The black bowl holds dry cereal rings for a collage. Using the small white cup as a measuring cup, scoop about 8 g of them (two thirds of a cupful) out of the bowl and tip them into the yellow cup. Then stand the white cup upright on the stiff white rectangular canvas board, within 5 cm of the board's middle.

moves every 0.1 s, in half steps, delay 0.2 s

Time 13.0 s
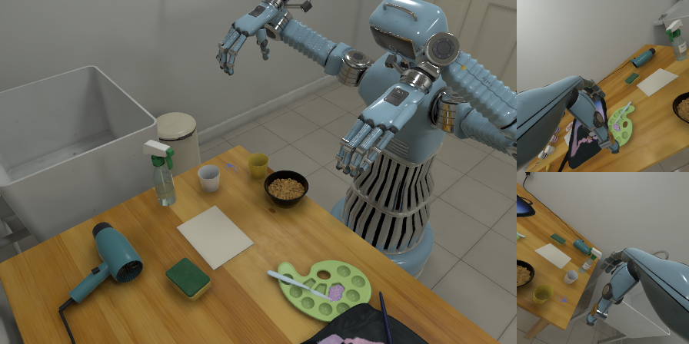C541 R491620505500600500423500436108t516523626i525655627m507655627r489656622l472656603e515623587 L555628412500600500577500563108t516477626i525345627m506345627r489344622l472344603e643620405

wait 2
R500502500e505494507 L500502500e504494500
Re510486515 Le510488503
Re516478520 Le514482503
R500502500e517474523 Le516480504
Re521468525 Le519476506
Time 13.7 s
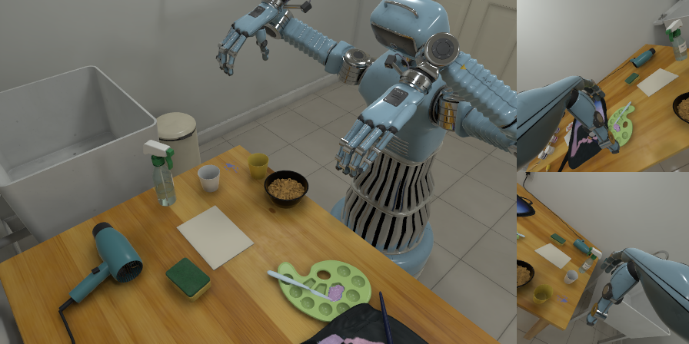C541 R491620505500600500423500436108t516523626i525655627m507655627r489656622l472656603e516621589 L555628412500600500577500563108t516477626i525345627m506345627r489344622l472344603e644619405

Re521466525 Le518474505
R502500501e521464525 Le518472505
Re521462525 Le518472505
Re519466520 Le515474506
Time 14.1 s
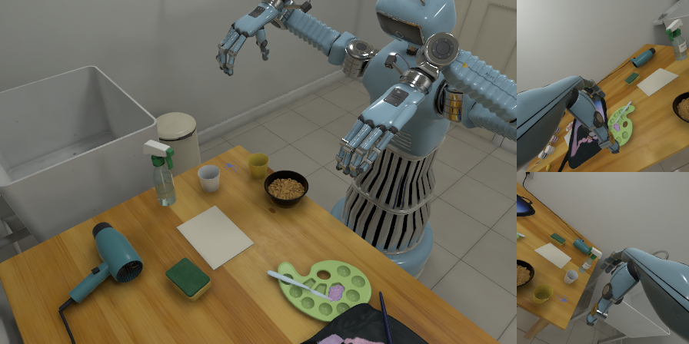C541 R491620505500600500423500437108t516523626i525655627m507655627r489656622l472656603e520614594 L555628412500600500577500563108t516477626i525345627m506345627r489344622l472344603e648613407

R500500500e515470515 L500500500e513476505
R500498500e511476513 Le511482504
R502496501e509480509 L502496501e507486504
R502498501e504490505 L502498501e504492502
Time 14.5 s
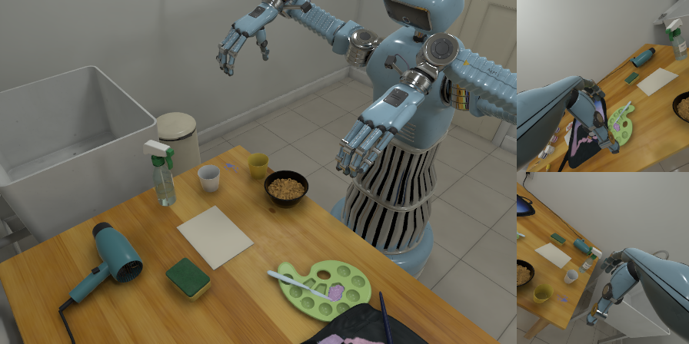C541 R491620505500600500423500437108t516523626i525655627m507655627r489656622l472656603e523607598 L555629412500600500577500563108t516477626i525345627m506345627r489344622l472344603e651608408

hold
hold
hold
hold
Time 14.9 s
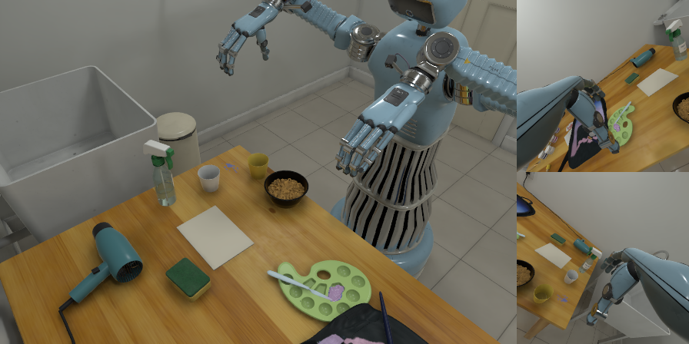C541 R491620505500600500423500437108t516523626i525655627m507655627r489656622l472656603e525604599 L555628412500600500577500563108t516477626i525345627m506345627r489344622l472344603e652605408

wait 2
Lt500503499i500497498m500498499
Lt500506498i500492495m500494496r500496498l500498499
Lt500511495i500487492m500489493r500491495l500495495
Lt500512494i500488493m500487492r500488493l500491491
Lt500510494i500492495r500489492l500491491
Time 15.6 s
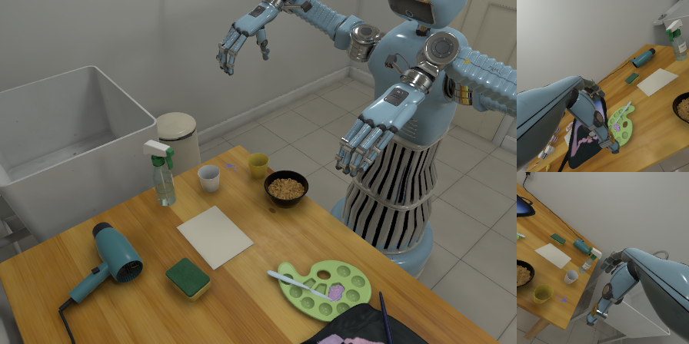C541 R491620505500600500423500437108t516523626i525655627m507655627r489656622l472656603e525604599 L555628412500600500577500563108t516478626i525342625m507343626r489343622l472344603e652605408

Lm500495497r500493495l499492491
Lt500502498i500499499
hold
R496504498498500499500t500501500i500499500 L499502502502500501500
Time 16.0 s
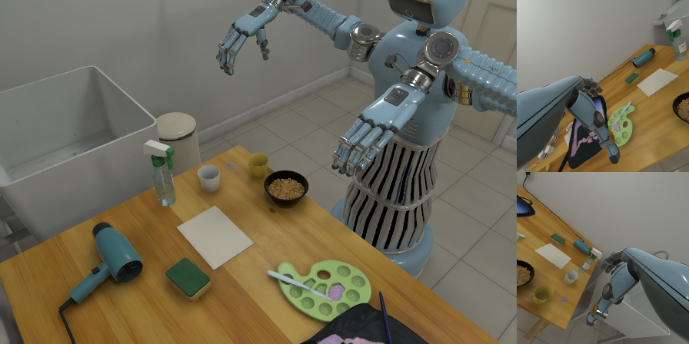C541 R491620505500600500423500437108t516523626i525655627m507655627r489656622l472656603e525604599 L555628412500600500577500563108t516490620i525330618m507330618r489330614l472335594e652605408

R485516494492500493500 L497512505508500507500
R472532489486500488500r500499500l500499501 L493526508514500512500
R461548483479500484500i500499500m500499500 L490536510520500518500
R452558478476500482500t500501500m500499500r500498500 L486542513525500521500
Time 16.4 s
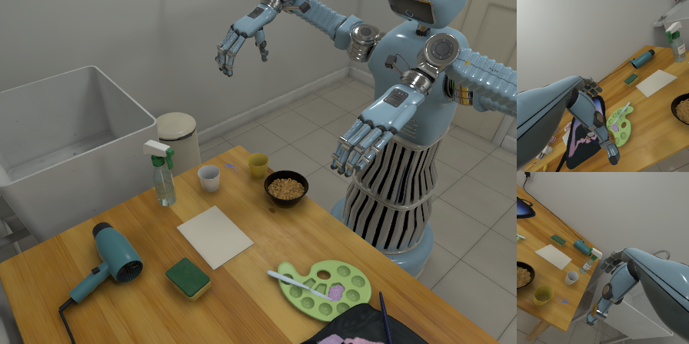C541 R490622504502600497423500436108t516524626i525654627m507655627r489656622l472656603e525604600 L555630412498600503577500563108t516491619i525330618m507330618r489329613l471333591e653606408

R451560478474500481500t500503501i500498501r500498500l500499501 L485544515527500522500
R451562478473500478500t500501500i500499500r500498500 L485546515527500522500
R450562479472502480500t500504501i500497501m500498501r500498500 L486544513527500522500
R450562479472502480500t500501500i500501500m500499500r500498500l500499501 L486544513529500523500
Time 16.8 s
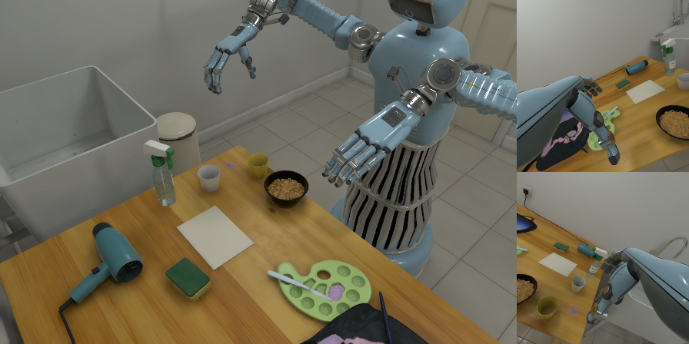C541 R481633499517597481423501436108t516525627i525653628m507654627r489654622l472655604e526607602 L551639416483597520577500563108t516491619i525330618m507330618r489329613l471333591e660611408

R452562478473502478500t500504501i500497501m500497500 L488544514529500523500
R451560478474502481500t500501499i500501499m500501499r500498500l500499501 L488546514527498522500
R451562478474502481500t500503501i500496501m500499501 L486546513527498522500
R451564478472502480500t500501499i500501499m500500499r500498500l500498501 L485546515527500522500
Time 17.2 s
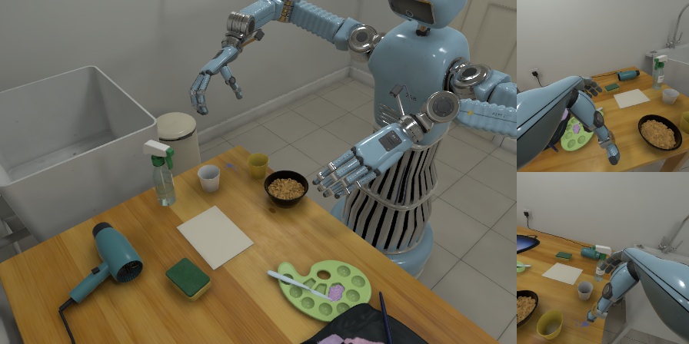C541 R470647493532587462423501436108t516528627i525652628m507653628r489652622l472654605e522614600 L547648420468586540578500563108t516491619i525330618m507330618r489329613l471333591e665616409

R451564478472502480500t500503500i500499500m500498500 L485548515527500522500
R451564478475500479500t500501499i500497499m500496500r500498500l500498500 L487548516527500522500
R450564475475500479500t500502500i500499500m500499500 L485548515527500522500e500568500
R453562477476502482500t499500501m500499500 L484548516527500522500e498582504
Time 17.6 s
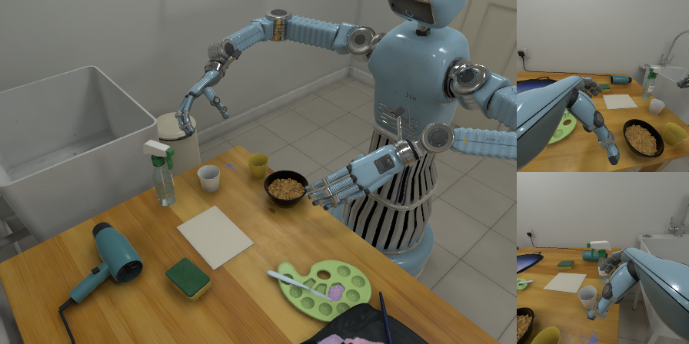C541 R460660487545571446423500436104t517531627i525651628m506652627r489650622l472651607e516630594 L543658424455569556577500563108t516491619i525330618m507330618r489329613l471333591e668625408

R462552482481504485500t500501501i500499500r500499500 L484550516527500522500e499598511
R475536487485502490500t500504501i500496500m500498500r500499500 L487548516525498521500e499604518
R489516492t500508501i500494501m500497500 L489540512520498518500
Rt500499500i500501500m500499500 L491528509514498512500
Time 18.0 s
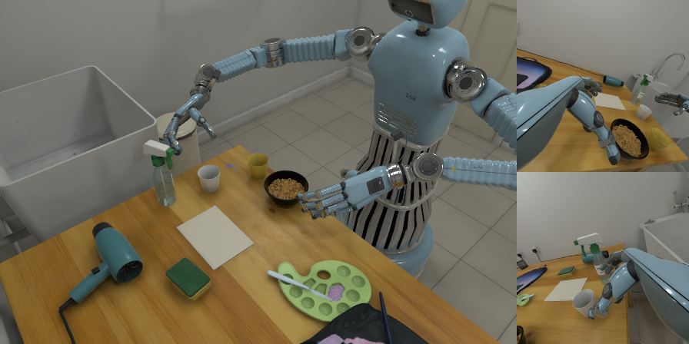C541 R450672481554553435423500436102t516531628i525649628m506650627r489648622l472650606e513649581 L539668428445548569578500563108t516491619i525330618m507330618r489329613l471333591e668643409

R502496501500502500500t500496500i500501499m500498500 L497512505508498507500
hold
R499500502
hold
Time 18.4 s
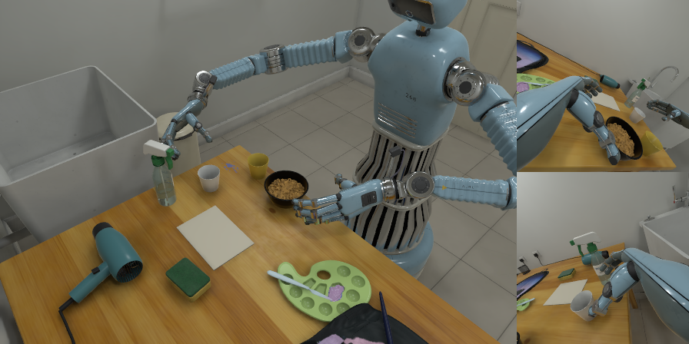C541 R449674480555550433423500436097t516534628i525647628m506648627r489648622l472650606e513652578 L537674430440534572577500564108t516491619i525330618m507330618r489329613l471333591e668657413

Rt499500500
Rt500499500
Rt500499500
L499498502
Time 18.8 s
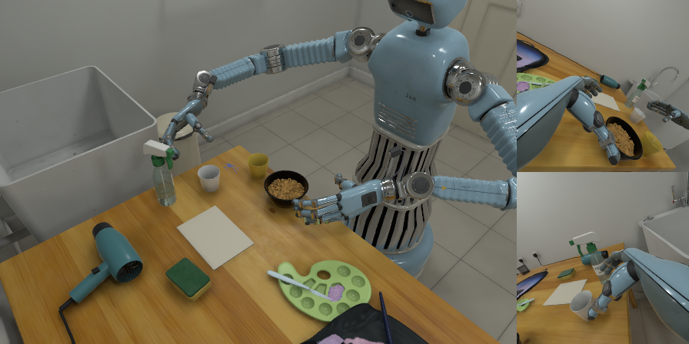C541 R449675480555550433423500437099t516531629i525646627m506647627r489648622l472650606e513652578 L537674430440534572577500564108t516491619i525330618m507330618r489329613l471333591e668658413

Rt500501500
hold
hold
R507510492 L494508511
R512522486r500499500l500499500 L486518522
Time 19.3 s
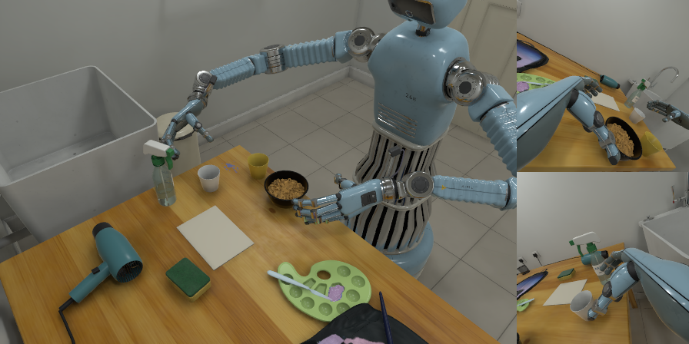C541 R449674480555550433423500437099t516531628i525646627m506647627r489648622l472650606e513652578 L536674430440534572577500564108t516491619i525330618m507330618r489329613l471333591e667658413

R520536481 L476528530501502498500
R525542475502500501500i500499500m500499500e505514498 L470534538
R526544469t500502500 L468536542500500500500
R526538469t500502498i500498500m500498500r500499500l500499500 L469536540
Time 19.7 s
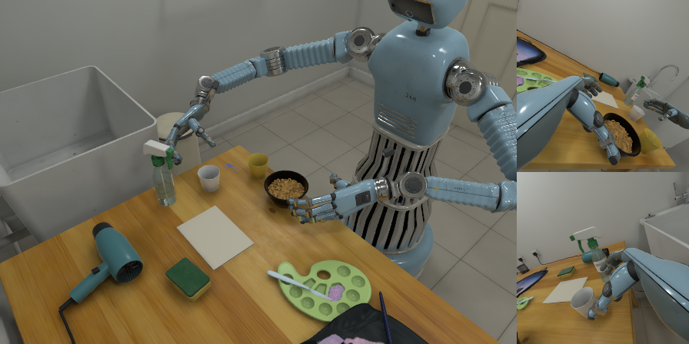C541 R451679478555550433423500437099t516531628i525647627m506647627r489647622l472649606e514655578 L533677435441534573578500563108t516491619i525330618m507330618r489329613l471333591e664663414

R524532472t500502501i500498501m500499501 L471532536
R522524476t500499500m500498500r500498500l500498500 L475526534
R521520478t500501499m500499500r500498500 L478520531
R519518478t500503500i500497500m500499500r500497500l500498500 L481518526
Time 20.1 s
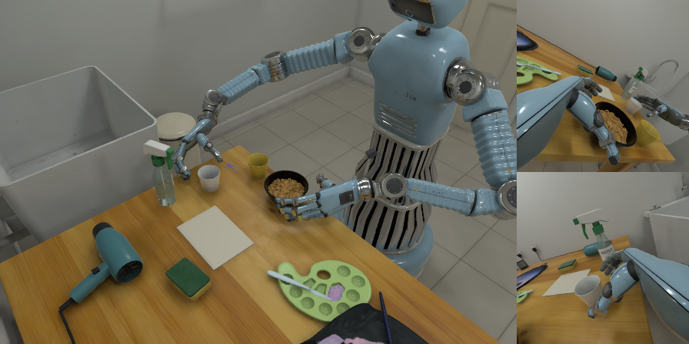C541 R457688471555551433423500437095t516533628i525645627m506645627r489646622l472648606e515659576 L526685443441534573578500563108t516491619i525330618m507330618r489329613l471333591e656675420

R515510481t500500501i500498500m500498500 L485514519e483514511
R512504486t500502499 L490508515
R507502492t500502498i500499500 L495502509
Rt500507499i500496501m500498500
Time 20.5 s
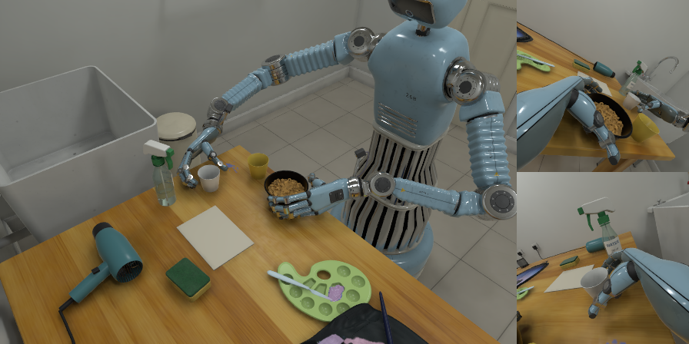C541 R461692466555550433423500437092t516535629i525642628m506644627r489643622l472646606e516661575 L521690449441534573578500563108t516491619i525330618m507330618r489329613l471333591e651681424

Rt500501500i500499500m500499500
Rt500502500i500498500m500498500
Rt500498499i500503499m500501500
Rt500499499
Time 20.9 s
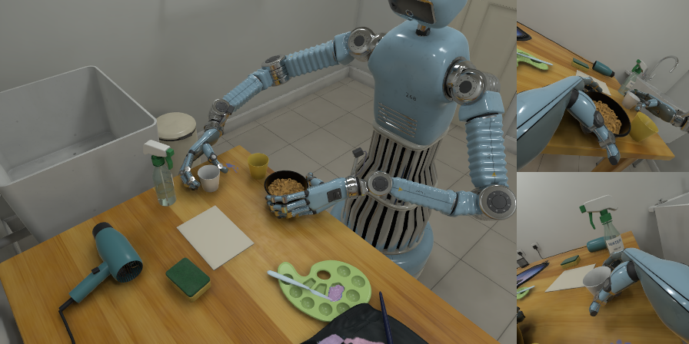C541 R461692465555551433423500437087t516537627i525640628m506642627r489643622l472646606e516661574 L521690450441534573578500563108t516491619i525330618m507330618r489329613l471333591e650682425

Rt500504500i500496500m500495500r500494500l500495500 Lt500492505i500512508m500512508r500512508l501509510
Ri500495500m500495500 Lt500489507
Rt500505501i500495500m500495500r500494500l500495500 Li500512507m500512507r500512507l501509509
Rt500505500i500495500m500495500r500494500l500496500 Lt500490504i500499499m500512503r500512503l500508508
Rt500505500i500495500m500495500r500494500l500495500 Lt500497501i499503501m500500499r500504502l500503503
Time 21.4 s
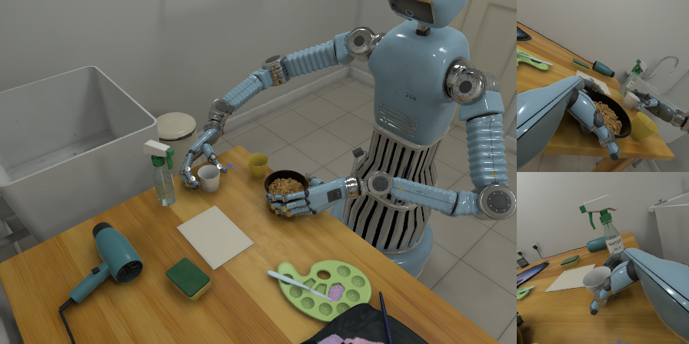C541 R461692465555551433423500437080t516540627i525637627m506637627r489638622l472641606e516661574 L521690450441534573578500563108t516483624i525339624m507340625r489340620l472341600e650682425

Ri500495500m500495500r500494500l500496500 Lt500495501i499507503m500501500
Rt500505500i500495500m500495500r500494500l500496500 Lt500491502i499513505m500503501
Rt500505500i500495500m500495500r500495500l500496500 Lt500490503m500505502
Rt500505500i500495500m500495500r500495500l500496500 Lt500490503i499513505m500506502r500502500
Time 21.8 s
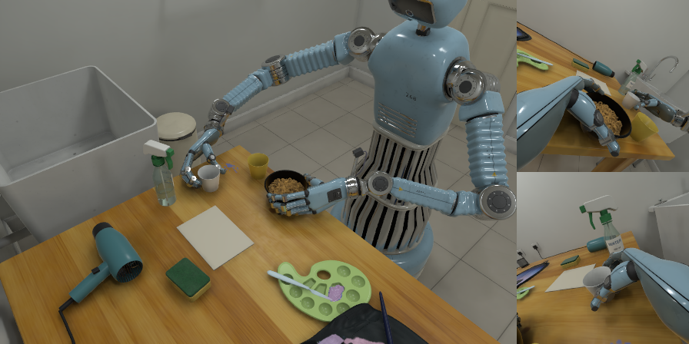C541 R461692465555551433423500437069t516546628i525632627m506632627r489631622l472636607e516661574 L521690450441534573578500563108t516480625i525339624m506342625r489345623l472345604e650682425

Rt500499500i500501500m500495500r500495500l500496499 Lt500489502i499514505m500507502r500504500l500502502
Rt500502500i500498500m500499500r500497500l500495499
Rt500507500i500495500m500498499 Lm500506502
Rt500514500i500490500m500497499 Lt500491502i499513505
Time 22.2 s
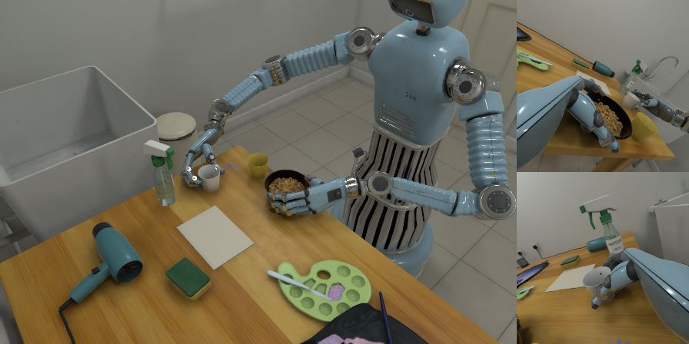C541 R461692465555551433423500437063t516549628i525630627m506627627r489625622l473630606e516661574 L521690450441534573578500563108t516475627i525342626m506346627r489348623l472346604e650682425

Rt500515500i499489500m500495500
Rt500514500i499488500m500493500r500499500l500498500
Ri499487500m500492500r500498500l500497500
hold
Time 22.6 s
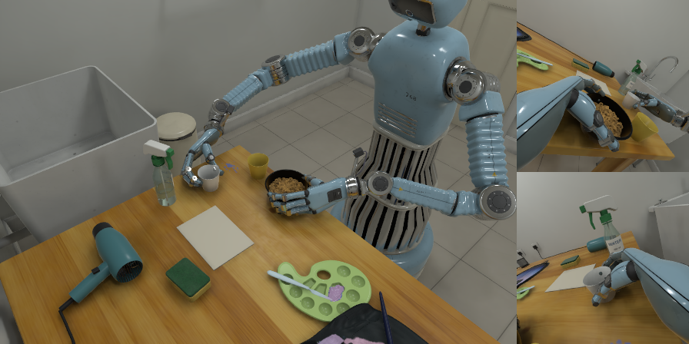C541 R461692465555551433423500437057t516555628i525629627m506628627r489624622l473627606e516661574 L521690450441534573578500563108t516474627i525343626m506346627r489348623l472347605e650682425

hold
R502484501
R502464501
R505442498503496506500
R509432496509490512500
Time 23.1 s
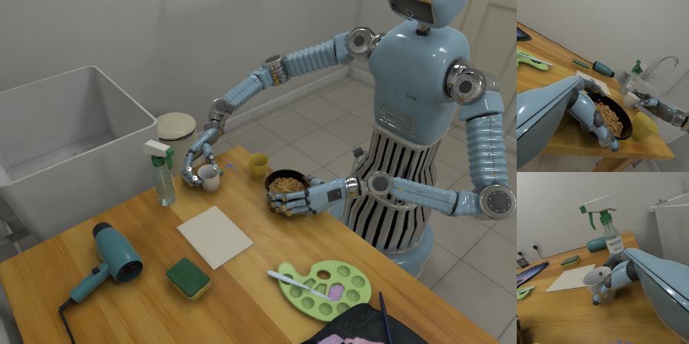C541 R462691465555550433423500437054t516557629i525628628m506627627r489622622l472624606e516660575 L521690450441534573578500563108t516475627i525343626m506346627r489348623l472347605e650682425

R515436494514486519500e481434506
R520450493516484525500
R523460492518482526500
R524468493518482526500
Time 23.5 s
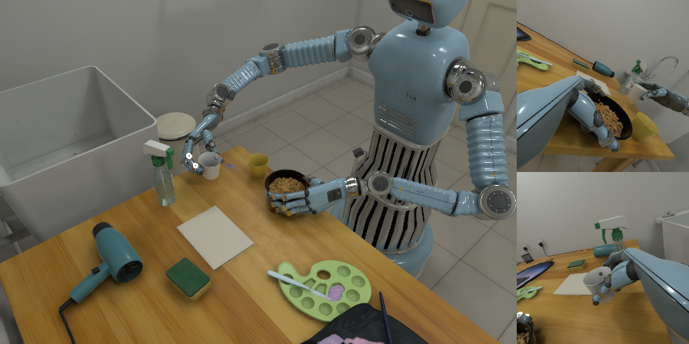C541 R464678465554559440427497432054t516557629i525628628m506627627r489622622l472624606e512649577 L521690450441534573578500563108t516475627i525343626m506346627r489348623l472347605e650682425

R524472493517482528500
R525476491517482528500
R526480489515482527500
R528484490512482527500
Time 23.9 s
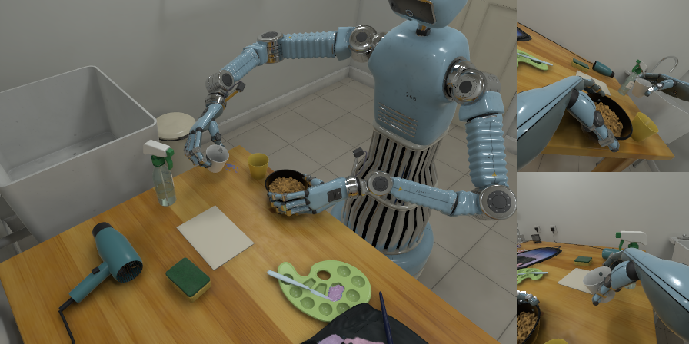C541 R468672464546577456438493422054t516557629i525628628m506627627r489622622l472624606e510640577 L521690450441534573578500563108t516474627i525343626m506346627r489348623l472347605e650682425

R527486492512482527500
R527486492512482527500
R528486490512480527500
R528490490513478526500
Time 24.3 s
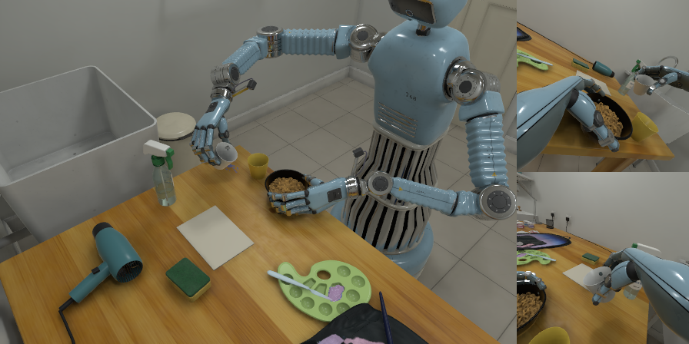C541 R474669463533590471451490413054t516557629i525628628m506627627r489622622l472624606e510634576 L521690450441534573578500563108t516474627i525343626m506346627r489348623l472347605e650682425

R528492490512478525500
R529492489509478525500
R528492490508480527500e499482497
R529492489508480527500
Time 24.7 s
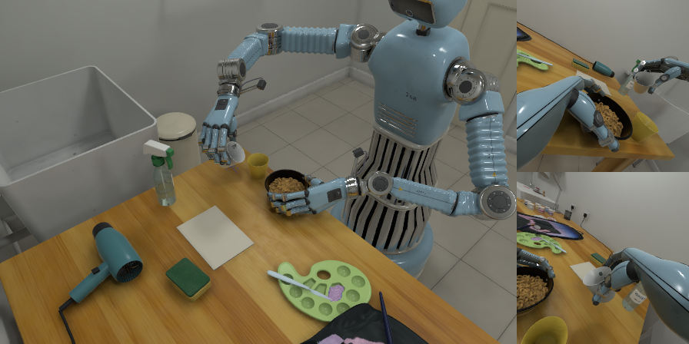C541 R479667461517597483468490406054t516557629i525628628m506627627r489622622l472624606e509631574 L521690450441534573578500563108t516474627i526343626m506346627r489348623l472347605e650682425

R529494489506478526500 L500500500502500496500
R529496489503478527500 L496498498504500493500t500492502i498514505m500506502
R529496489502478529500 L494496499505500491500
R529498489500480530500 L494494499504500489500
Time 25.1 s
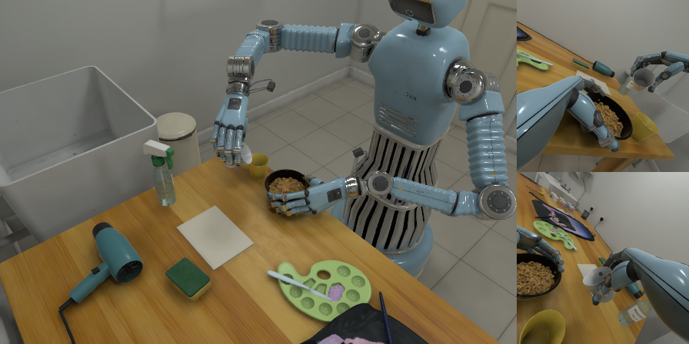C541 R485666459499600490486490401054t516557629i525628628m506627627r489622622l472624606e508628572 L521690450441534573578499563108t516474627i526343626m506346627r489349623l472347605e650681424

R530500487496480528500 L495494497505500487500
R528502486494480528500 L495494497507500488500
R528502483492480527500 L494494499506500489500
R529506484492480527500 L494494499504500489500
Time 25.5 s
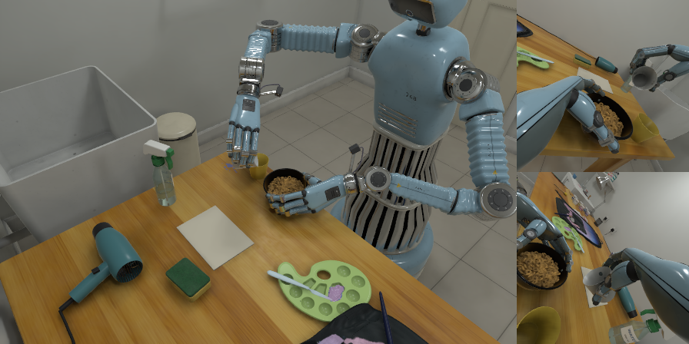C541 R490665456478597488504489401054t516557629i525628628m506627627r489622622l472624606e508628572 L519689449444536574577490563108t516476627i525343626m506346628r489349623l472347605e647676420

R528508486490480526500 L493494496505502487500
R527508485490480526500 L493494496505502487500
R525510484489482528500 L495494497504500489500
R526512482487482527500 L495494497504500489500
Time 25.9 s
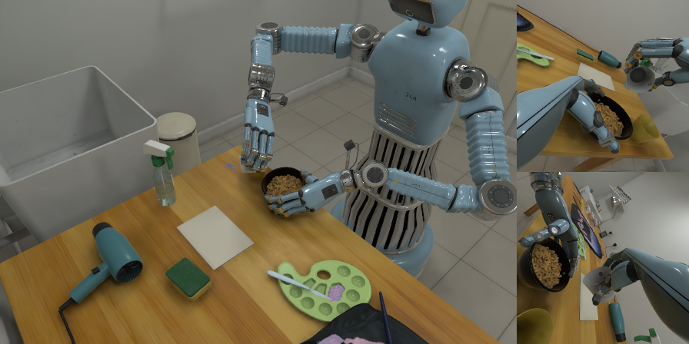C541 R496666452460589477523485404054t516557629i525628628m506627627r489622622l472624606e509631573 L518688449447538576576480562108t516476627i525343626m506346628r489349623l472347605e643670416

R525512484486480526500 L495496497503500490500
R523514483487480525500 L496496498504500493500
R518514487487484520500
R512508491490488515500
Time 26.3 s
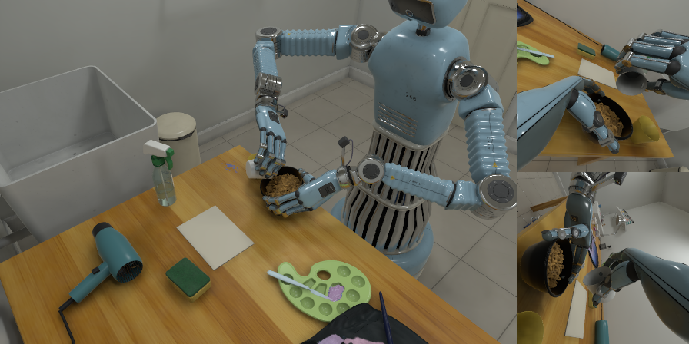C541 R500668448447575462540482410054t516557629i525628628m506627627r489622622l472624606e509636573 L517687448451540578574472561108t516476627i525343626m506346628r489349623l472347605e639665414

R507504495
L500498500
R500500500500500500500
hold
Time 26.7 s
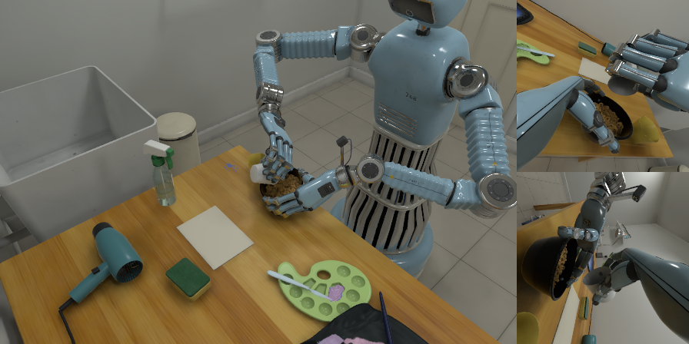C541 R503669445443566451550481415054t516557629i525628628m506627627r489622622l472624606e509638572 L517687448452540578573470561108t516476627i525343626m506346628r489349623l472347605e639664413

R502500501
R504508502500500504500
R504518502499500511500
R505526503497500514500
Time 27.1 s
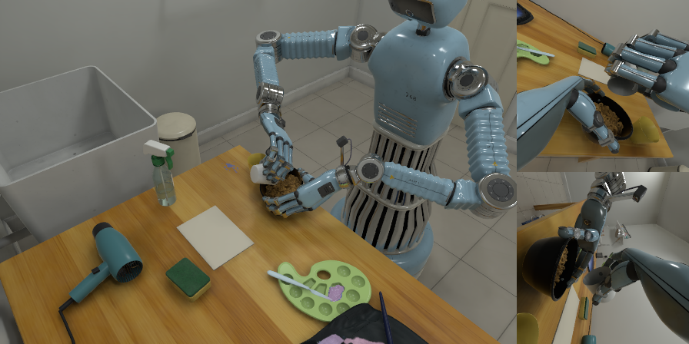C541 R503670445442565451550481416054t516557629i525628628m506627627r489622622l472624606e509638572 L517687448452540578573470561108t516476627i525343626m506346628r489349623l472347605e639664413

R508532507498498517500
R511534508499498515500
R511532508499500511500
R513530509499500506500
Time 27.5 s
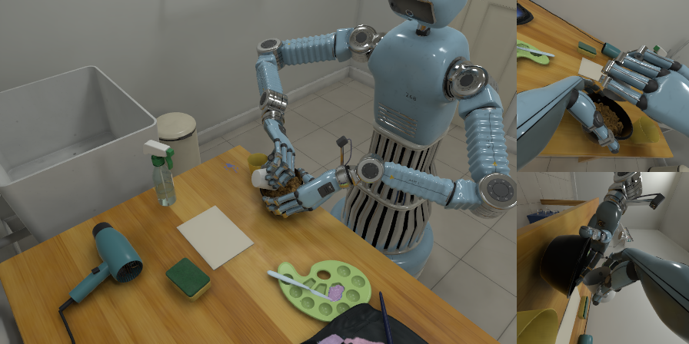C541 R504676446436558450553486416054t516557629i525628628m506627627r489622622l472624606e511646573 L517687448452540578573470561108t516476627i525343626m506346628r489349623l472347605e639664413

R516528509
R520526509501500498500
R522522510503500495500
R521514512507500483500
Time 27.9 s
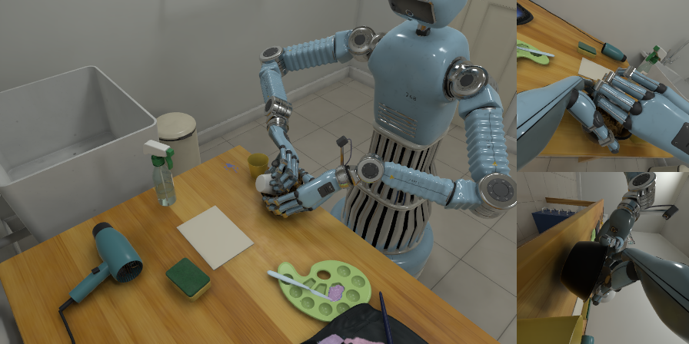C541 R507682448434555449553487416054t516557629i525628628m506627627r489622622l472624606e513654576 L517687448452540578573470561108t516476627i525343626m506346628r489349623l472347605e639664413

R522508510512500474500
R521504507515500469500
R518502505514500467500
R514498503514498467500
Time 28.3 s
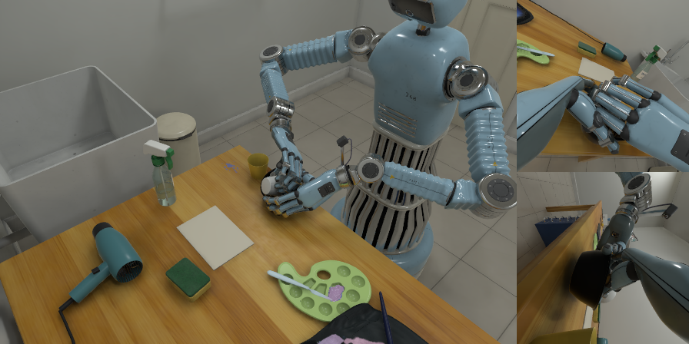C541 R511686450442567454551486415054t516557629i524628628m506626627r489622622l472624606e513654576 L517687448452540578573470561108t515477627i525344627m506347628r489349623l472347605e639664413

R511498501514498467500t502509499i500489499
R506496501513500468500
R504498502513500468500t501511499m500494499r500499500
R504500502514500467500e494482485
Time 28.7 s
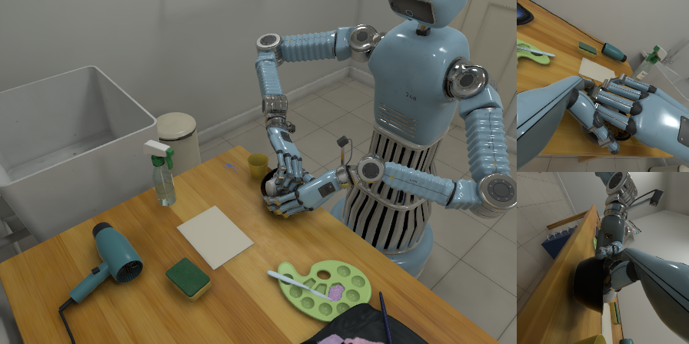C541 R514687451460584463546483413054t516556628i524628628m506626627r489622622l472624606e510642573 L517687448451540578573470561108t515477627i524344627m506347628r489349623l472347605e639664413

R506498501516500467500
R506494501516500467500r500497500
R505492503514500467500
R502492501513500468500
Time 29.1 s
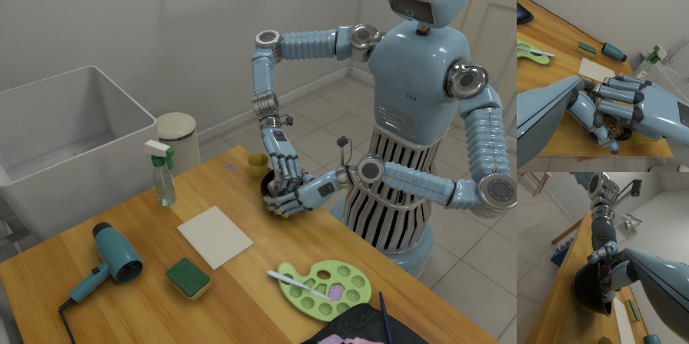C541 R515688451479594471542482411054t516557628i525628628m506627627r489622622l472624606e508638570 L517687448452540578573470561108t515477627i524344627m506347628r489349623l472347605e639664413

R495492497515502469500 Lt501487502i500511503m501504500
R491490495515502469500
R489492494513502468500
R485494494513502468500 Lt501488502i499513504m500505501r500502500l500501501
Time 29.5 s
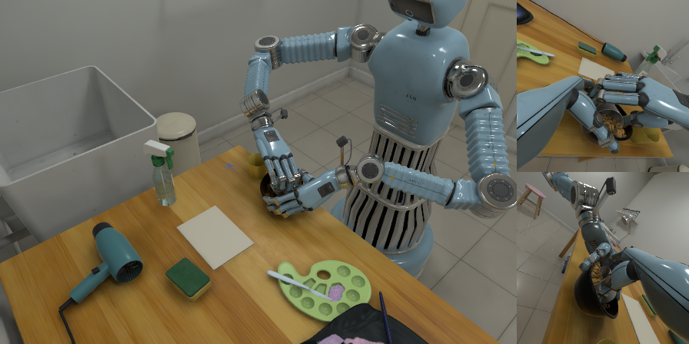C541 R516686452506598484537482409054t516557628i525628628m506627627r489621622l472624606e508641566 L517687448452540578573470561108t515475627i525344627m506347628r489349623l472347605e639664413

R483498493515500469500
R484498491515500469500e498504458
R484496491515502469500e500502459
R482494492515502469500e503504458
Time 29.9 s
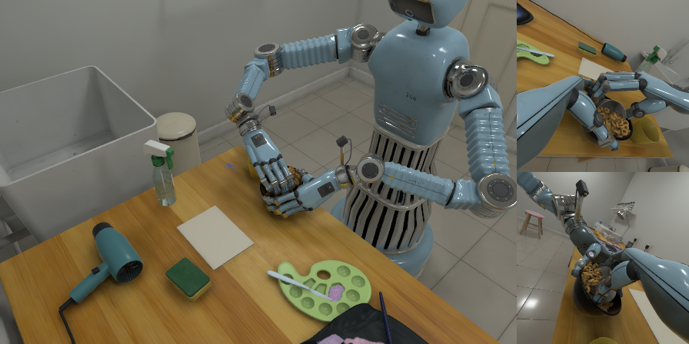C541 R514685451531595494533484407054t516557628i525628628m506627627r489621622l472624606e508644558 L517687448452540578573470561108t516473627i525344627m506347628r489350623l472348606e639664413

R483490493514504471500e503502458
R482482492513512475500e500492475
R479468493514518483500
R479456493512522491500
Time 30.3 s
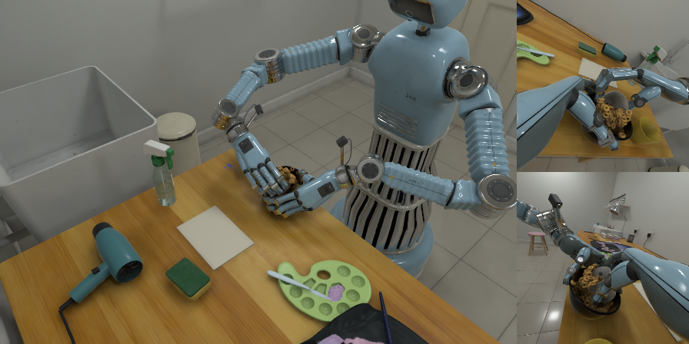C541 R511683449552585503527487404054t516557628i525628628m506627627r489621622l472624606e508644549 L517687448451540578573470561108t516473627i525344627m506347628r489350623l472348606e639664413

R479450497511522497500
R472464521505514503500
R461484547496504507500
R450496562491496509500
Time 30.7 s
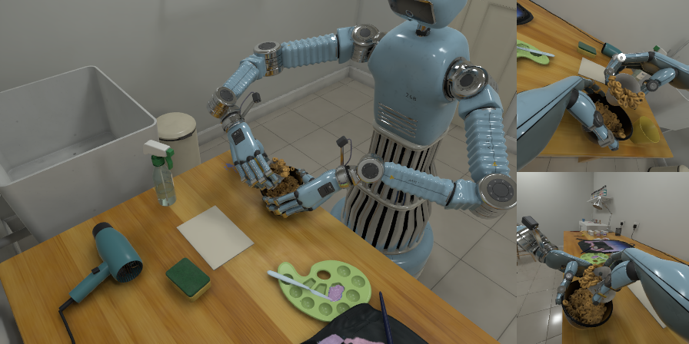C541 R506673449558582502511495401054t516557628i525628628m506627627r489621622l472624606e507638549 L517687448452539578573470561108t516473627i525344627m506347628r489350623l472348606e639664413

R446500569490490510500e501500528
R447500571488486509500e500500516
R448500570488484509500
R457502558490484510500
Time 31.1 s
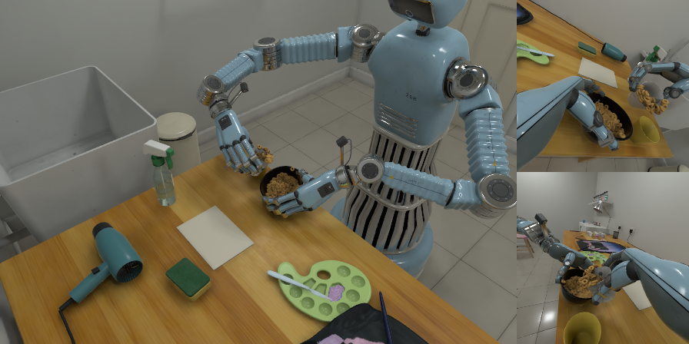C541 R495672462552586498515489402054t516557628i525628628m506627627r489621622l472624606e507637557 L517687448452539578573470561108t516473627i525344627m506347628r489350623l472348606e639664413

R470502543492488507500
R486502522496492503500e501512487
hold
hold
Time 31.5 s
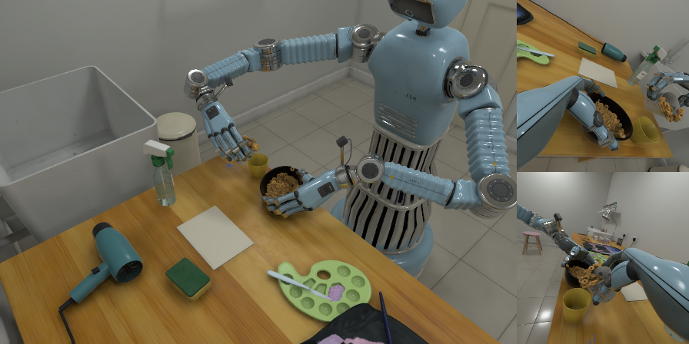C541 R486673474547588496525482405054t516557628i525628628m506627627r489621622l472624606e507639558 L517687448452540578573470561108t516473627i525344627m506347628r489350623l472348606e639664413

hold
hold
hold
hold
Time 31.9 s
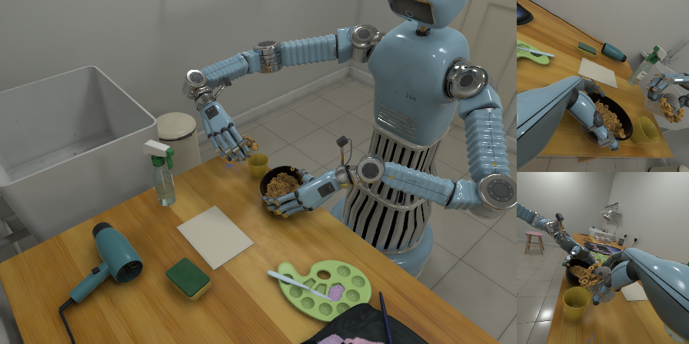C541 R486673474547588497526482405054t516557628i525628628m506627627r489621622l472624606e507640557 L517687448451540578573470561108t516473627i525344627m506347628r489350623l472348606e639664413

R503500504495502509500
R504502505490506515500
R508504507484508521500
R511504506478508527500
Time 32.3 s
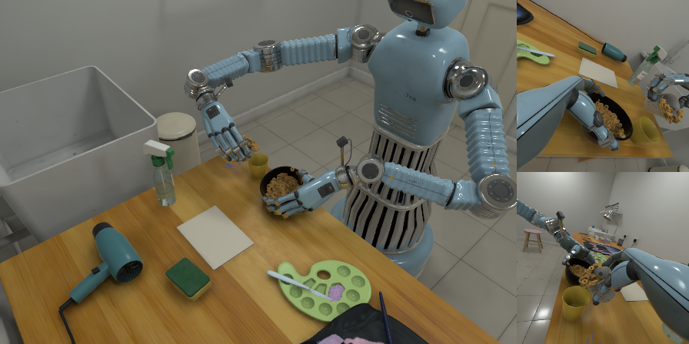C541 R486673474543590494526481405054t516557628i525628628m506627627r489621622l472624606e507640559 L517687448452539578573470561108t516473627i525344627m506347628r489350623l472348606e639664413

R511504506477508529500
R511504508477508529500
R511504508476506530500
R510504508476504530500
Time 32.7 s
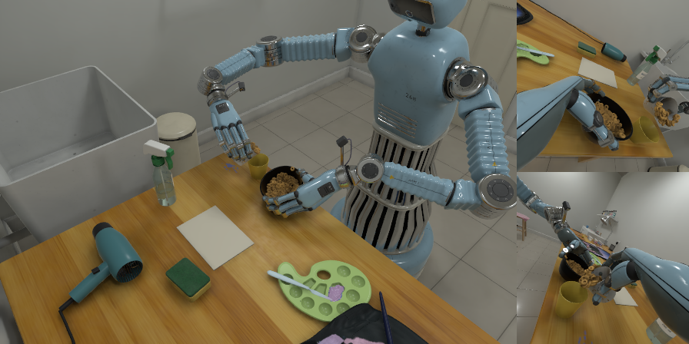C541 R487675474523595478525472407054t516557628i525628628m506627627r489621622l472624606e510642573 L517687448452539578573470561108t516473627i525344627m506347628r489350623l472348606e639664413

R510506508477504529500e520516543
R511506506478502527500e521524537
R509502505483502523500e520532527
R507502504488502518500
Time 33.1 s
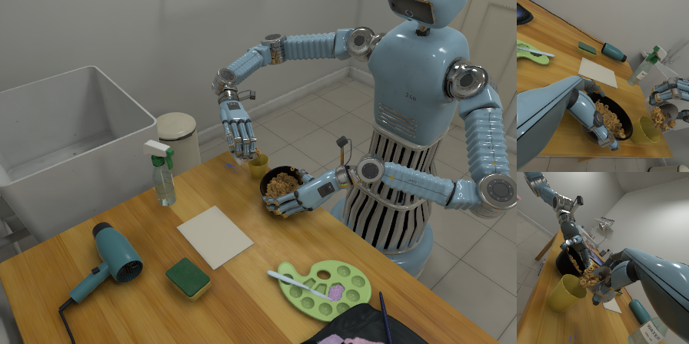C541 R488676475500592461529462412054t516557628i525628628m506627627r489621622l472624606e514645585 L517687448452539578573470561108t516473627i525344627m506347628r489350623l472348606e639664413

R505500503490500518500
R506500501490500518500
R506500501491500516500
R507502504491498516500
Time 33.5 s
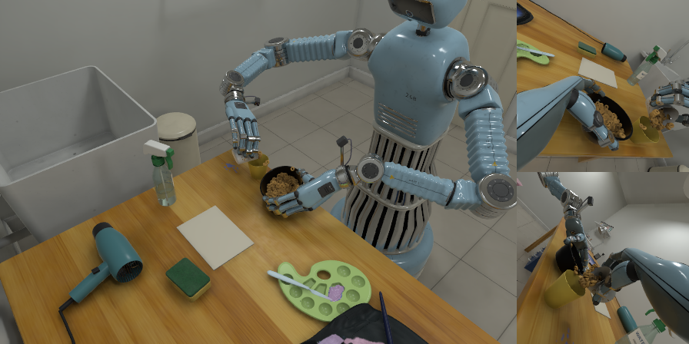C541 R489676475486586452534459416054t516557628i525628628m506627627r489621622l472624606e518651590 L517687448452540578573470561108t516473627i525344627m506347628r489350623l472348606e639664413

R505500503490498518500
R506500501492500518500
R506500501493500517500
R506500501492500518500
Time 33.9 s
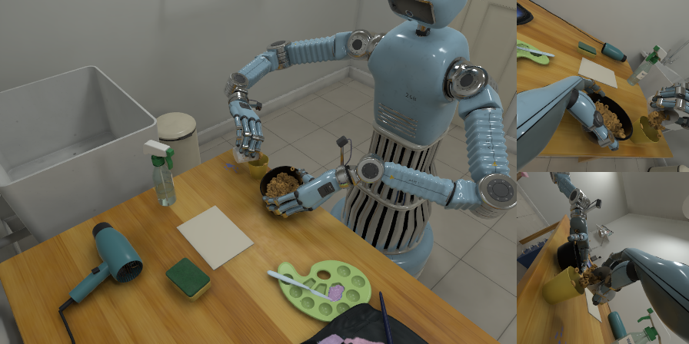C541 R489676476475580446540458419054t516557628i525628628m506627627r489621622l472624606e520655593 L517687448452540578573470561108t516473627i525344627m506347628r489350623l472348606e639664413

R506500501491500520500
R505500503491500520500
R508500502493500521500e510510508
R506500501496500523500
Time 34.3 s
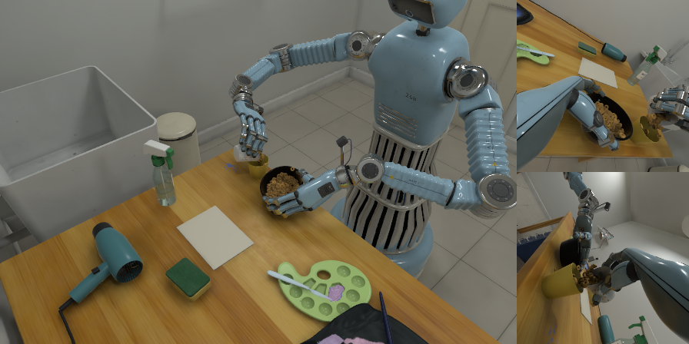C541 R490675476463572441546459421054t516557628i525628628m506627627r489621622l472624606e523659595 L517687448452540578573470561108t516473627i525344627m506347628r489350623l472348606e639664413

R507500499496500523500
R509502500495502525500
R509500500496504528500
R511500501495504529500
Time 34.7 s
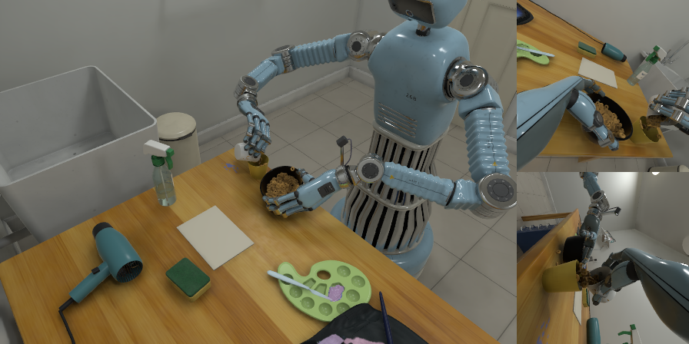C541 R491675476451562438553465423054t516557628i525628628m506627627r489621622l472624606e525661596 L517687448452540578573470561108t516473627i525344627m506347628r489350623l472348606e639664413

R514502503497504530500
R516502504496506532500
R516500504495506534500
R518502505496506532500e515502518
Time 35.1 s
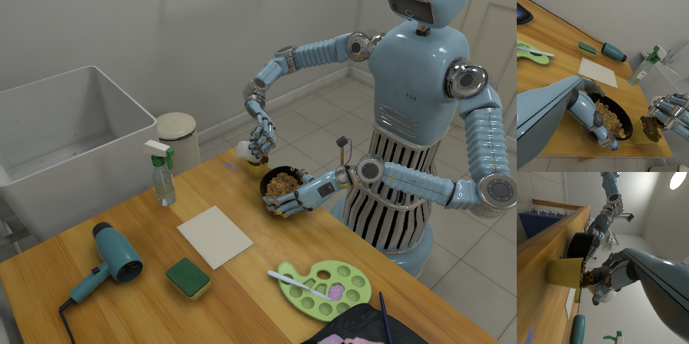C541 R492675476436547439557476422054t516557628i525628628m506627627r489621622l472624606e528663600 L517687448452539578573470561108t516473627i525344627m506347628r489350623l472348606e639664413

R515502506497504526500
R511500504497504519500
R506500501499502511500
R503498499501500503500
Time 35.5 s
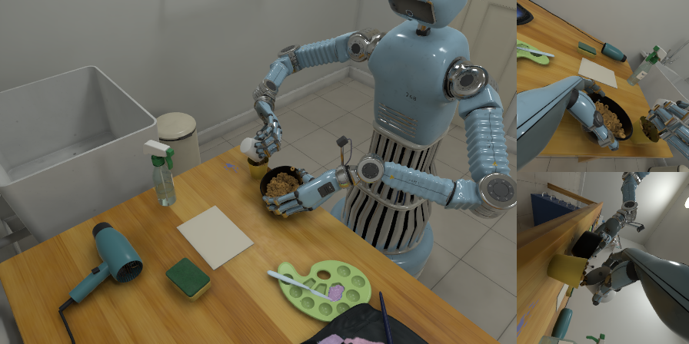C541 R495674477425530441558486420054t516557628i525628628m506627627r489621622l472624606e532664603 L517687448452540578573470561108t516473627i525344627m506347628r489350623l472348606e639664413

R502488496504502497500
R503478490505502496500
R505478478508502490500
R510486465510500485500
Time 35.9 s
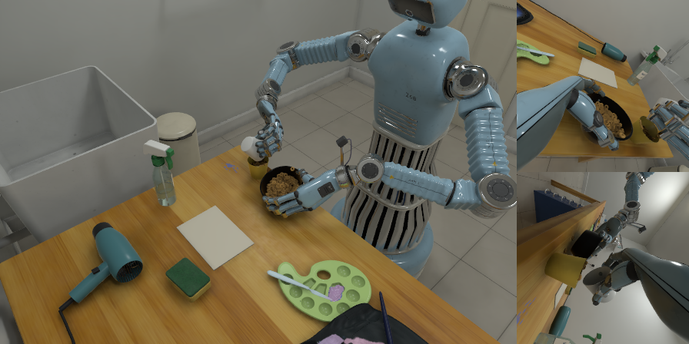C541 R496673477424529442557488419054t516557628i525628628m506627627r489621622l472624606e531661604 L517687448452540578573470561108t516473627i525344627m506347628r489350623l472348606e639664413

R507488463510502485500
R505490462509502484500
R506492460510502482500
R511496456510500482500
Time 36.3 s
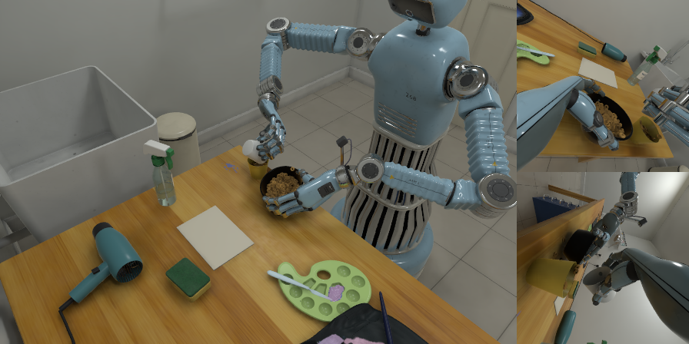C541 R497670469426540446554488417054t516557628i525628628m506627627r489621622l472624606e519637598 L517687448451540578573470561108t516473627i525344627m506347628r489350623l472348606e639664413

R515494444510498482500
R520496426511498476500
R518494421510498474500
R516494433510498478500
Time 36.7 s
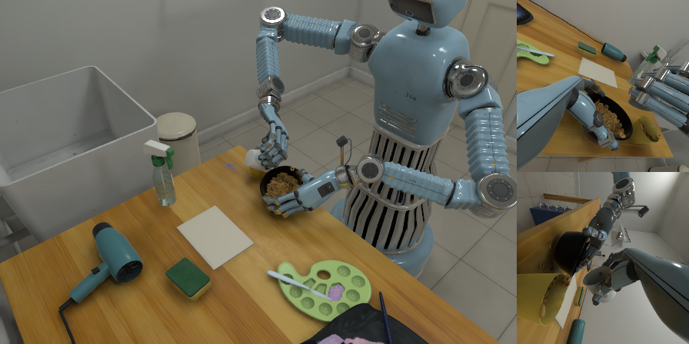C541 R500670458433554449552486416054t516557628i525628628m506627627r489621622l472624606e512624584 L517687448452540578573470561108t516473627i525344627m506347628r489350623l472348606e639664413

R512496457506498485500
R506496481
hold
R502498501
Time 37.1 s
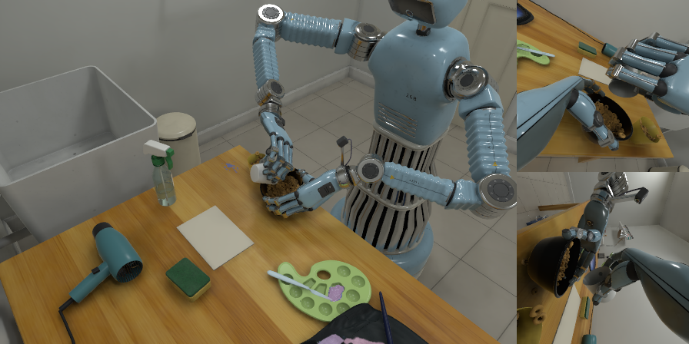C541 R503670445442566452551484416054t516557628i525628628m506627627r489621622l472624606e508616568 L517687448451540578573470561108t516473627i525344627m506347628r489350623l472348606e639664413

hold
hold
R502508501498500504500e499504497
R504518502496500507500
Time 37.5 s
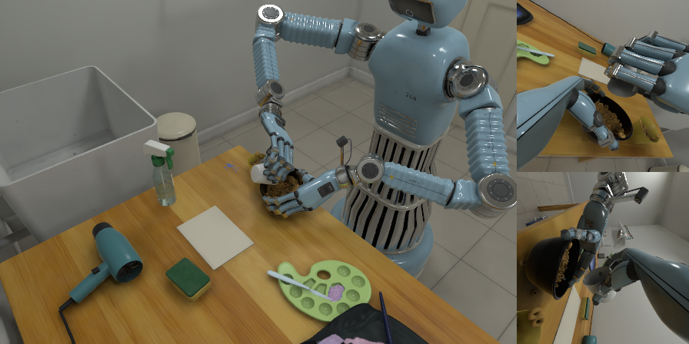C541 R503670445442566452551484416054t516557628i525628628m506627627r489621622l472624606e508616567 L517687448452540578573470561108t516473627i525344627m506347628r489350623l472348606e639664413

R507526504494500511500
R511530506493500512500
R513534505494500511500
R513532505495500509500
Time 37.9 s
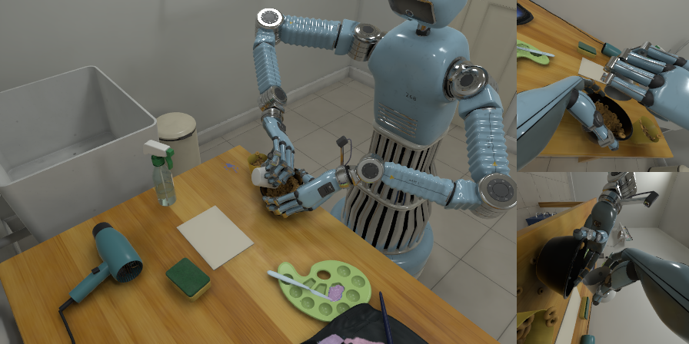C541 R504674446438561450552484416054t516557628i525628628m506627627r489621622l472624606e508619567 L517687448452540578573470561108t516473627i525344627m506347628r489350623l472348606e639664413

R515530506
R518528510
R519524511502500496500
R522518510503500490500
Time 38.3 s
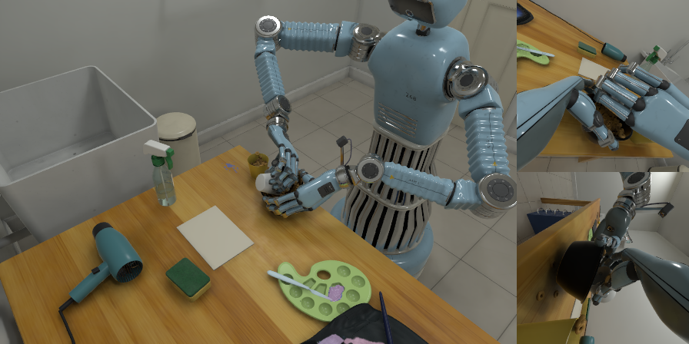C541 R507681447435556448553484417054t516557628i525628628m506627627r489621622l472624606e508625568 L517687448452540578573470561108t516473627i525344627m506347628r489350623l472348606e639664413

R524512511509500480500
R522506510514500471500
R519502506515498469500
R518500505515496469500
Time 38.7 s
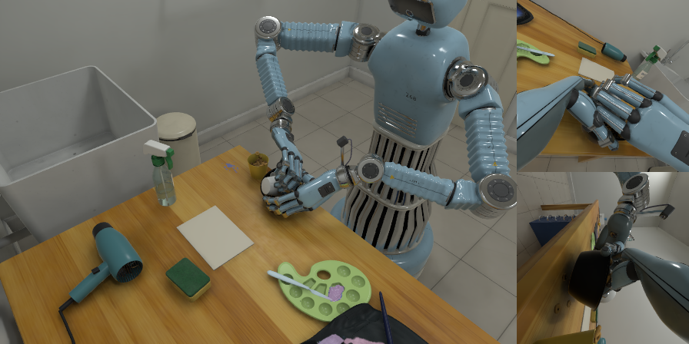C541 R511685449440563451551483416054t516557628i524628628m506627627r489621622l472624606e508626568 L517687448452539578573470561108t516473627i525344627m506347628r489350623l472348606e639664413

R514500503513496468500
R512500502513498468500
R510500503515498469500
R508498502515498469500
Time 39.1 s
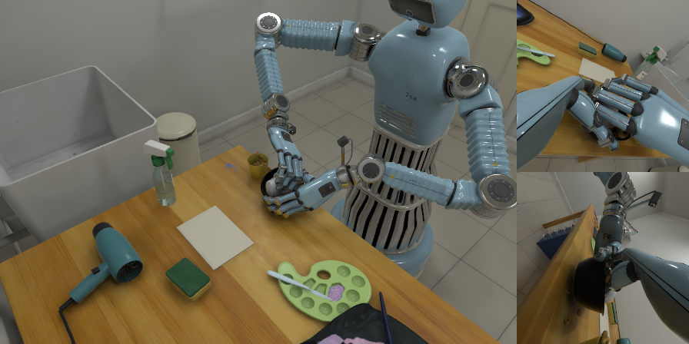C541 R514687450460582460546480413054t516557628i524628628m506627627r489621622l472624606e508623567 L517687448451539578573470561108t516473627i525344627m506347628r489350623l472348606e639665413

R508496502514500467500e499508497
R508496502514500467500
R506496501515500469500
R503494499513500468500e498518492
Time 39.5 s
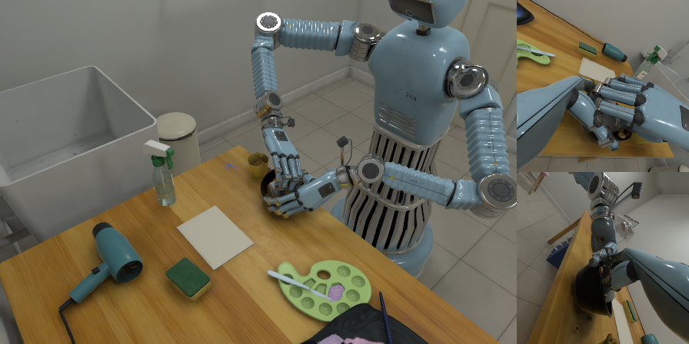C541 R516687451481593470541479411054t516557628i524628628m506627627r489621622l472624606e507622566 L517687448451540578573470561108t516473627i525344627m506347628r489350623l472348606e639664413

R499492497514500467500e498528492
R495494497515500469500e498526487
R495492497515500469500
R493494496513500468500e499526481
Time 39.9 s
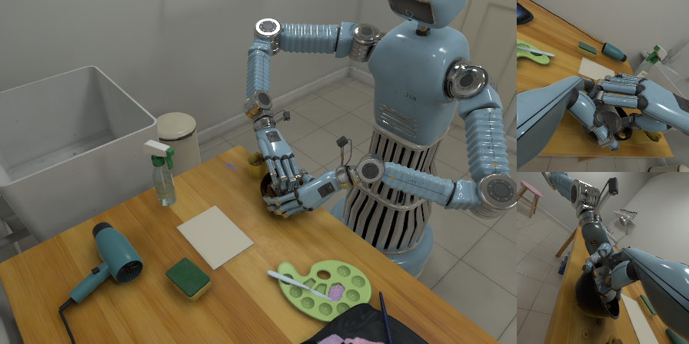C541 R517686452505598480536480409054t516557628i525628628m506627627r489621622l472624606e507626564 L517687448452540578573470561108t516473627i525344627m506347628r489350623l472348606e639664413

R492494498513500468500e500532479
R490496497515500469500e501530478
R489494494515500469500e500530470
R488494493515502469500e501530469 Le497494496
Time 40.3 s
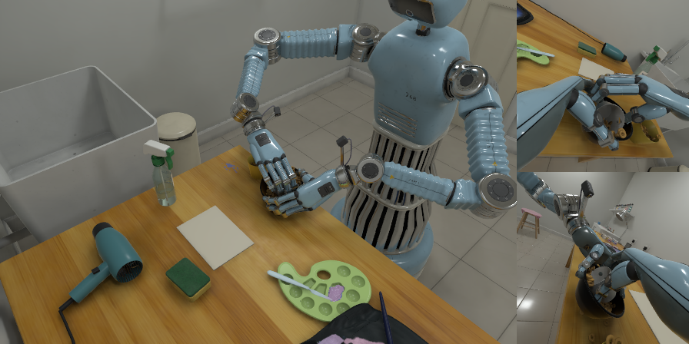C541 R516685451529595491531482407054t516557628i525628628m506627627r489621622l472624606e507632560 L517687448452540578573470561108t516473627i525344627m506347628r489350623l472348606e639664413

R482490492514502471500e504526463
R476486489514504471500e506522460
R474480488513510475500e504512472
R472470489514518483500e501500489
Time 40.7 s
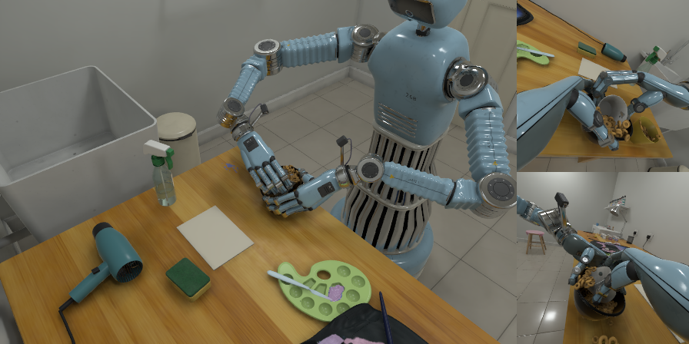C541 R514683450550586501527486405054t516557628i525628628m506627627r489621622l472624606e507639552 L517687448451539578573470561108t516473627i525344627m506347628r489350623l472348606e639663413

R473456492514520492500e500484504
R474452497510520499500e495470513
R468468521e495476525
R459486546497500505500
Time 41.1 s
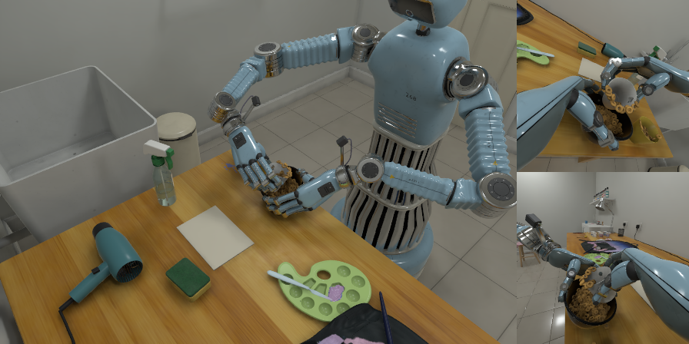C541 R509676448560580503515493401054t516557628i525628628m506627627r489621622l472624606e508639548 L517687448451540578573470561108t516473627i525344627m506347628r489350623l472348606e639663413

R450496562492494510500e502512530
R446500569490492510500
R447502571490488510500
R449502568490484510500
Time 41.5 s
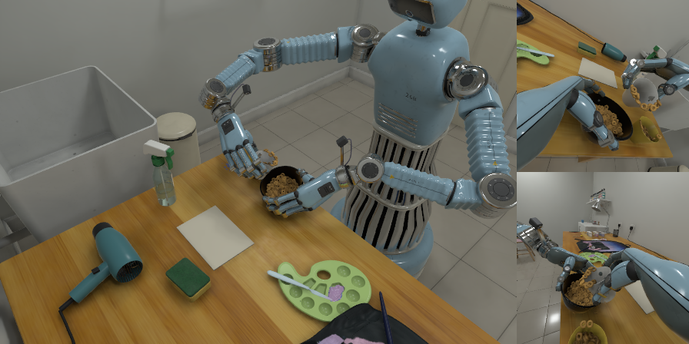C541 R499672456557582501512492401054t516557628i525628628m506627627r489621622l472624606e507637554 L517687448452539578573470561108t516473627i525344627m506347628r489350623l472348606e639663413

R458500555488484509500
R471502541490488506500
R485502524496492503500
R496500507
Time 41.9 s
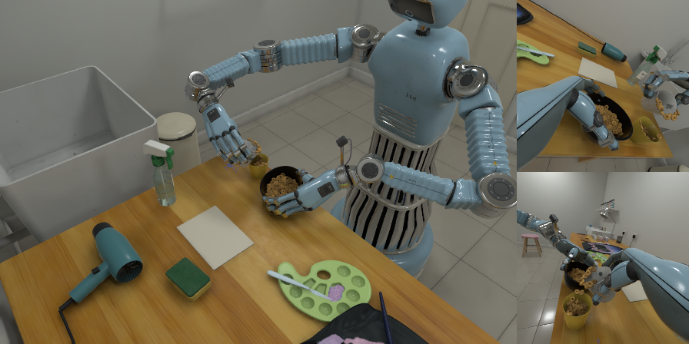C541 R487673472550586497523484404054t516557628i525628628m506627627r489621622l472624606e507639556 L517687448452540578573470561108t516473627i525344627m506347628r489350623l472348606e639663413

hold
hold
hold
hold
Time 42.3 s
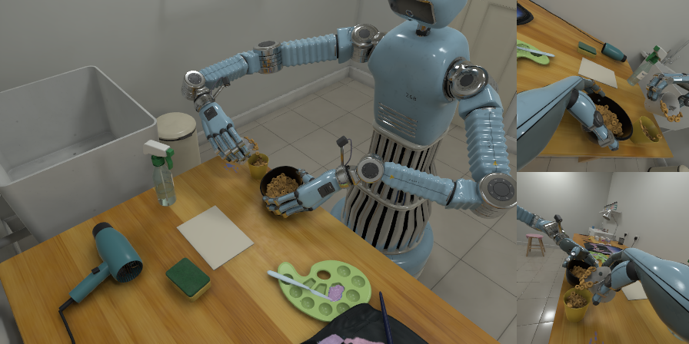C541 R486673474550587498526483405054t516557628i525628628m506627627r489621622l472624606e507639555 L517687448451540578573470561108t516473627i525344627m506347628r489350623l472348606e639663413

hold
R504500502495502509500
R505502503490506515500
R506504506484508521500
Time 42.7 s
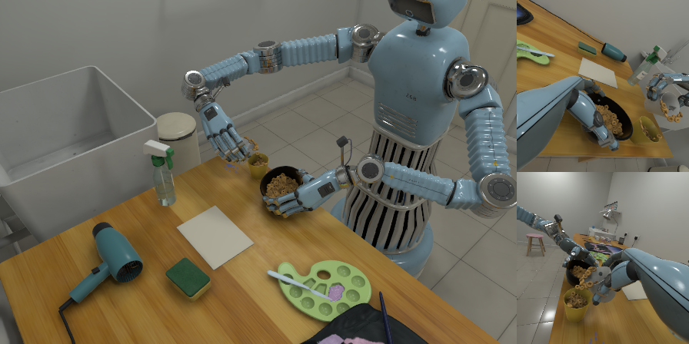C541 R486673473549587498526483405054t516557628i525628628m506627627r489621622l472624606e507639554 L517687448451540578573470561108t516473627i525344627m506347628r489350623l472348606e639663413

R508504507481508526500
R511504508480508528500
R511504508478506527500
R510504508478506527500
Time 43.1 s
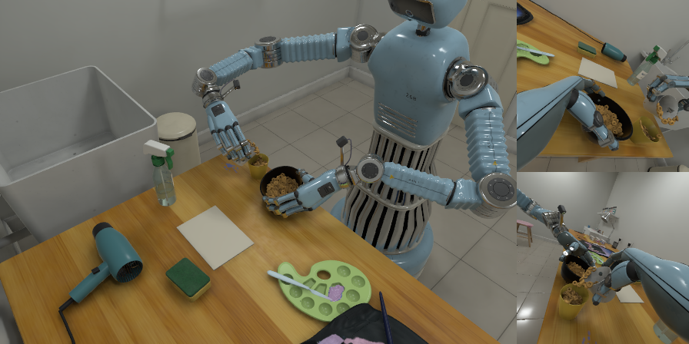C541 R486674474532593485524476406054t516557628i525628628m506627627r489621622l472624606e508641567 L517687448452539578573470561108t516473627i525344627m506347628r489350623l472348606e639663413

R510504508478506527500
R511504508477504529500
R510506508478502527500e522530539
R509504505482502524500e519530528
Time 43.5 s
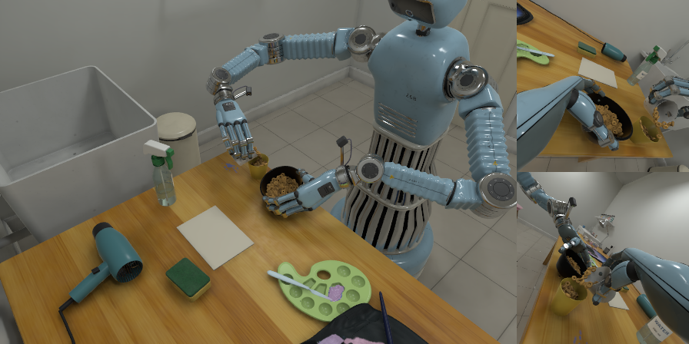C541 R488675475511594468526466410054t516557628i525628628m506627627r489621622l472624606e512643581 L517687448452539578573470561108t516473627i525344627m506347628r489350623l472348606e639663413

R507502504486502522500
R507500504489500519500
R505502503491500516500
R506502501491500516500
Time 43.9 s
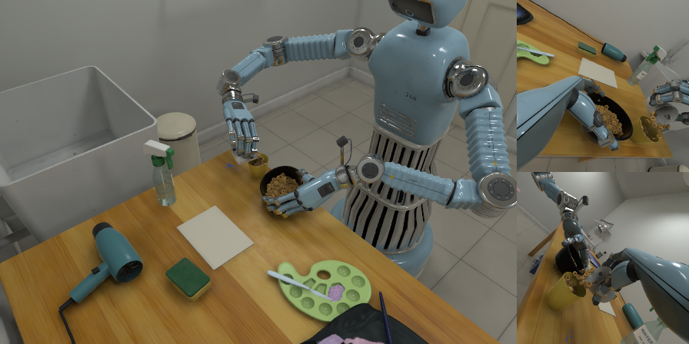C541 R488676475493589456531460414054t516557628i525628628m506627627r489621622l472624606e516649588 L517687448452539578573470561108t516473627i525344627m506347628r489350623l472348606e639663413

R506500501491500516500
R505500503491500516500
R506500501491500516500
R506500501491498516500
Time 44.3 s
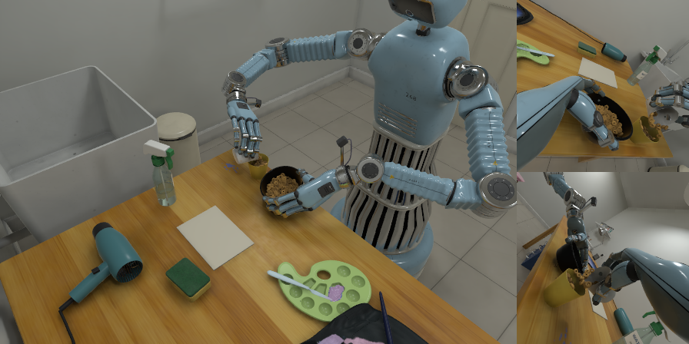C541 R489676475483585450536458416054t516557628i525628628m506627627r489621622l472624606e518652591 L517687448452539578573470561108t516473627i525344627m506347628r489350623l472348606e639663413

R506498501493498517500
R505500503493500517500
R505500503493500517500e509510509
R506500501492500518500
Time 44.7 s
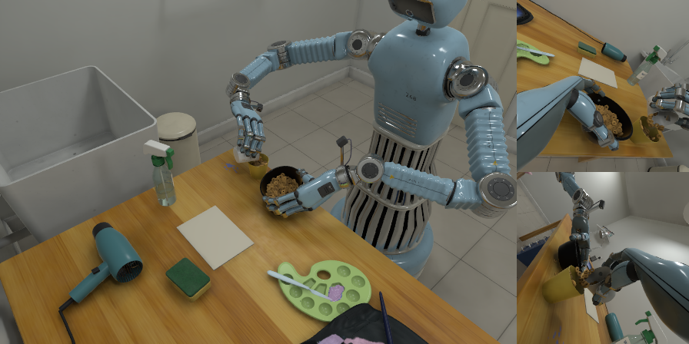C541 R489675476471578445542458419054t516557628i525628628m506627627r489621622l472624606e521655593 L517687448452540578573470561108t516473627i525344627m506347628r489350623l472348606e639663413

R506500501493500521500
R506502501495500522500
R506502501496500523500
R509500500496502523500
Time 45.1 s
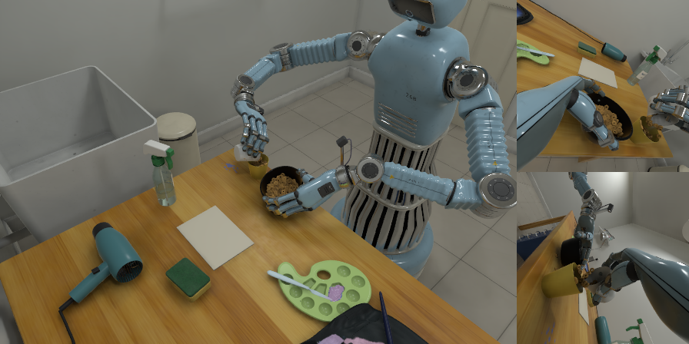C541 R490675476460570440548461422054t516557628i525628628m506627627r489621622l472624606e523658595 L517687448452540578573470561108t516473627i525344627m506347628r489350623l472348606e639663413

R507500499496502523500
R509500500495502525500e509502512
R511500501496504528500e512502516
R514500503497506530500e514506517
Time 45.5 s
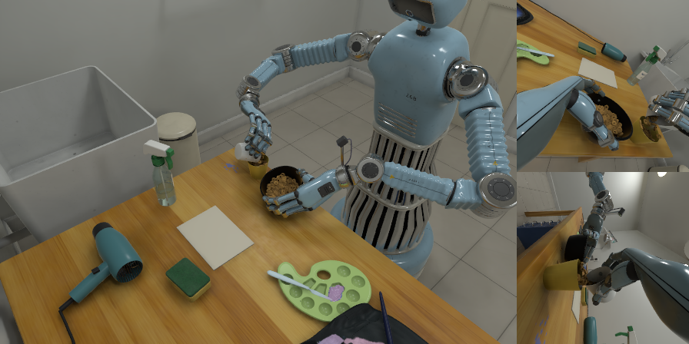C541 R491675476447559439554468422054t516557628i525628628m506627627r489621622l472624606e525661597 L517687448452540578573470561108t516473627i525344627m506347628r489350623l472348606e639663413

R516502504496506532500e515508518
R516502504496504532500e515506518
R518502505495504529500
R516502504496506523500
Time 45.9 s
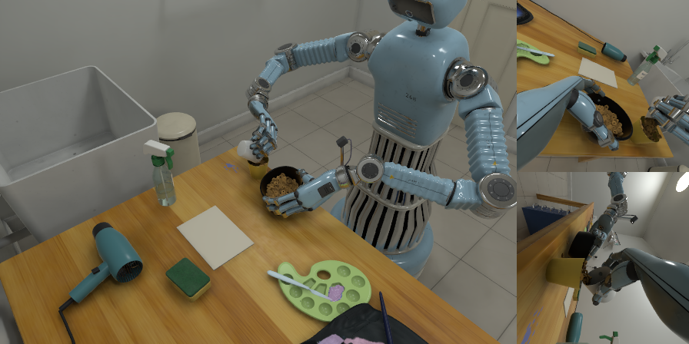C541 R493675476434545440556477421054t516557628i525628628m506627627r489621622l472624606e528661601 L517687448452540578573470561108t516473627i525344627m506347628r489350623l472348606e639664413

R511500504499504518500
R505500503499502511500
R503498499
R501488494504500497500
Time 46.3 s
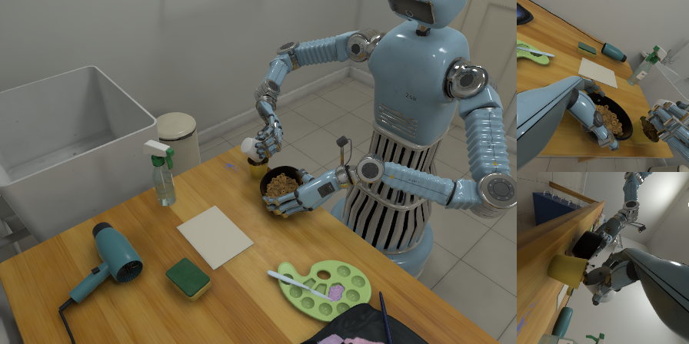C541 R496675477424530442557487419054t516557628i525628628m506627627r489621622l472624606e531662604 L517687448452540578573470561108t516473627i525344627m506347628r489350623l472348606e639663413

R503478490507502495500
R504472480508502490500
R505468471509502487500
R501470469511502483500
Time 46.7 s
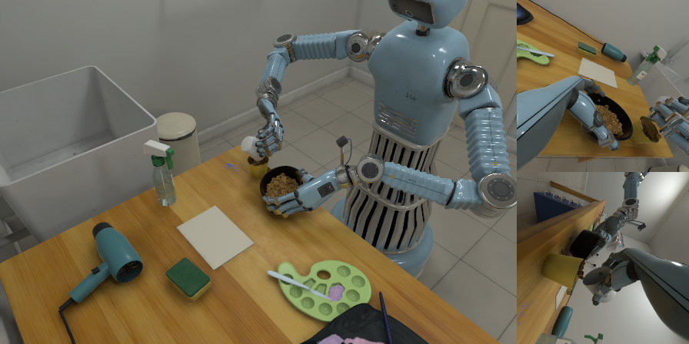C541 R496672476424533444556488418054t516557628i525628628m506627627r489621622l472624606e527654604 L517687448452540578573470561108t516473627i525344627m506347628r489350623l472348606e639663413

R499474468510502482500
R500478463508502482500
R499480456510500478500
R500482445512498474500
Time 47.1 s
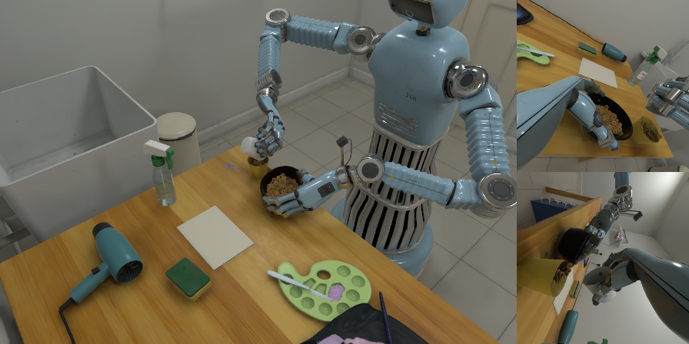C541 R496667468428546448552487416054t516557628i525628628m506627627r489621622l472624606e517629595 L517687448451540578573470561108t516473627i525344627m506347628r489350623l472348606e639664413

R500484445511498476500
R500488454508498482500
R501492473505500487500
R501496489501500494500
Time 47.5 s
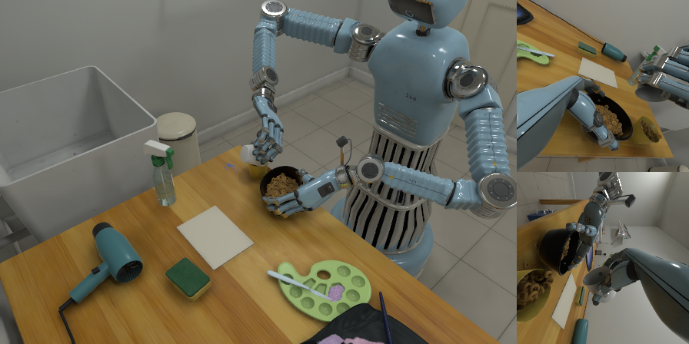C541 R496664457438562452550485415054t516557628i525628628m506627627r489621622l472624606e512617582 L517687448451540578573470561108t516473627i525344627m506347628r489350623l472348606e639664413

hold
R502500501
hold
hold
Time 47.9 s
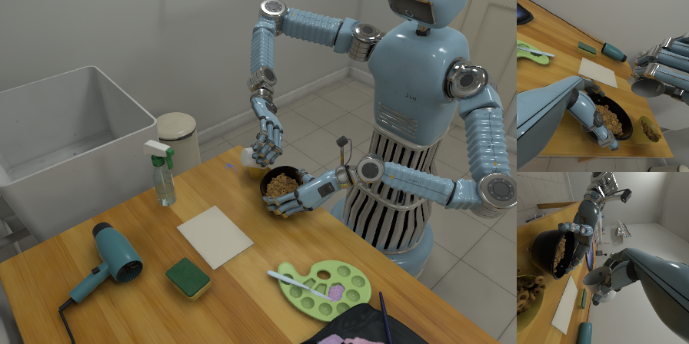C541 R496664455441565453550484415054t516557628i525628628m506627627r489621622l472624606e511615578 L517687448452540578573470561108t516473627i525344627m506347628r489350623l472348606e639663413

R496498498501504494500 L503500499498500504500
R493498492504510484500 L506500497497500505500
R492498486508514477500 L509500496495500509500
R488496484508516473500 L510500494494500511500
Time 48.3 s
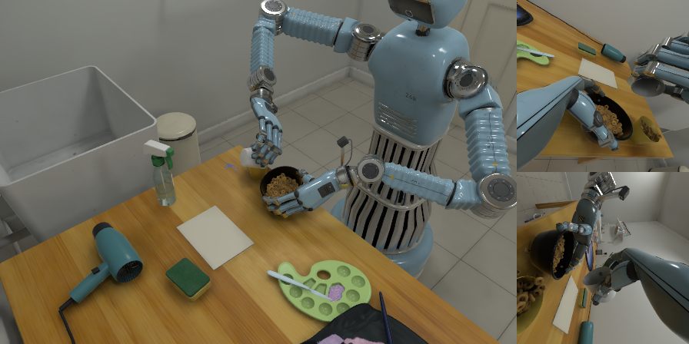C541 R496664454442568455547482414054t516557628i525628628m506627627r489621622l472624606e511615578 L517687448451540578574472561108t516473627i525344627m506347628r489350623l472348606e639664413

R485494485508518473500 L511502492496500511500
R486496483509518471500 L511502492495500513500
R486496481507518470500 L511502492495498513500
R485498482507518470500 L511502492496498511500
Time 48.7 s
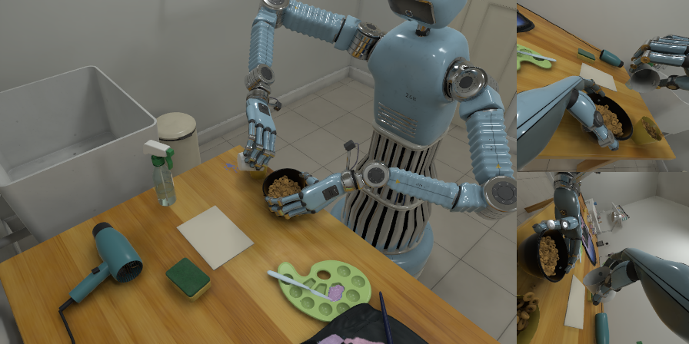C541 R494664451453582466532480407054t516557628i525628628m506627627r489621622l472624606e511605570 L519687446448539576576480562108t516473627i525344627m506347628r489350623l472348606e644667414

R483498481507520470500 L509504496496500511500
R484498480508520473500e501484464 L507506499493500512500
R484500480508518473500e498498470 L506508501493500512500
R478502479509522466500 L507506504496500511500
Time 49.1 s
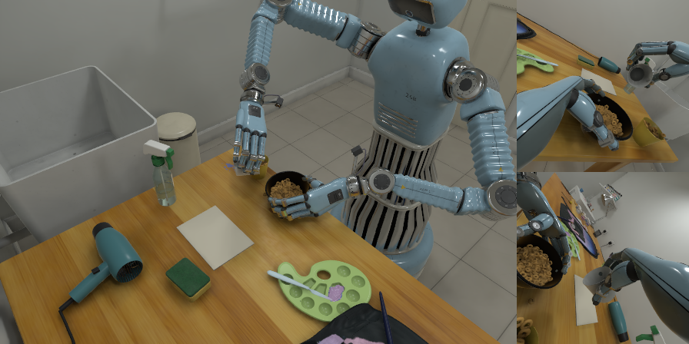C541 R491664448468592476515480403054t516557628i525628628m506627627r489621622l472624606e512598561 L521688445444537574577489563108t516473627i525344627m506347628r489350623l472348606e649672417

R480500478507520467500 L505506503497500510500
R483500477505518471500 L505504503498500508500
R481502476505520471500e497512469
R481504476505520471500e495518468
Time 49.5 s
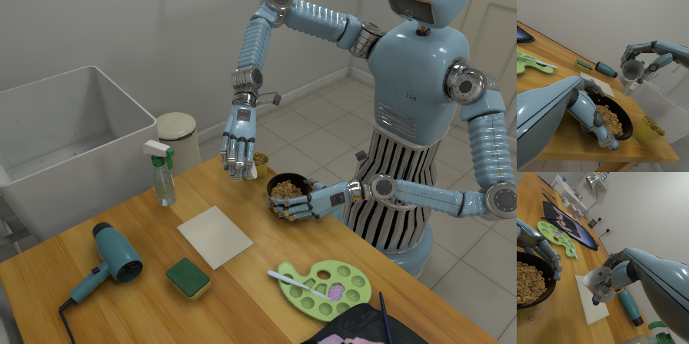C541 R488665443490599486496486401054t516557628i525628628m506627627r489621622l472624606e512599554 L522690445441535573577499563108t516473627i525344627m506347628r489350623l472348606e652678422

R480506478502522471500e497516473
R482504479497522473500e495518479
R482504479493522476500e496524486
R483508481491524475500e496522491 L500500500
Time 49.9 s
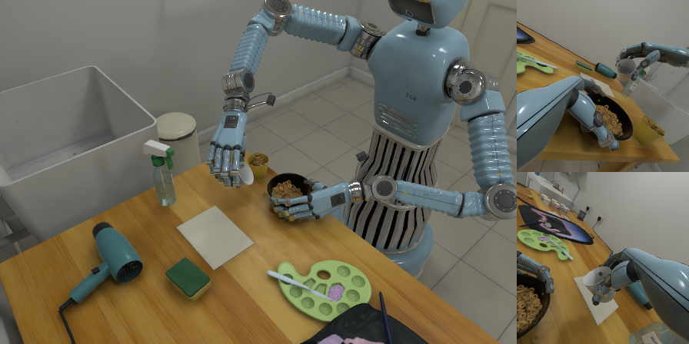C541 R484666438511599489477492403054t516557628i525628628m506627627r489621622l472624606e511602547 L522690445441534573577500563108t516473627i525344627m506347628r489350623l472348606e653679423

R486506481488524475500e495524493
R485508482487524477500
R485514482486524476500
R487510482486522476500
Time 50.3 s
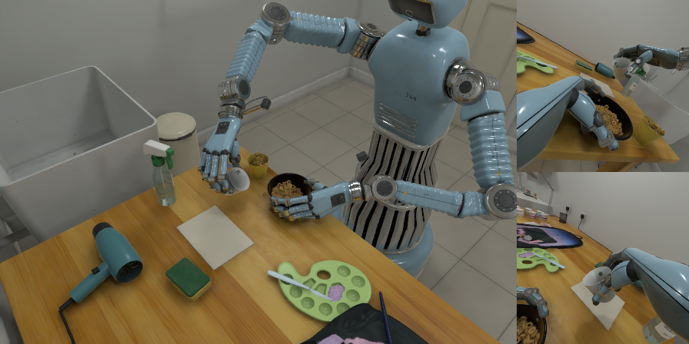C541 R482667433528594479458492409054t516557628i525628628m506627627r489621622l472624606e510608544 L522690445441534573577500563108t516473627i525344627m506347628r489350623l472348606e652679422

R486510481484520475500
R486514481483520477500e493544496
R486518479482518474500
R486516476480516473500
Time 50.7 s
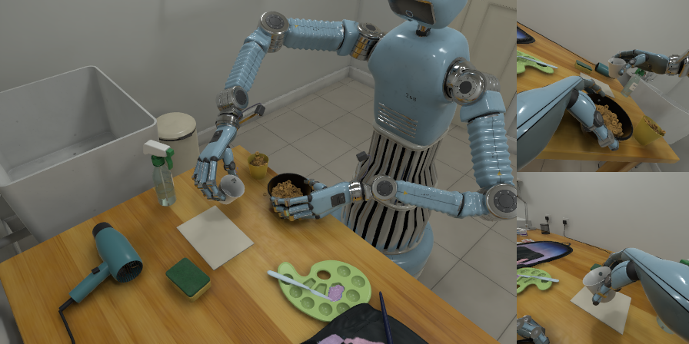C541 R479670428540584463442492419054t516557628i525628628m506627627r489621622l472624606e509613542 L522690445441534573577500563108t516473627i525344627m506347628r489350623l472348606e652679422

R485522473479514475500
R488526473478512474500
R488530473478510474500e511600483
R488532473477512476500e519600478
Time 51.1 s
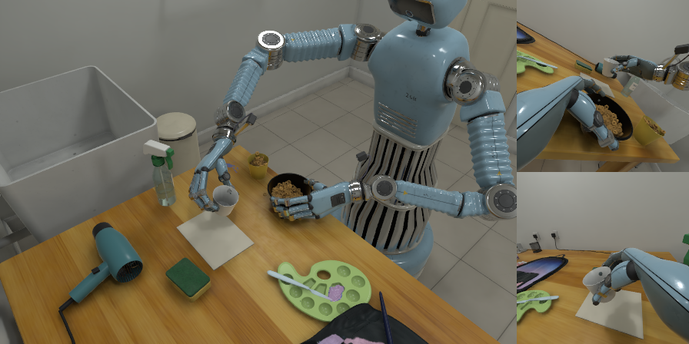C541 R476673421551568447432494427054t516557628i525628628m506627627r489621622l472624606e508627540 L522690445441534573577500563108t516473627i525344627m506347628r489350623l472348606e652679422

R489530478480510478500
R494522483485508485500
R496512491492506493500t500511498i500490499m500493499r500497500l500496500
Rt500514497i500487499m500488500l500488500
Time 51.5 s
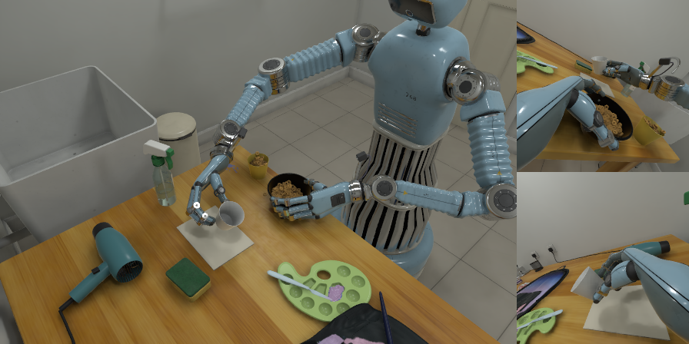C541 R474679415558549434426496433041t516564628i524620627m506622627r489620622l472624606e512647535 L522690445441534573577500563108t516473627i525344627m506347628r489350623l472348606e652679423

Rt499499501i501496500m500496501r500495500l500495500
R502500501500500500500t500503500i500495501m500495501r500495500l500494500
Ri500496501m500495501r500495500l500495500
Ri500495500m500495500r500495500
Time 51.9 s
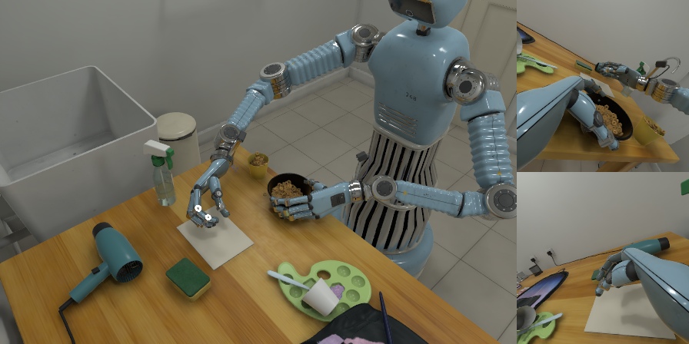C541 R473680414557546432425496434022t516573627i525610627m506614627r489616622l472616606e513650534 L522690445441534573577500563108t516473627i525344627m506347628r489350623l472348606e652679423

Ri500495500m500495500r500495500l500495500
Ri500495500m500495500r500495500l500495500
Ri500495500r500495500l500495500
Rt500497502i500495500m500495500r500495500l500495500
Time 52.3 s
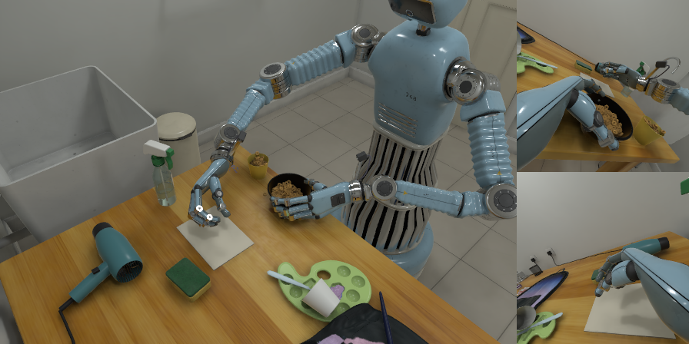C541 R474680414557546432425496434016t516574627i525605627m506608627r489610622l472610606e513650534 L522690445441534573577500563108t516473627i525344627m506347628r489350623l472348606e652679423

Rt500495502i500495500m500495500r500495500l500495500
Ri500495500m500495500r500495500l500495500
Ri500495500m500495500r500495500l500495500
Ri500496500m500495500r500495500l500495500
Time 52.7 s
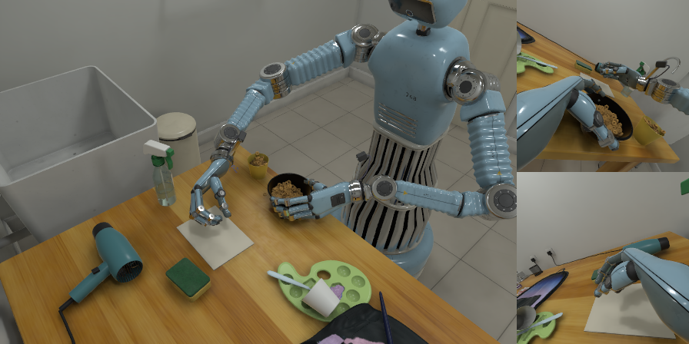C541 R474680414557546432425496434012t516572628i525598627m506602627r489604622l472604606e513650534 L522690445441534573577500563108t516473627i525344627m506347628r489350623l472348606e652679423

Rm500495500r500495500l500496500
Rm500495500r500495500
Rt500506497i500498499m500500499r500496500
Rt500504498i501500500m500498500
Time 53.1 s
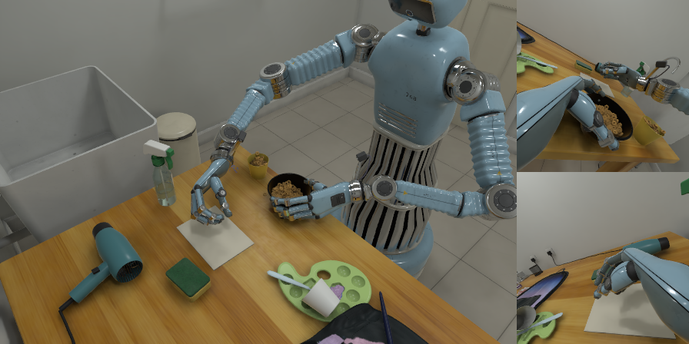C541 R474680414557546432425496434009t516569629i525593627m506596627r489597622l472598606e513650534 L522690445441534573577500563108t516473627i525344627m506347628r489350623l472348606e652679423

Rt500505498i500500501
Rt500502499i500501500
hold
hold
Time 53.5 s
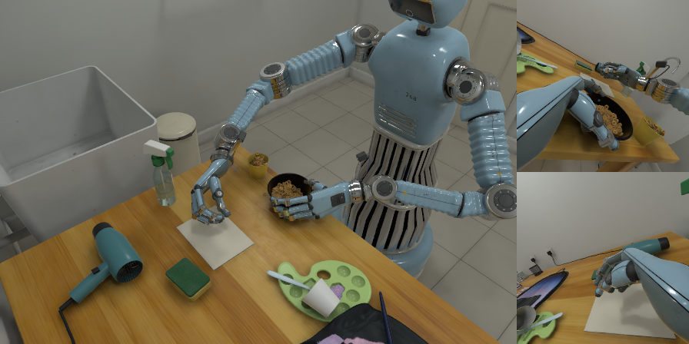C541 R474680414557546432425496434003t516574626i525593628m506593627r489594622l472597606e513650534 L522690445441534573577500563108t516473627i525344627m506347628r489350623l472348606e652679423

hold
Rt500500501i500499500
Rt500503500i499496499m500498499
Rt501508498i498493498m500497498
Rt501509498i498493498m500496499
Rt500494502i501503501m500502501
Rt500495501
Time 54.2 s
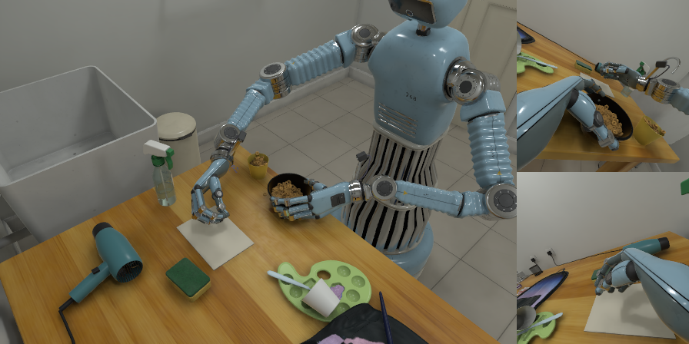C541 R474680414557546432425496434000t517578626i524589626m506591626r489594622l472597606e513650534 L522690445441534573577500563108t516473627i525344627m506347628r489350623l472348606e652679423

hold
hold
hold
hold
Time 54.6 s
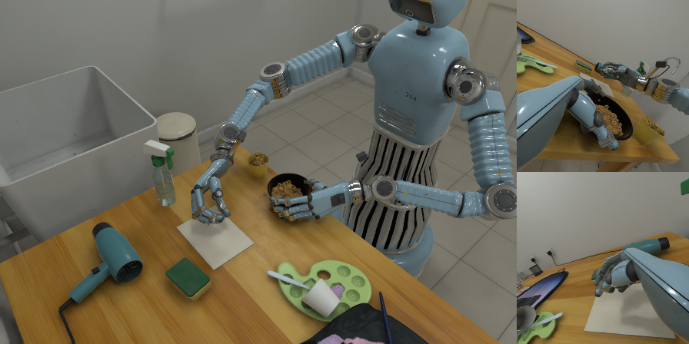C541 R474680414557546432425496434003t516574627i525593627m506593627r489594622l472597606e513650534 L522690445441534573577500563108t516473627i525344627m506347628r489350623l472348606e652679423

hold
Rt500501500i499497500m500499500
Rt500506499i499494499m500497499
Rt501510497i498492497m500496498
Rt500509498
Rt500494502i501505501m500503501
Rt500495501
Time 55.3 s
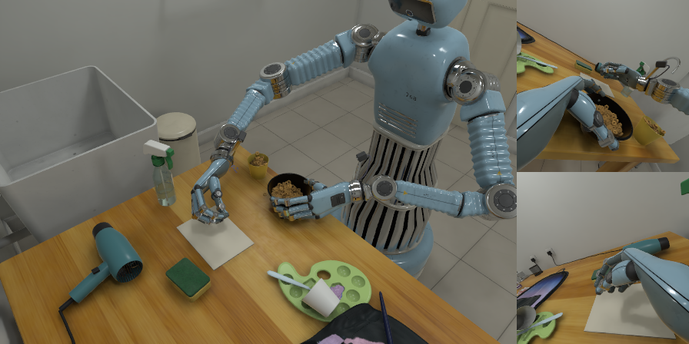C541 R474680414557546432425496434000t516579625i524588626m506590626r489594622l472597606e513650534 L522690445441534573577500563108t516473627i525344627m506347628r489350623l472348606e652679423

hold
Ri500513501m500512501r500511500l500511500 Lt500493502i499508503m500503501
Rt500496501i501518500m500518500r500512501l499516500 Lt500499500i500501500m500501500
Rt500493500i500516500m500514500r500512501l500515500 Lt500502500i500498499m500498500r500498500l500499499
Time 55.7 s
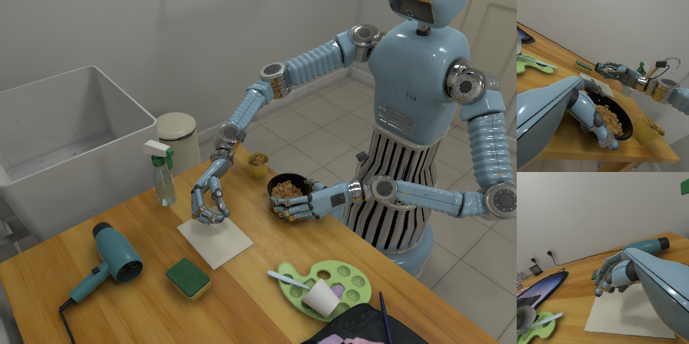C541 R474680414557546432425496434003t516574627i525593627m506594627r489594622l472598606e513650534 L522690445441534573577500563108t516473627i525344627m506347628r489350623l472348606e652679423

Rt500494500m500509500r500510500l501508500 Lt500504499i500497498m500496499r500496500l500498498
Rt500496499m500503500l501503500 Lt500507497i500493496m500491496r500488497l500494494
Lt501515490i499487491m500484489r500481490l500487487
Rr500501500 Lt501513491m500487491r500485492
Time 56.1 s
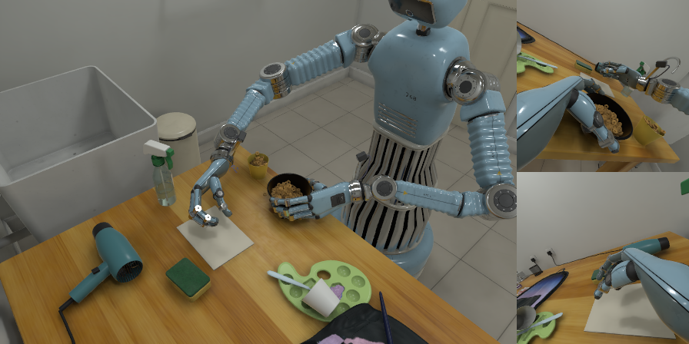C541 R474680414557546432425496434024t516570628i525611627m506610628r489610623l472614606e513650534 L522690445441534573577499563108t516477627i525340625m506344627r489347623l473349607e652679423

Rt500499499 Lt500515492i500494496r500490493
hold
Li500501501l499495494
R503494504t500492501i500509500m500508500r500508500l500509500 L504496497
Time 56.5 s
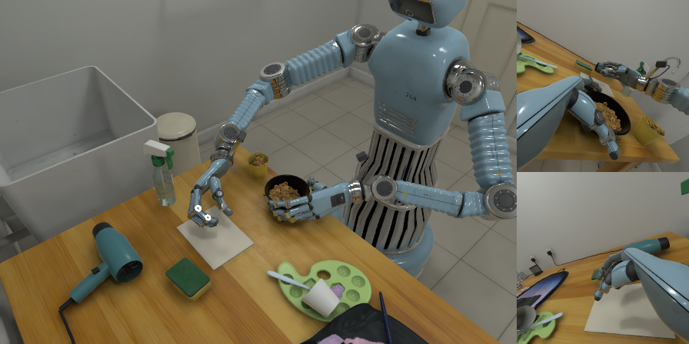C541 R474680414557546432425496434029t516566627i525611627m506611628r489612623l472614606e513650534 L522690445441534573577499563108t517487621i525329617m506330618r489330614l473338597e652679423

R511484513t500480501i500520500m500518500r500517501l500516500 L510490490
R521472525t500469499i500527499m500527500r500528500l500531500 L518482480
R527462538t500474501i499526499m500522500r500524500l500530499 L526472469
R531458547t500480499i499517499m500521499r500517498l499523496 L531458460496500495500i500501501m500501501r500501501
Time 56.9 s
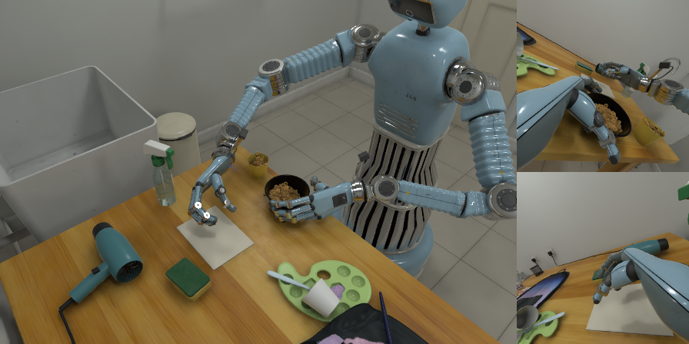C541 R475678416557546432425496434053t516555628i525624628m506623628r489624623l472626607e512648536 L524688444441534573577499563108t516490619i525329618m506330618r489329613l473336594e654678422

R530458553t500490499i500511500r500512499l500510496 L532438454486498488500
R526460556t500493498l501500501 L529430452477498480500t500499500m500501500r500502502l499498498
R520464559 L525440454474498477500i500502501m500501501
R514466562i500501500m500501500 L522456452473498474500m500501500r500503502l499500500
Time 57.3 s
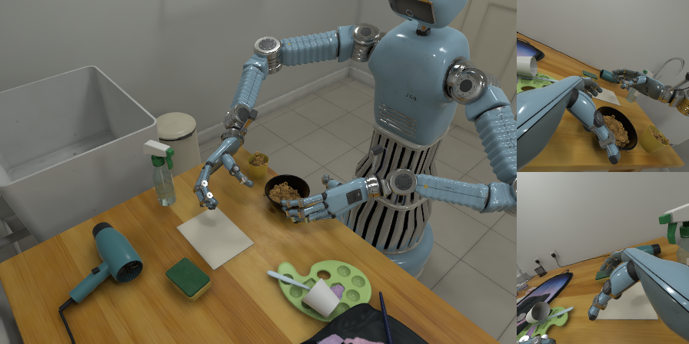C541 R481669427556546432424496435101t516530627i525647627m506648627r489648622l472655603e507636550 L530678434442543569577499564108t516490619i525330619m506330618r489330613l473336594e659664414

R510468565 L517474448473498474500t500498501i500504502m500502501e497396480
R505468566 L514486441472498476500t499500500i500501500m501500500r500504502l500503503
R500470566 L506492435472496476500t499496502i500503502m500502501
R496474566 L499494431473496474500t500496502i500504503m500504503r500504503l500502502
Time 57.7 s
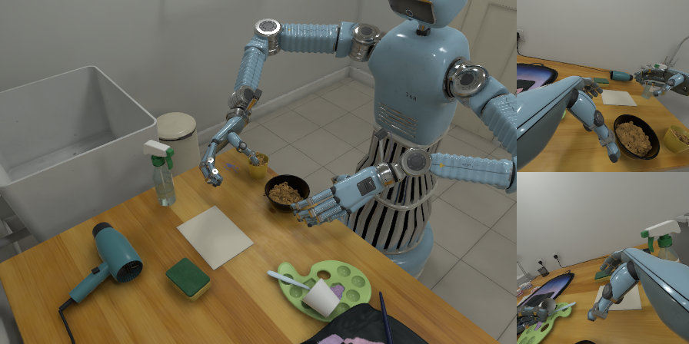C541 R484662441556546432424496435104t516529627i525649627m506649627r489650623l473653606e507626564 L535671422452566557575497566108t517488620i525333620m506332619r489332615l472336594e660639407

R492478569 L491494429473496474500t500496502
R488482568 L487494429472496476500t500497502i500504503m500504503r500505503
R485484569 L485496428472498476500t500498502i500504502m500504503l500503504
R483486564 L485498428472498476500t500498503i500505503m500504503r500505503l500505506
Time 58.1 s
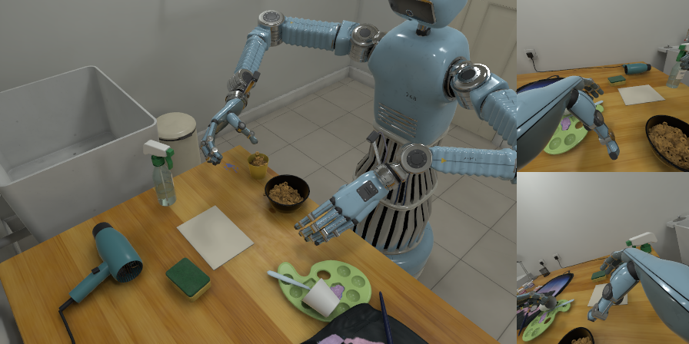C541 R482657456557546432424496435105t516528626i525649627m506649627r489650622l473653606e510624579 L535671406466585541572496569108t516484622i525337623m506336622r489337618l472338596e656629406

R485490551 L486498431472496476500t500498502i500505503m500505503
R488494534e512518525 L486498433472496476500t500496502i500504503m500505503r500505502
R494496515 L489500437472498476500t500495501i500504502m500505503l500502502
L491504442472498476500t500496501i500505501m500505502r500505501l500502502
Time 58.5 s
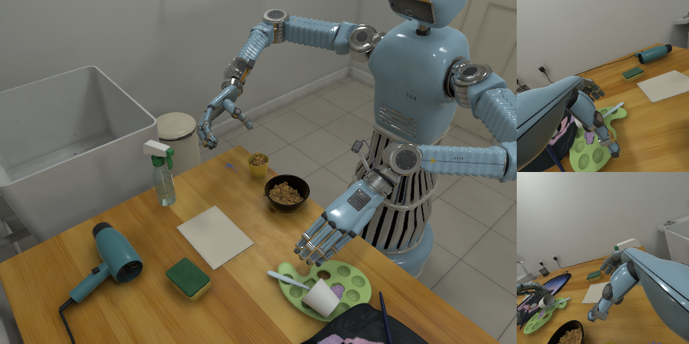C541 R479654469557547432425496434105t516528626i525649627m506649627r489650622l473653606e515627590 L533671389483596522571496571108t516482625i525343626m506341625r489342621l472344602e646626405

R500498500 L491508445471496477500m500505501e451492505
L494512449470496476500t500494500i500505500m500505500r500504500l500502502
L495516451471496475500t500496500i501500500m501500500r500503500
L495520456473496478500t500499500i500504501m500502500r500503500l500502501
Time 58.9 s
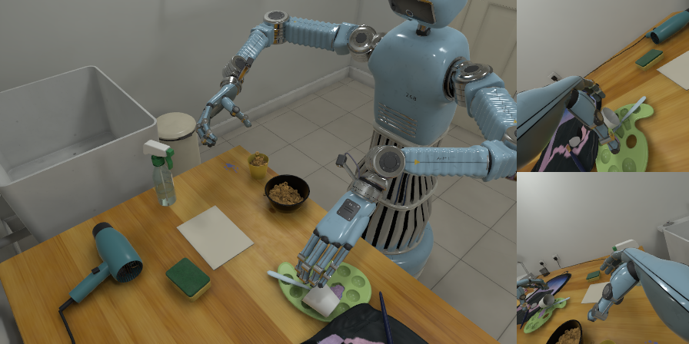C541 R478654470557546432425496434105t516528626i525649627m506649627r489650622l473653606e515628592 L532672375502600502569497573108t516476627i524348628m506347627r489347622l472346605e635625405

L496516466477498483500t500498500i500502500m500503500
L498512478484498487500t500496500i500503500m500502500
L499504490t500500499i500500499m500502500
Lt500499500i500502500m500502500
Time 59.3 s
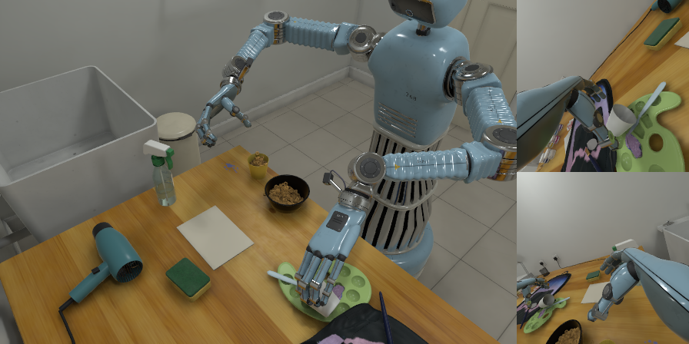C541 R478654470557546432425496434105t516528626i525649627m506649627r489650622l473653606e515629592 L532676365518597485567499574105t516472627i525352628m506350627r489350622l472348606e626626407

Li500499500m500501500
Lt500499500
Li500499500
L500502500t500499500m500501500r500501500l500501500
L500510500i500501500
L502522501i500502500m500502500r500503500l500502500
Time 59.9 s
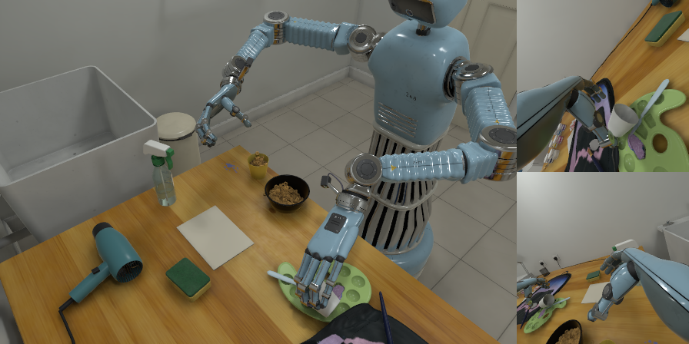C541 R478654470557546432425496434105t516528626i525649627m506649627r489650622l473653606e515629592 L532676365520597483566500575103t516470626i525351628m506351627r489350622l472348606e624626407

L502534501t500499502i500502500m500502500
L500544500t500498502i500499500m500501500r500504500l500503500
L500542500499500502500t500496500i500502500m500502500
L502536501t500499501i500504500m500505500r500504500l500504500
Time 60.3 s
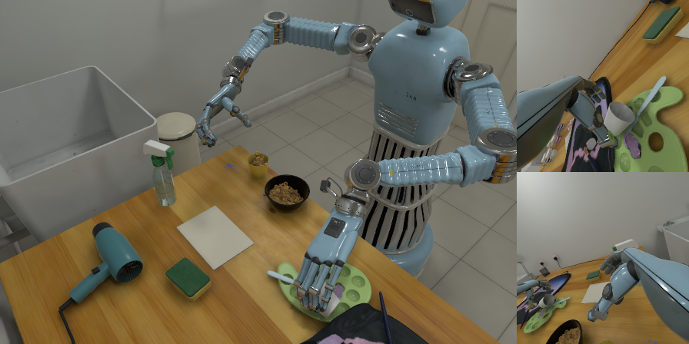C541 R478654470557546432425496434105t516528626i525649627m506649627r489650622l473653606e515629592 L532681365519597483566500575100t516470627i525353628m506353627r489353622l472350606e624628407

L501528503t500497500
L500520500t500498500i500499500m500500501e497502501
L500510500i500501500m500500501
Li500500499m500501500
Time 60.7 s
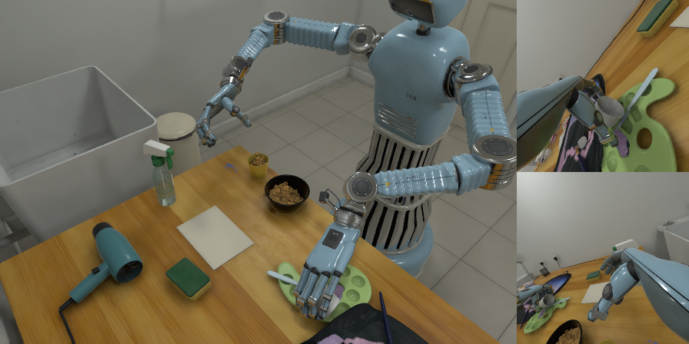C541 R478654470557546432425496434105t516528626i525649627m506649627r489650622l473653606e515629592 L532689365519597483566500575095t516468629i525356628m506357627r489357622l472355606e624633408

Lt499499501i500503500
Lt500498499i500505500m500504499r500505500l500505500
Lt500498499i500505500m500505500
Lt500498498i500505500m500505500r500505500l500505500
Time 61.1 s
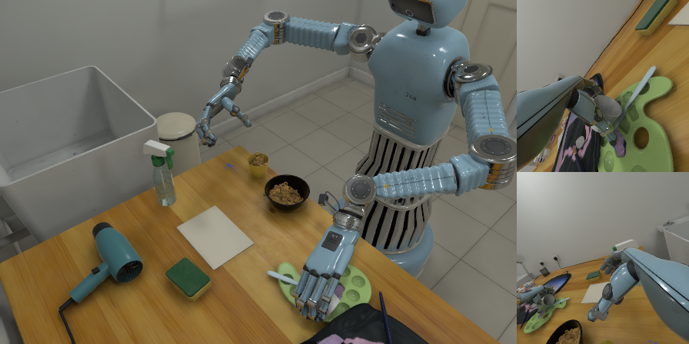C541 R478654470557546432425496434105t516528626i525649627m506649627r489650622l473653606e515629592 L532691365519597483566500575090t516465629i525357627m506358627r489357622l472355606e624632408

Li500505500m500505500r500506500l500505500
Li500505500m500505500l500505500
Lt500495501i500505500m500505500r500505500l500505500
Lt500495500i500505500m500505500r500505500l500504500
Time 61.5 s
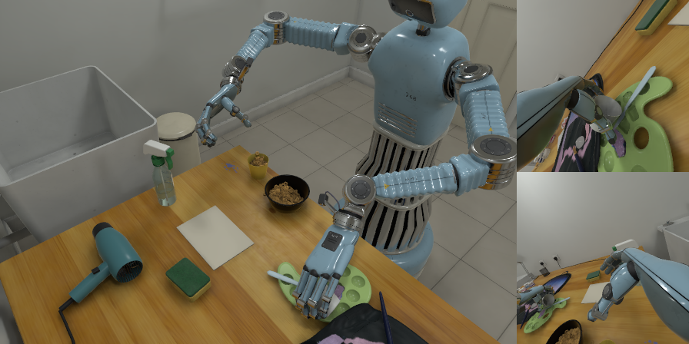C541 R478654470557546432425496434105t516528626i525649627m506649627r489650622l473653606e515629592 L532691365519597483566500575082t516463627i525364627m506364627r489365622l472363606e624632408

Li500505500m500505500r500505500l500505500
Lt500495500i500505500m500505500r500505500l500504500
Lt500495500i500505500m500505500r500505500l500504500
Lt500498500i500501500m500505500r500505500l500505500
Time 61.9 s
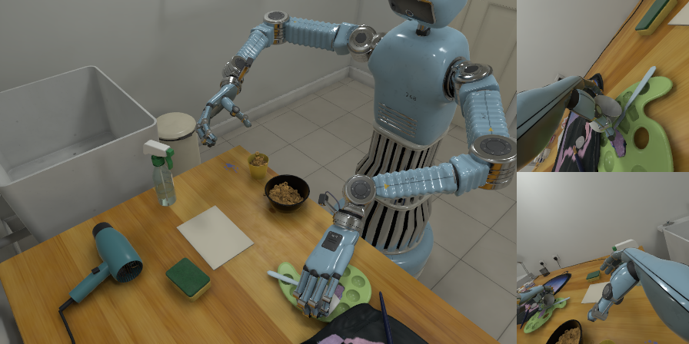C541 R478654470557546432425496434105t516528626i525649627m506649627r489650622l473653606e515629592 L532691365519597483566500575070t516457628i525370627m506371627r489371622l472369606e624632408

Lm501500500
Lt500498500i500503500m500501500
Lt500495501i500505501
Lt500494501m500503500
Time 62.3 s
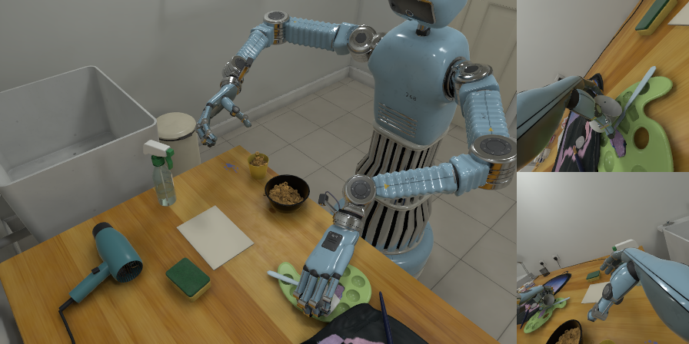C541 R478654470557546432425496434105t516528626i525649627m506649627r489650622l473653606e515629592 L532691365519597483566500575065t517454628i525372627m507373627r489376622l472374606e624632408

Lt500493501i500506500m500504500r500502500l500501500
hold
hold
L502486501502500501500
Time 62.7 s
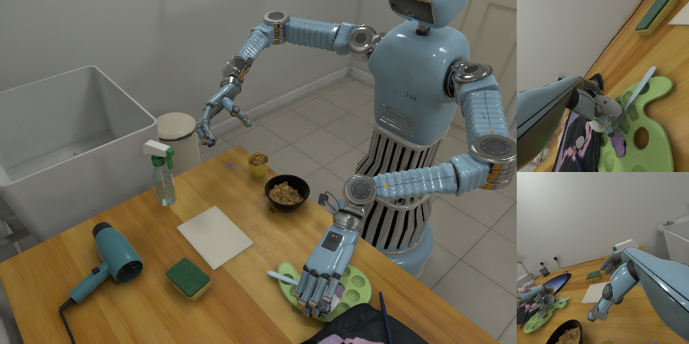C541 R478654470557546432425496434105t516528626i525649627m506649627r489650622l473653606e515629592 L532691365519597483566500575061t517451629i525373628m507374628r489377622l472375606e624632408

L499470502504500502500
L495452504505500507500
L492446511511500513500
L480452521517500519500
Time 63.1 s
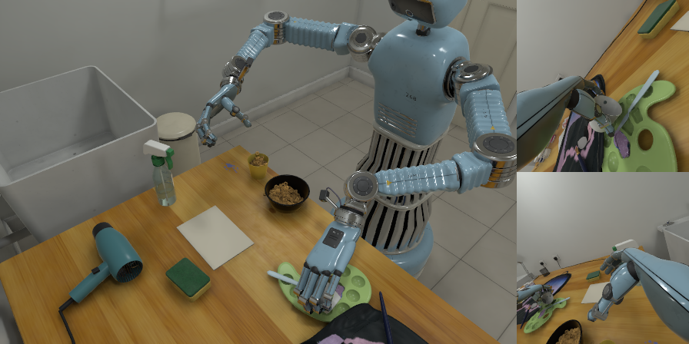C541 R478654470557546432425496434105t516528626i525649627m506649627r489650622l473653606e515629592 L531686365517597485566500575060t517450629i525373628m507374628r489378622l472375606e624631407

L466464529521500523500
L456474538524500527500
L453480540526500528500
L453484540524500527500
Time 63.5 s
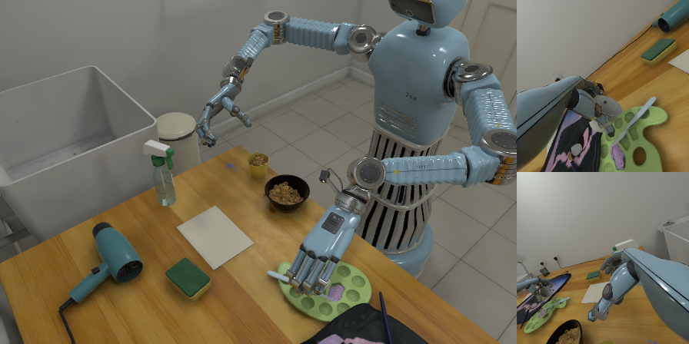C541 R478654470557546432425496434105t516528626i525649627m506649627r489650622l473653606e515629592 L525677371502600498566500575060t517450629i525373628m507374628r489378622l472375606e626628407

L452488542523500529500e489510503
L448492545523500529500
L447494546524498527500
L444498547524498527500
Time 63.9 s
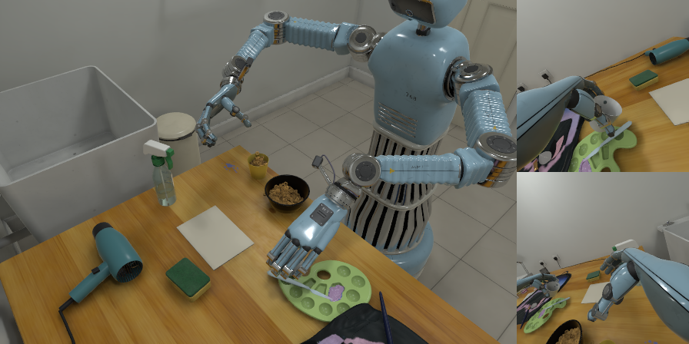C541 R478654470557546432425496434105t516528626i525649627m506649627r489650622l473653606e515629592 L513674381480597517566500575060t517450629i525373628m507374628r489378622l472375606e624631408

L444500549524500527500
L443506551524500527500
L439508553523500529500
L437514557525498530500e467544523
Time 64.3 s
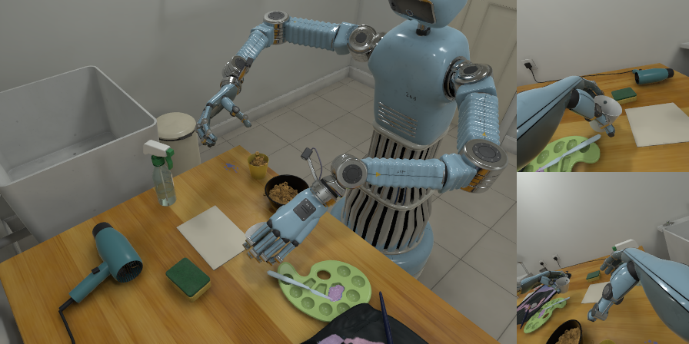C541 R478654470557546432425496434105t516528626i525649627m506649627r489650622l473653606e515629592 L499673393462586534566500575060t517450629i525373628m507374628r489378622l472375606e619637410

L434518557525498530500
L434522557524500527500
L434524557522500526500
L445522550517498523500
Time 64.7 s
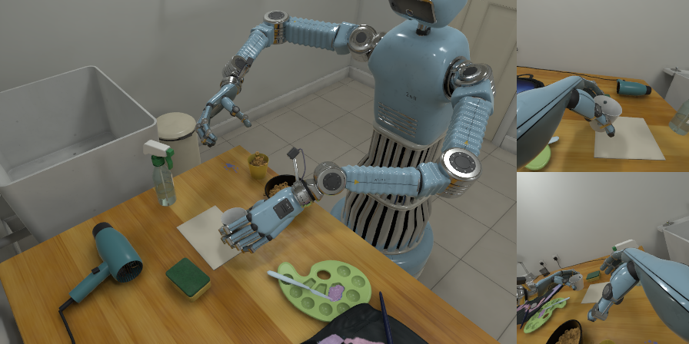C541 R478654470557546432425496434105t516528626i525649627m506649627r489650622l473653606e515628592 L485675404446570547566500576060t517450629i525373628m507374628r489378622l472375606e611647415

L459518537514498517500
L479510518509498509500
L494504506
hold
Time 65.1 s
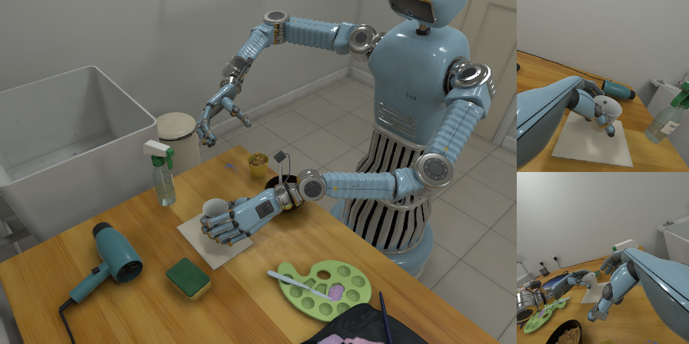C541 R478654470557546432425496434105t516528626i525649627m506649627r489650622l473653606e515628592 L472679416436552557566499575060t517450629i525373628m507374628r489378622l472375606e602657424

hold
L500510500499500502500
L499522497
L499534497498500504500
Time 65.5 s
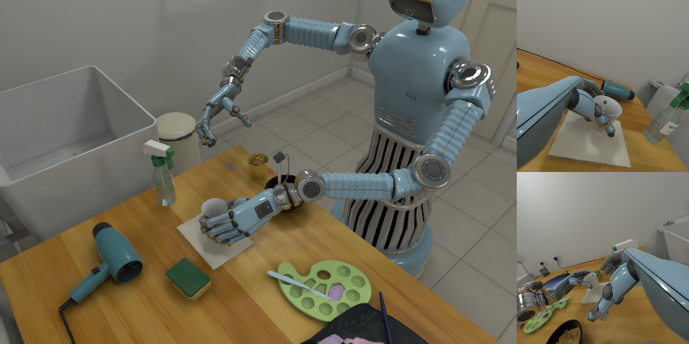C541 R478654470557546432425496434105t516528626i525649627m506649627r489650622l473653606e515629592 L471680416435551556565500576060t517450629i525373628m507374628r489378622l472375606e601658425

L498538499
L498534499
L501524498
L501516498
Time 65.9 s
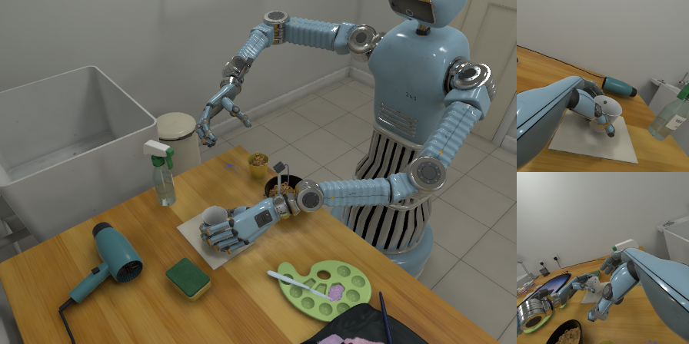C541 R478654470557546432425496434105t516528626i525649627m506649627r489650622l473653606e515629592 L471687415434550556565501576060t517450629i525373628m507374628r489378622l472376606e601662428

R503500499 L500510500
hold
hold
hold
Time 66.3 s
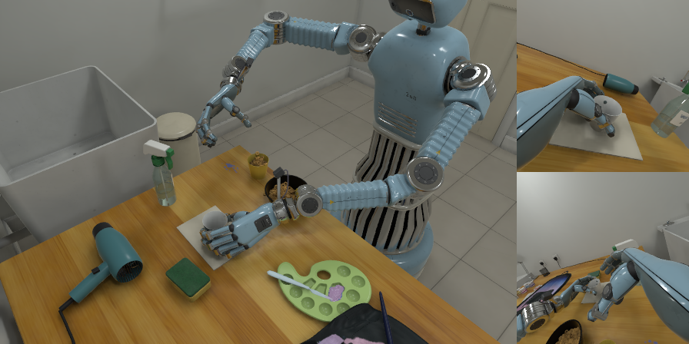C541 R478654470557546432425496434105t516528626i525649627m506649627r489650622l473653606e515629592 L471691415434550556565502576060t517450629i525373628m507374628r489378622l472376606e600663429

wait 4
Lt500498500i500503500m500501500
Lt499500500i500500501m500501500
Lt500502500i500498500m500498500r500498500l500498500
R500498500 Lt500505500i500496500m500496500r500495500l500495500
Lt500512499i500487499m500486500r500484500l500483500
Lt500517500i500481499m500480500r500478500l500477500
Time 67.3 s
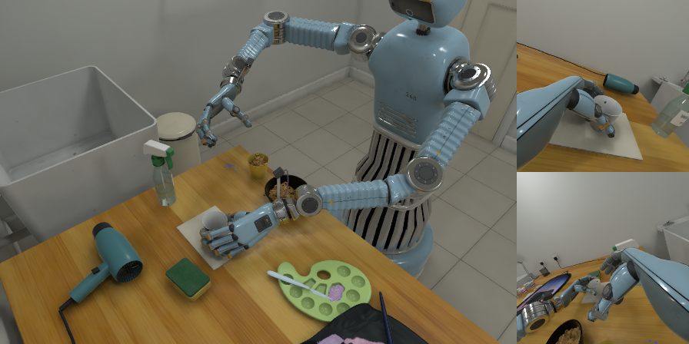C541 R478654470557546432425496434105t516528626i525649627m506649627r489650622l473653606e515629592 L471691415434551556565501576063t516452629i525372628m507373628r489377622l472375606e600663429

Lt500511500i500485499m500485499
Lt500508500i500493500m500493499r500489500
L500500500
hold
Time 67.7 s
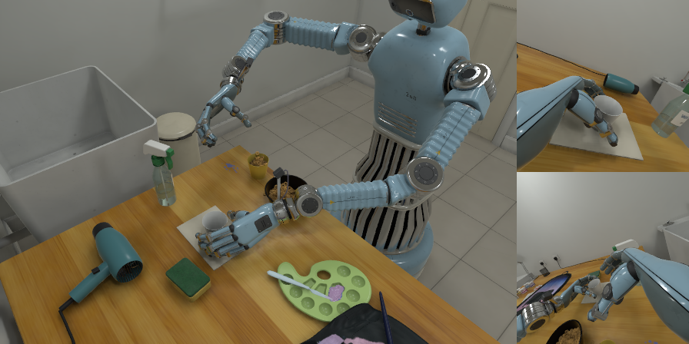C541 R478654470557546432425496434105t516528626i525649627m506649627r489650622l473653606e515629592 L471691415434550556565501576096t516467629i525353627m507354628r489356622l472351606e600663429

L503494499t500501499m500499500l500499500
L506482497
L511472492t500501498i500499500m500498500r500498500l501501501e513488480
L515462490l501500501e516482475
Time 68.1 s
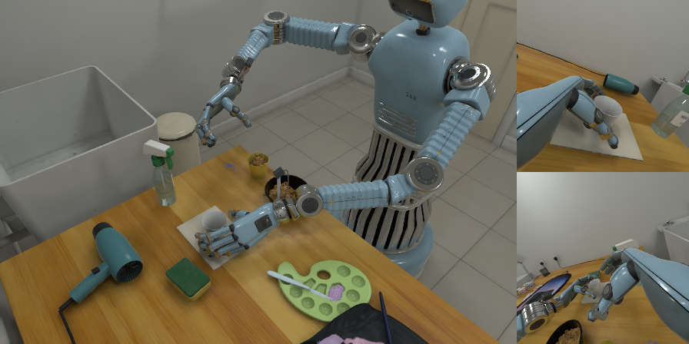C541 R478654470557546432425496434105t516528626i525649627m506649627r489650622l473653606e515629592 L471690415434551556565501576100t516470628i525353628m507353627r489353623l472350606e600663429

L519452486t500503499i500497500m500497500r500497500l500498500e523478471
L524440481m500498500l500498499e527472467
L531438481i499497500m500497500r500497500l500498498e534470464
L540438481e541470463
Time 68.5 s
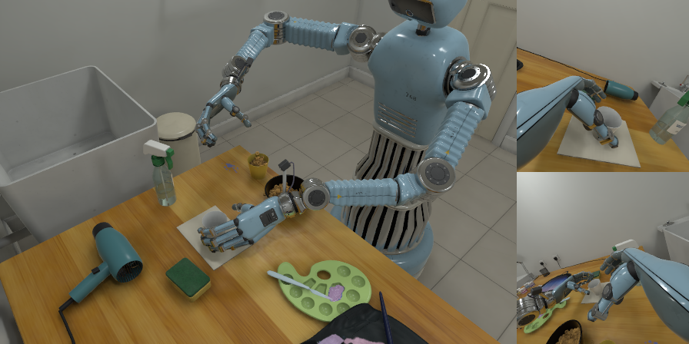C541 R478654470557546432425496434105t516528626i525649627m506649627r489650622l473653606e515629592 L475681412434550556565501576103t516470627i525351628m507351627r489350623l472348606e604660424

L552440485t500502500i500498500m500498500r500498500l499496497e551474462
L564444492e561478463
L564456496t500502500i500499500m500498500r500499500l499495496e563482468
L553466499i500499500m500499500e552484476
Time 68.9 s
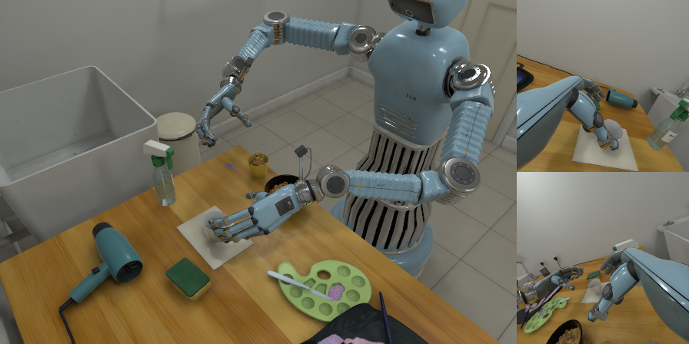C541 R478654470557546432425496434105t516528626i525649627m506649627r489650622l473653606e515629592 L485667408434551555565502576108t516473627i525348628m507349627r489348623l473349607e613654416

L536482501l500499499e535490485
L515492501e517494494
Le505498498
hold
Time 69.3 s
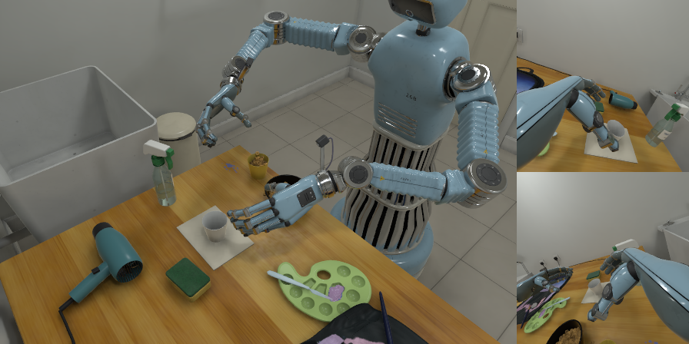C541 R478654470557546432425496434105t516528626i525649627m506649627r489650622l473653606e515629592 L495661408434551555565502576108t516475627i525347628m507347627r489347623l472347605e624651411

hold
hold
hold
hold
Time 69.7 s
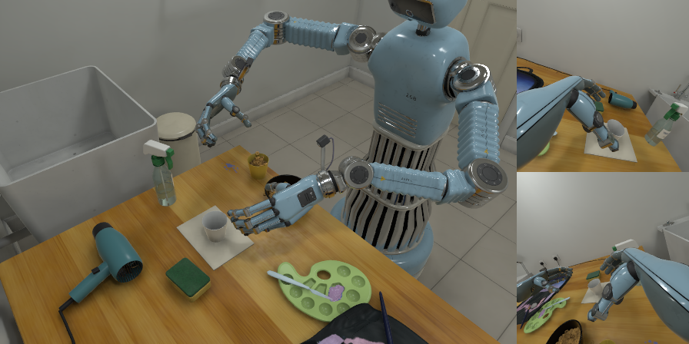C541 R478654470557546432425496434105t516528626i525649627m506649627r489650622l473653606e515629592 L495661408434550556565501576108t516475627i525347628m507347627r489347623l473348606e625651411

hold
hold
hold
hold
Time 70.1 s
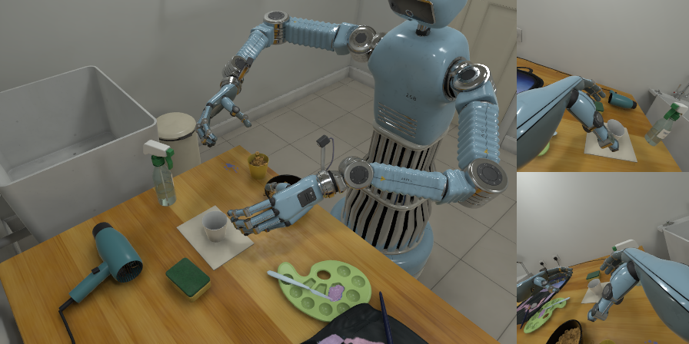C541 R478654470557546432425496434105t516528626i525649627m506649627r489650622l473653606e515629592 L495661408434550556565501576108t516475627i525347628m507347627r489347623l473348606e625651411

hold
hold
hold
hold
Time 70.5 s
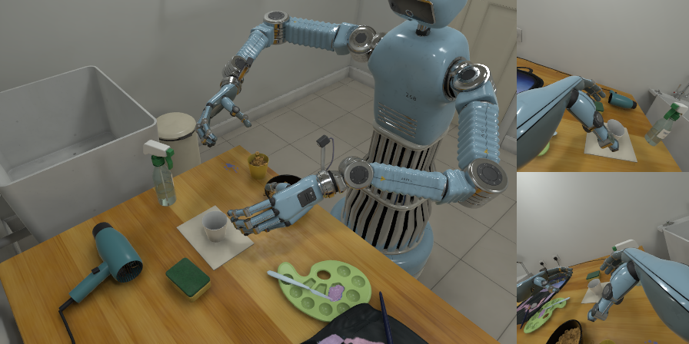C541 R478654470557546432425496434105t516528626i525649627m506649627r489650622l473653606e515629592 L495661408434550556565501576108t516475627i525347628m507347627r489347623l473348606e625651411

done
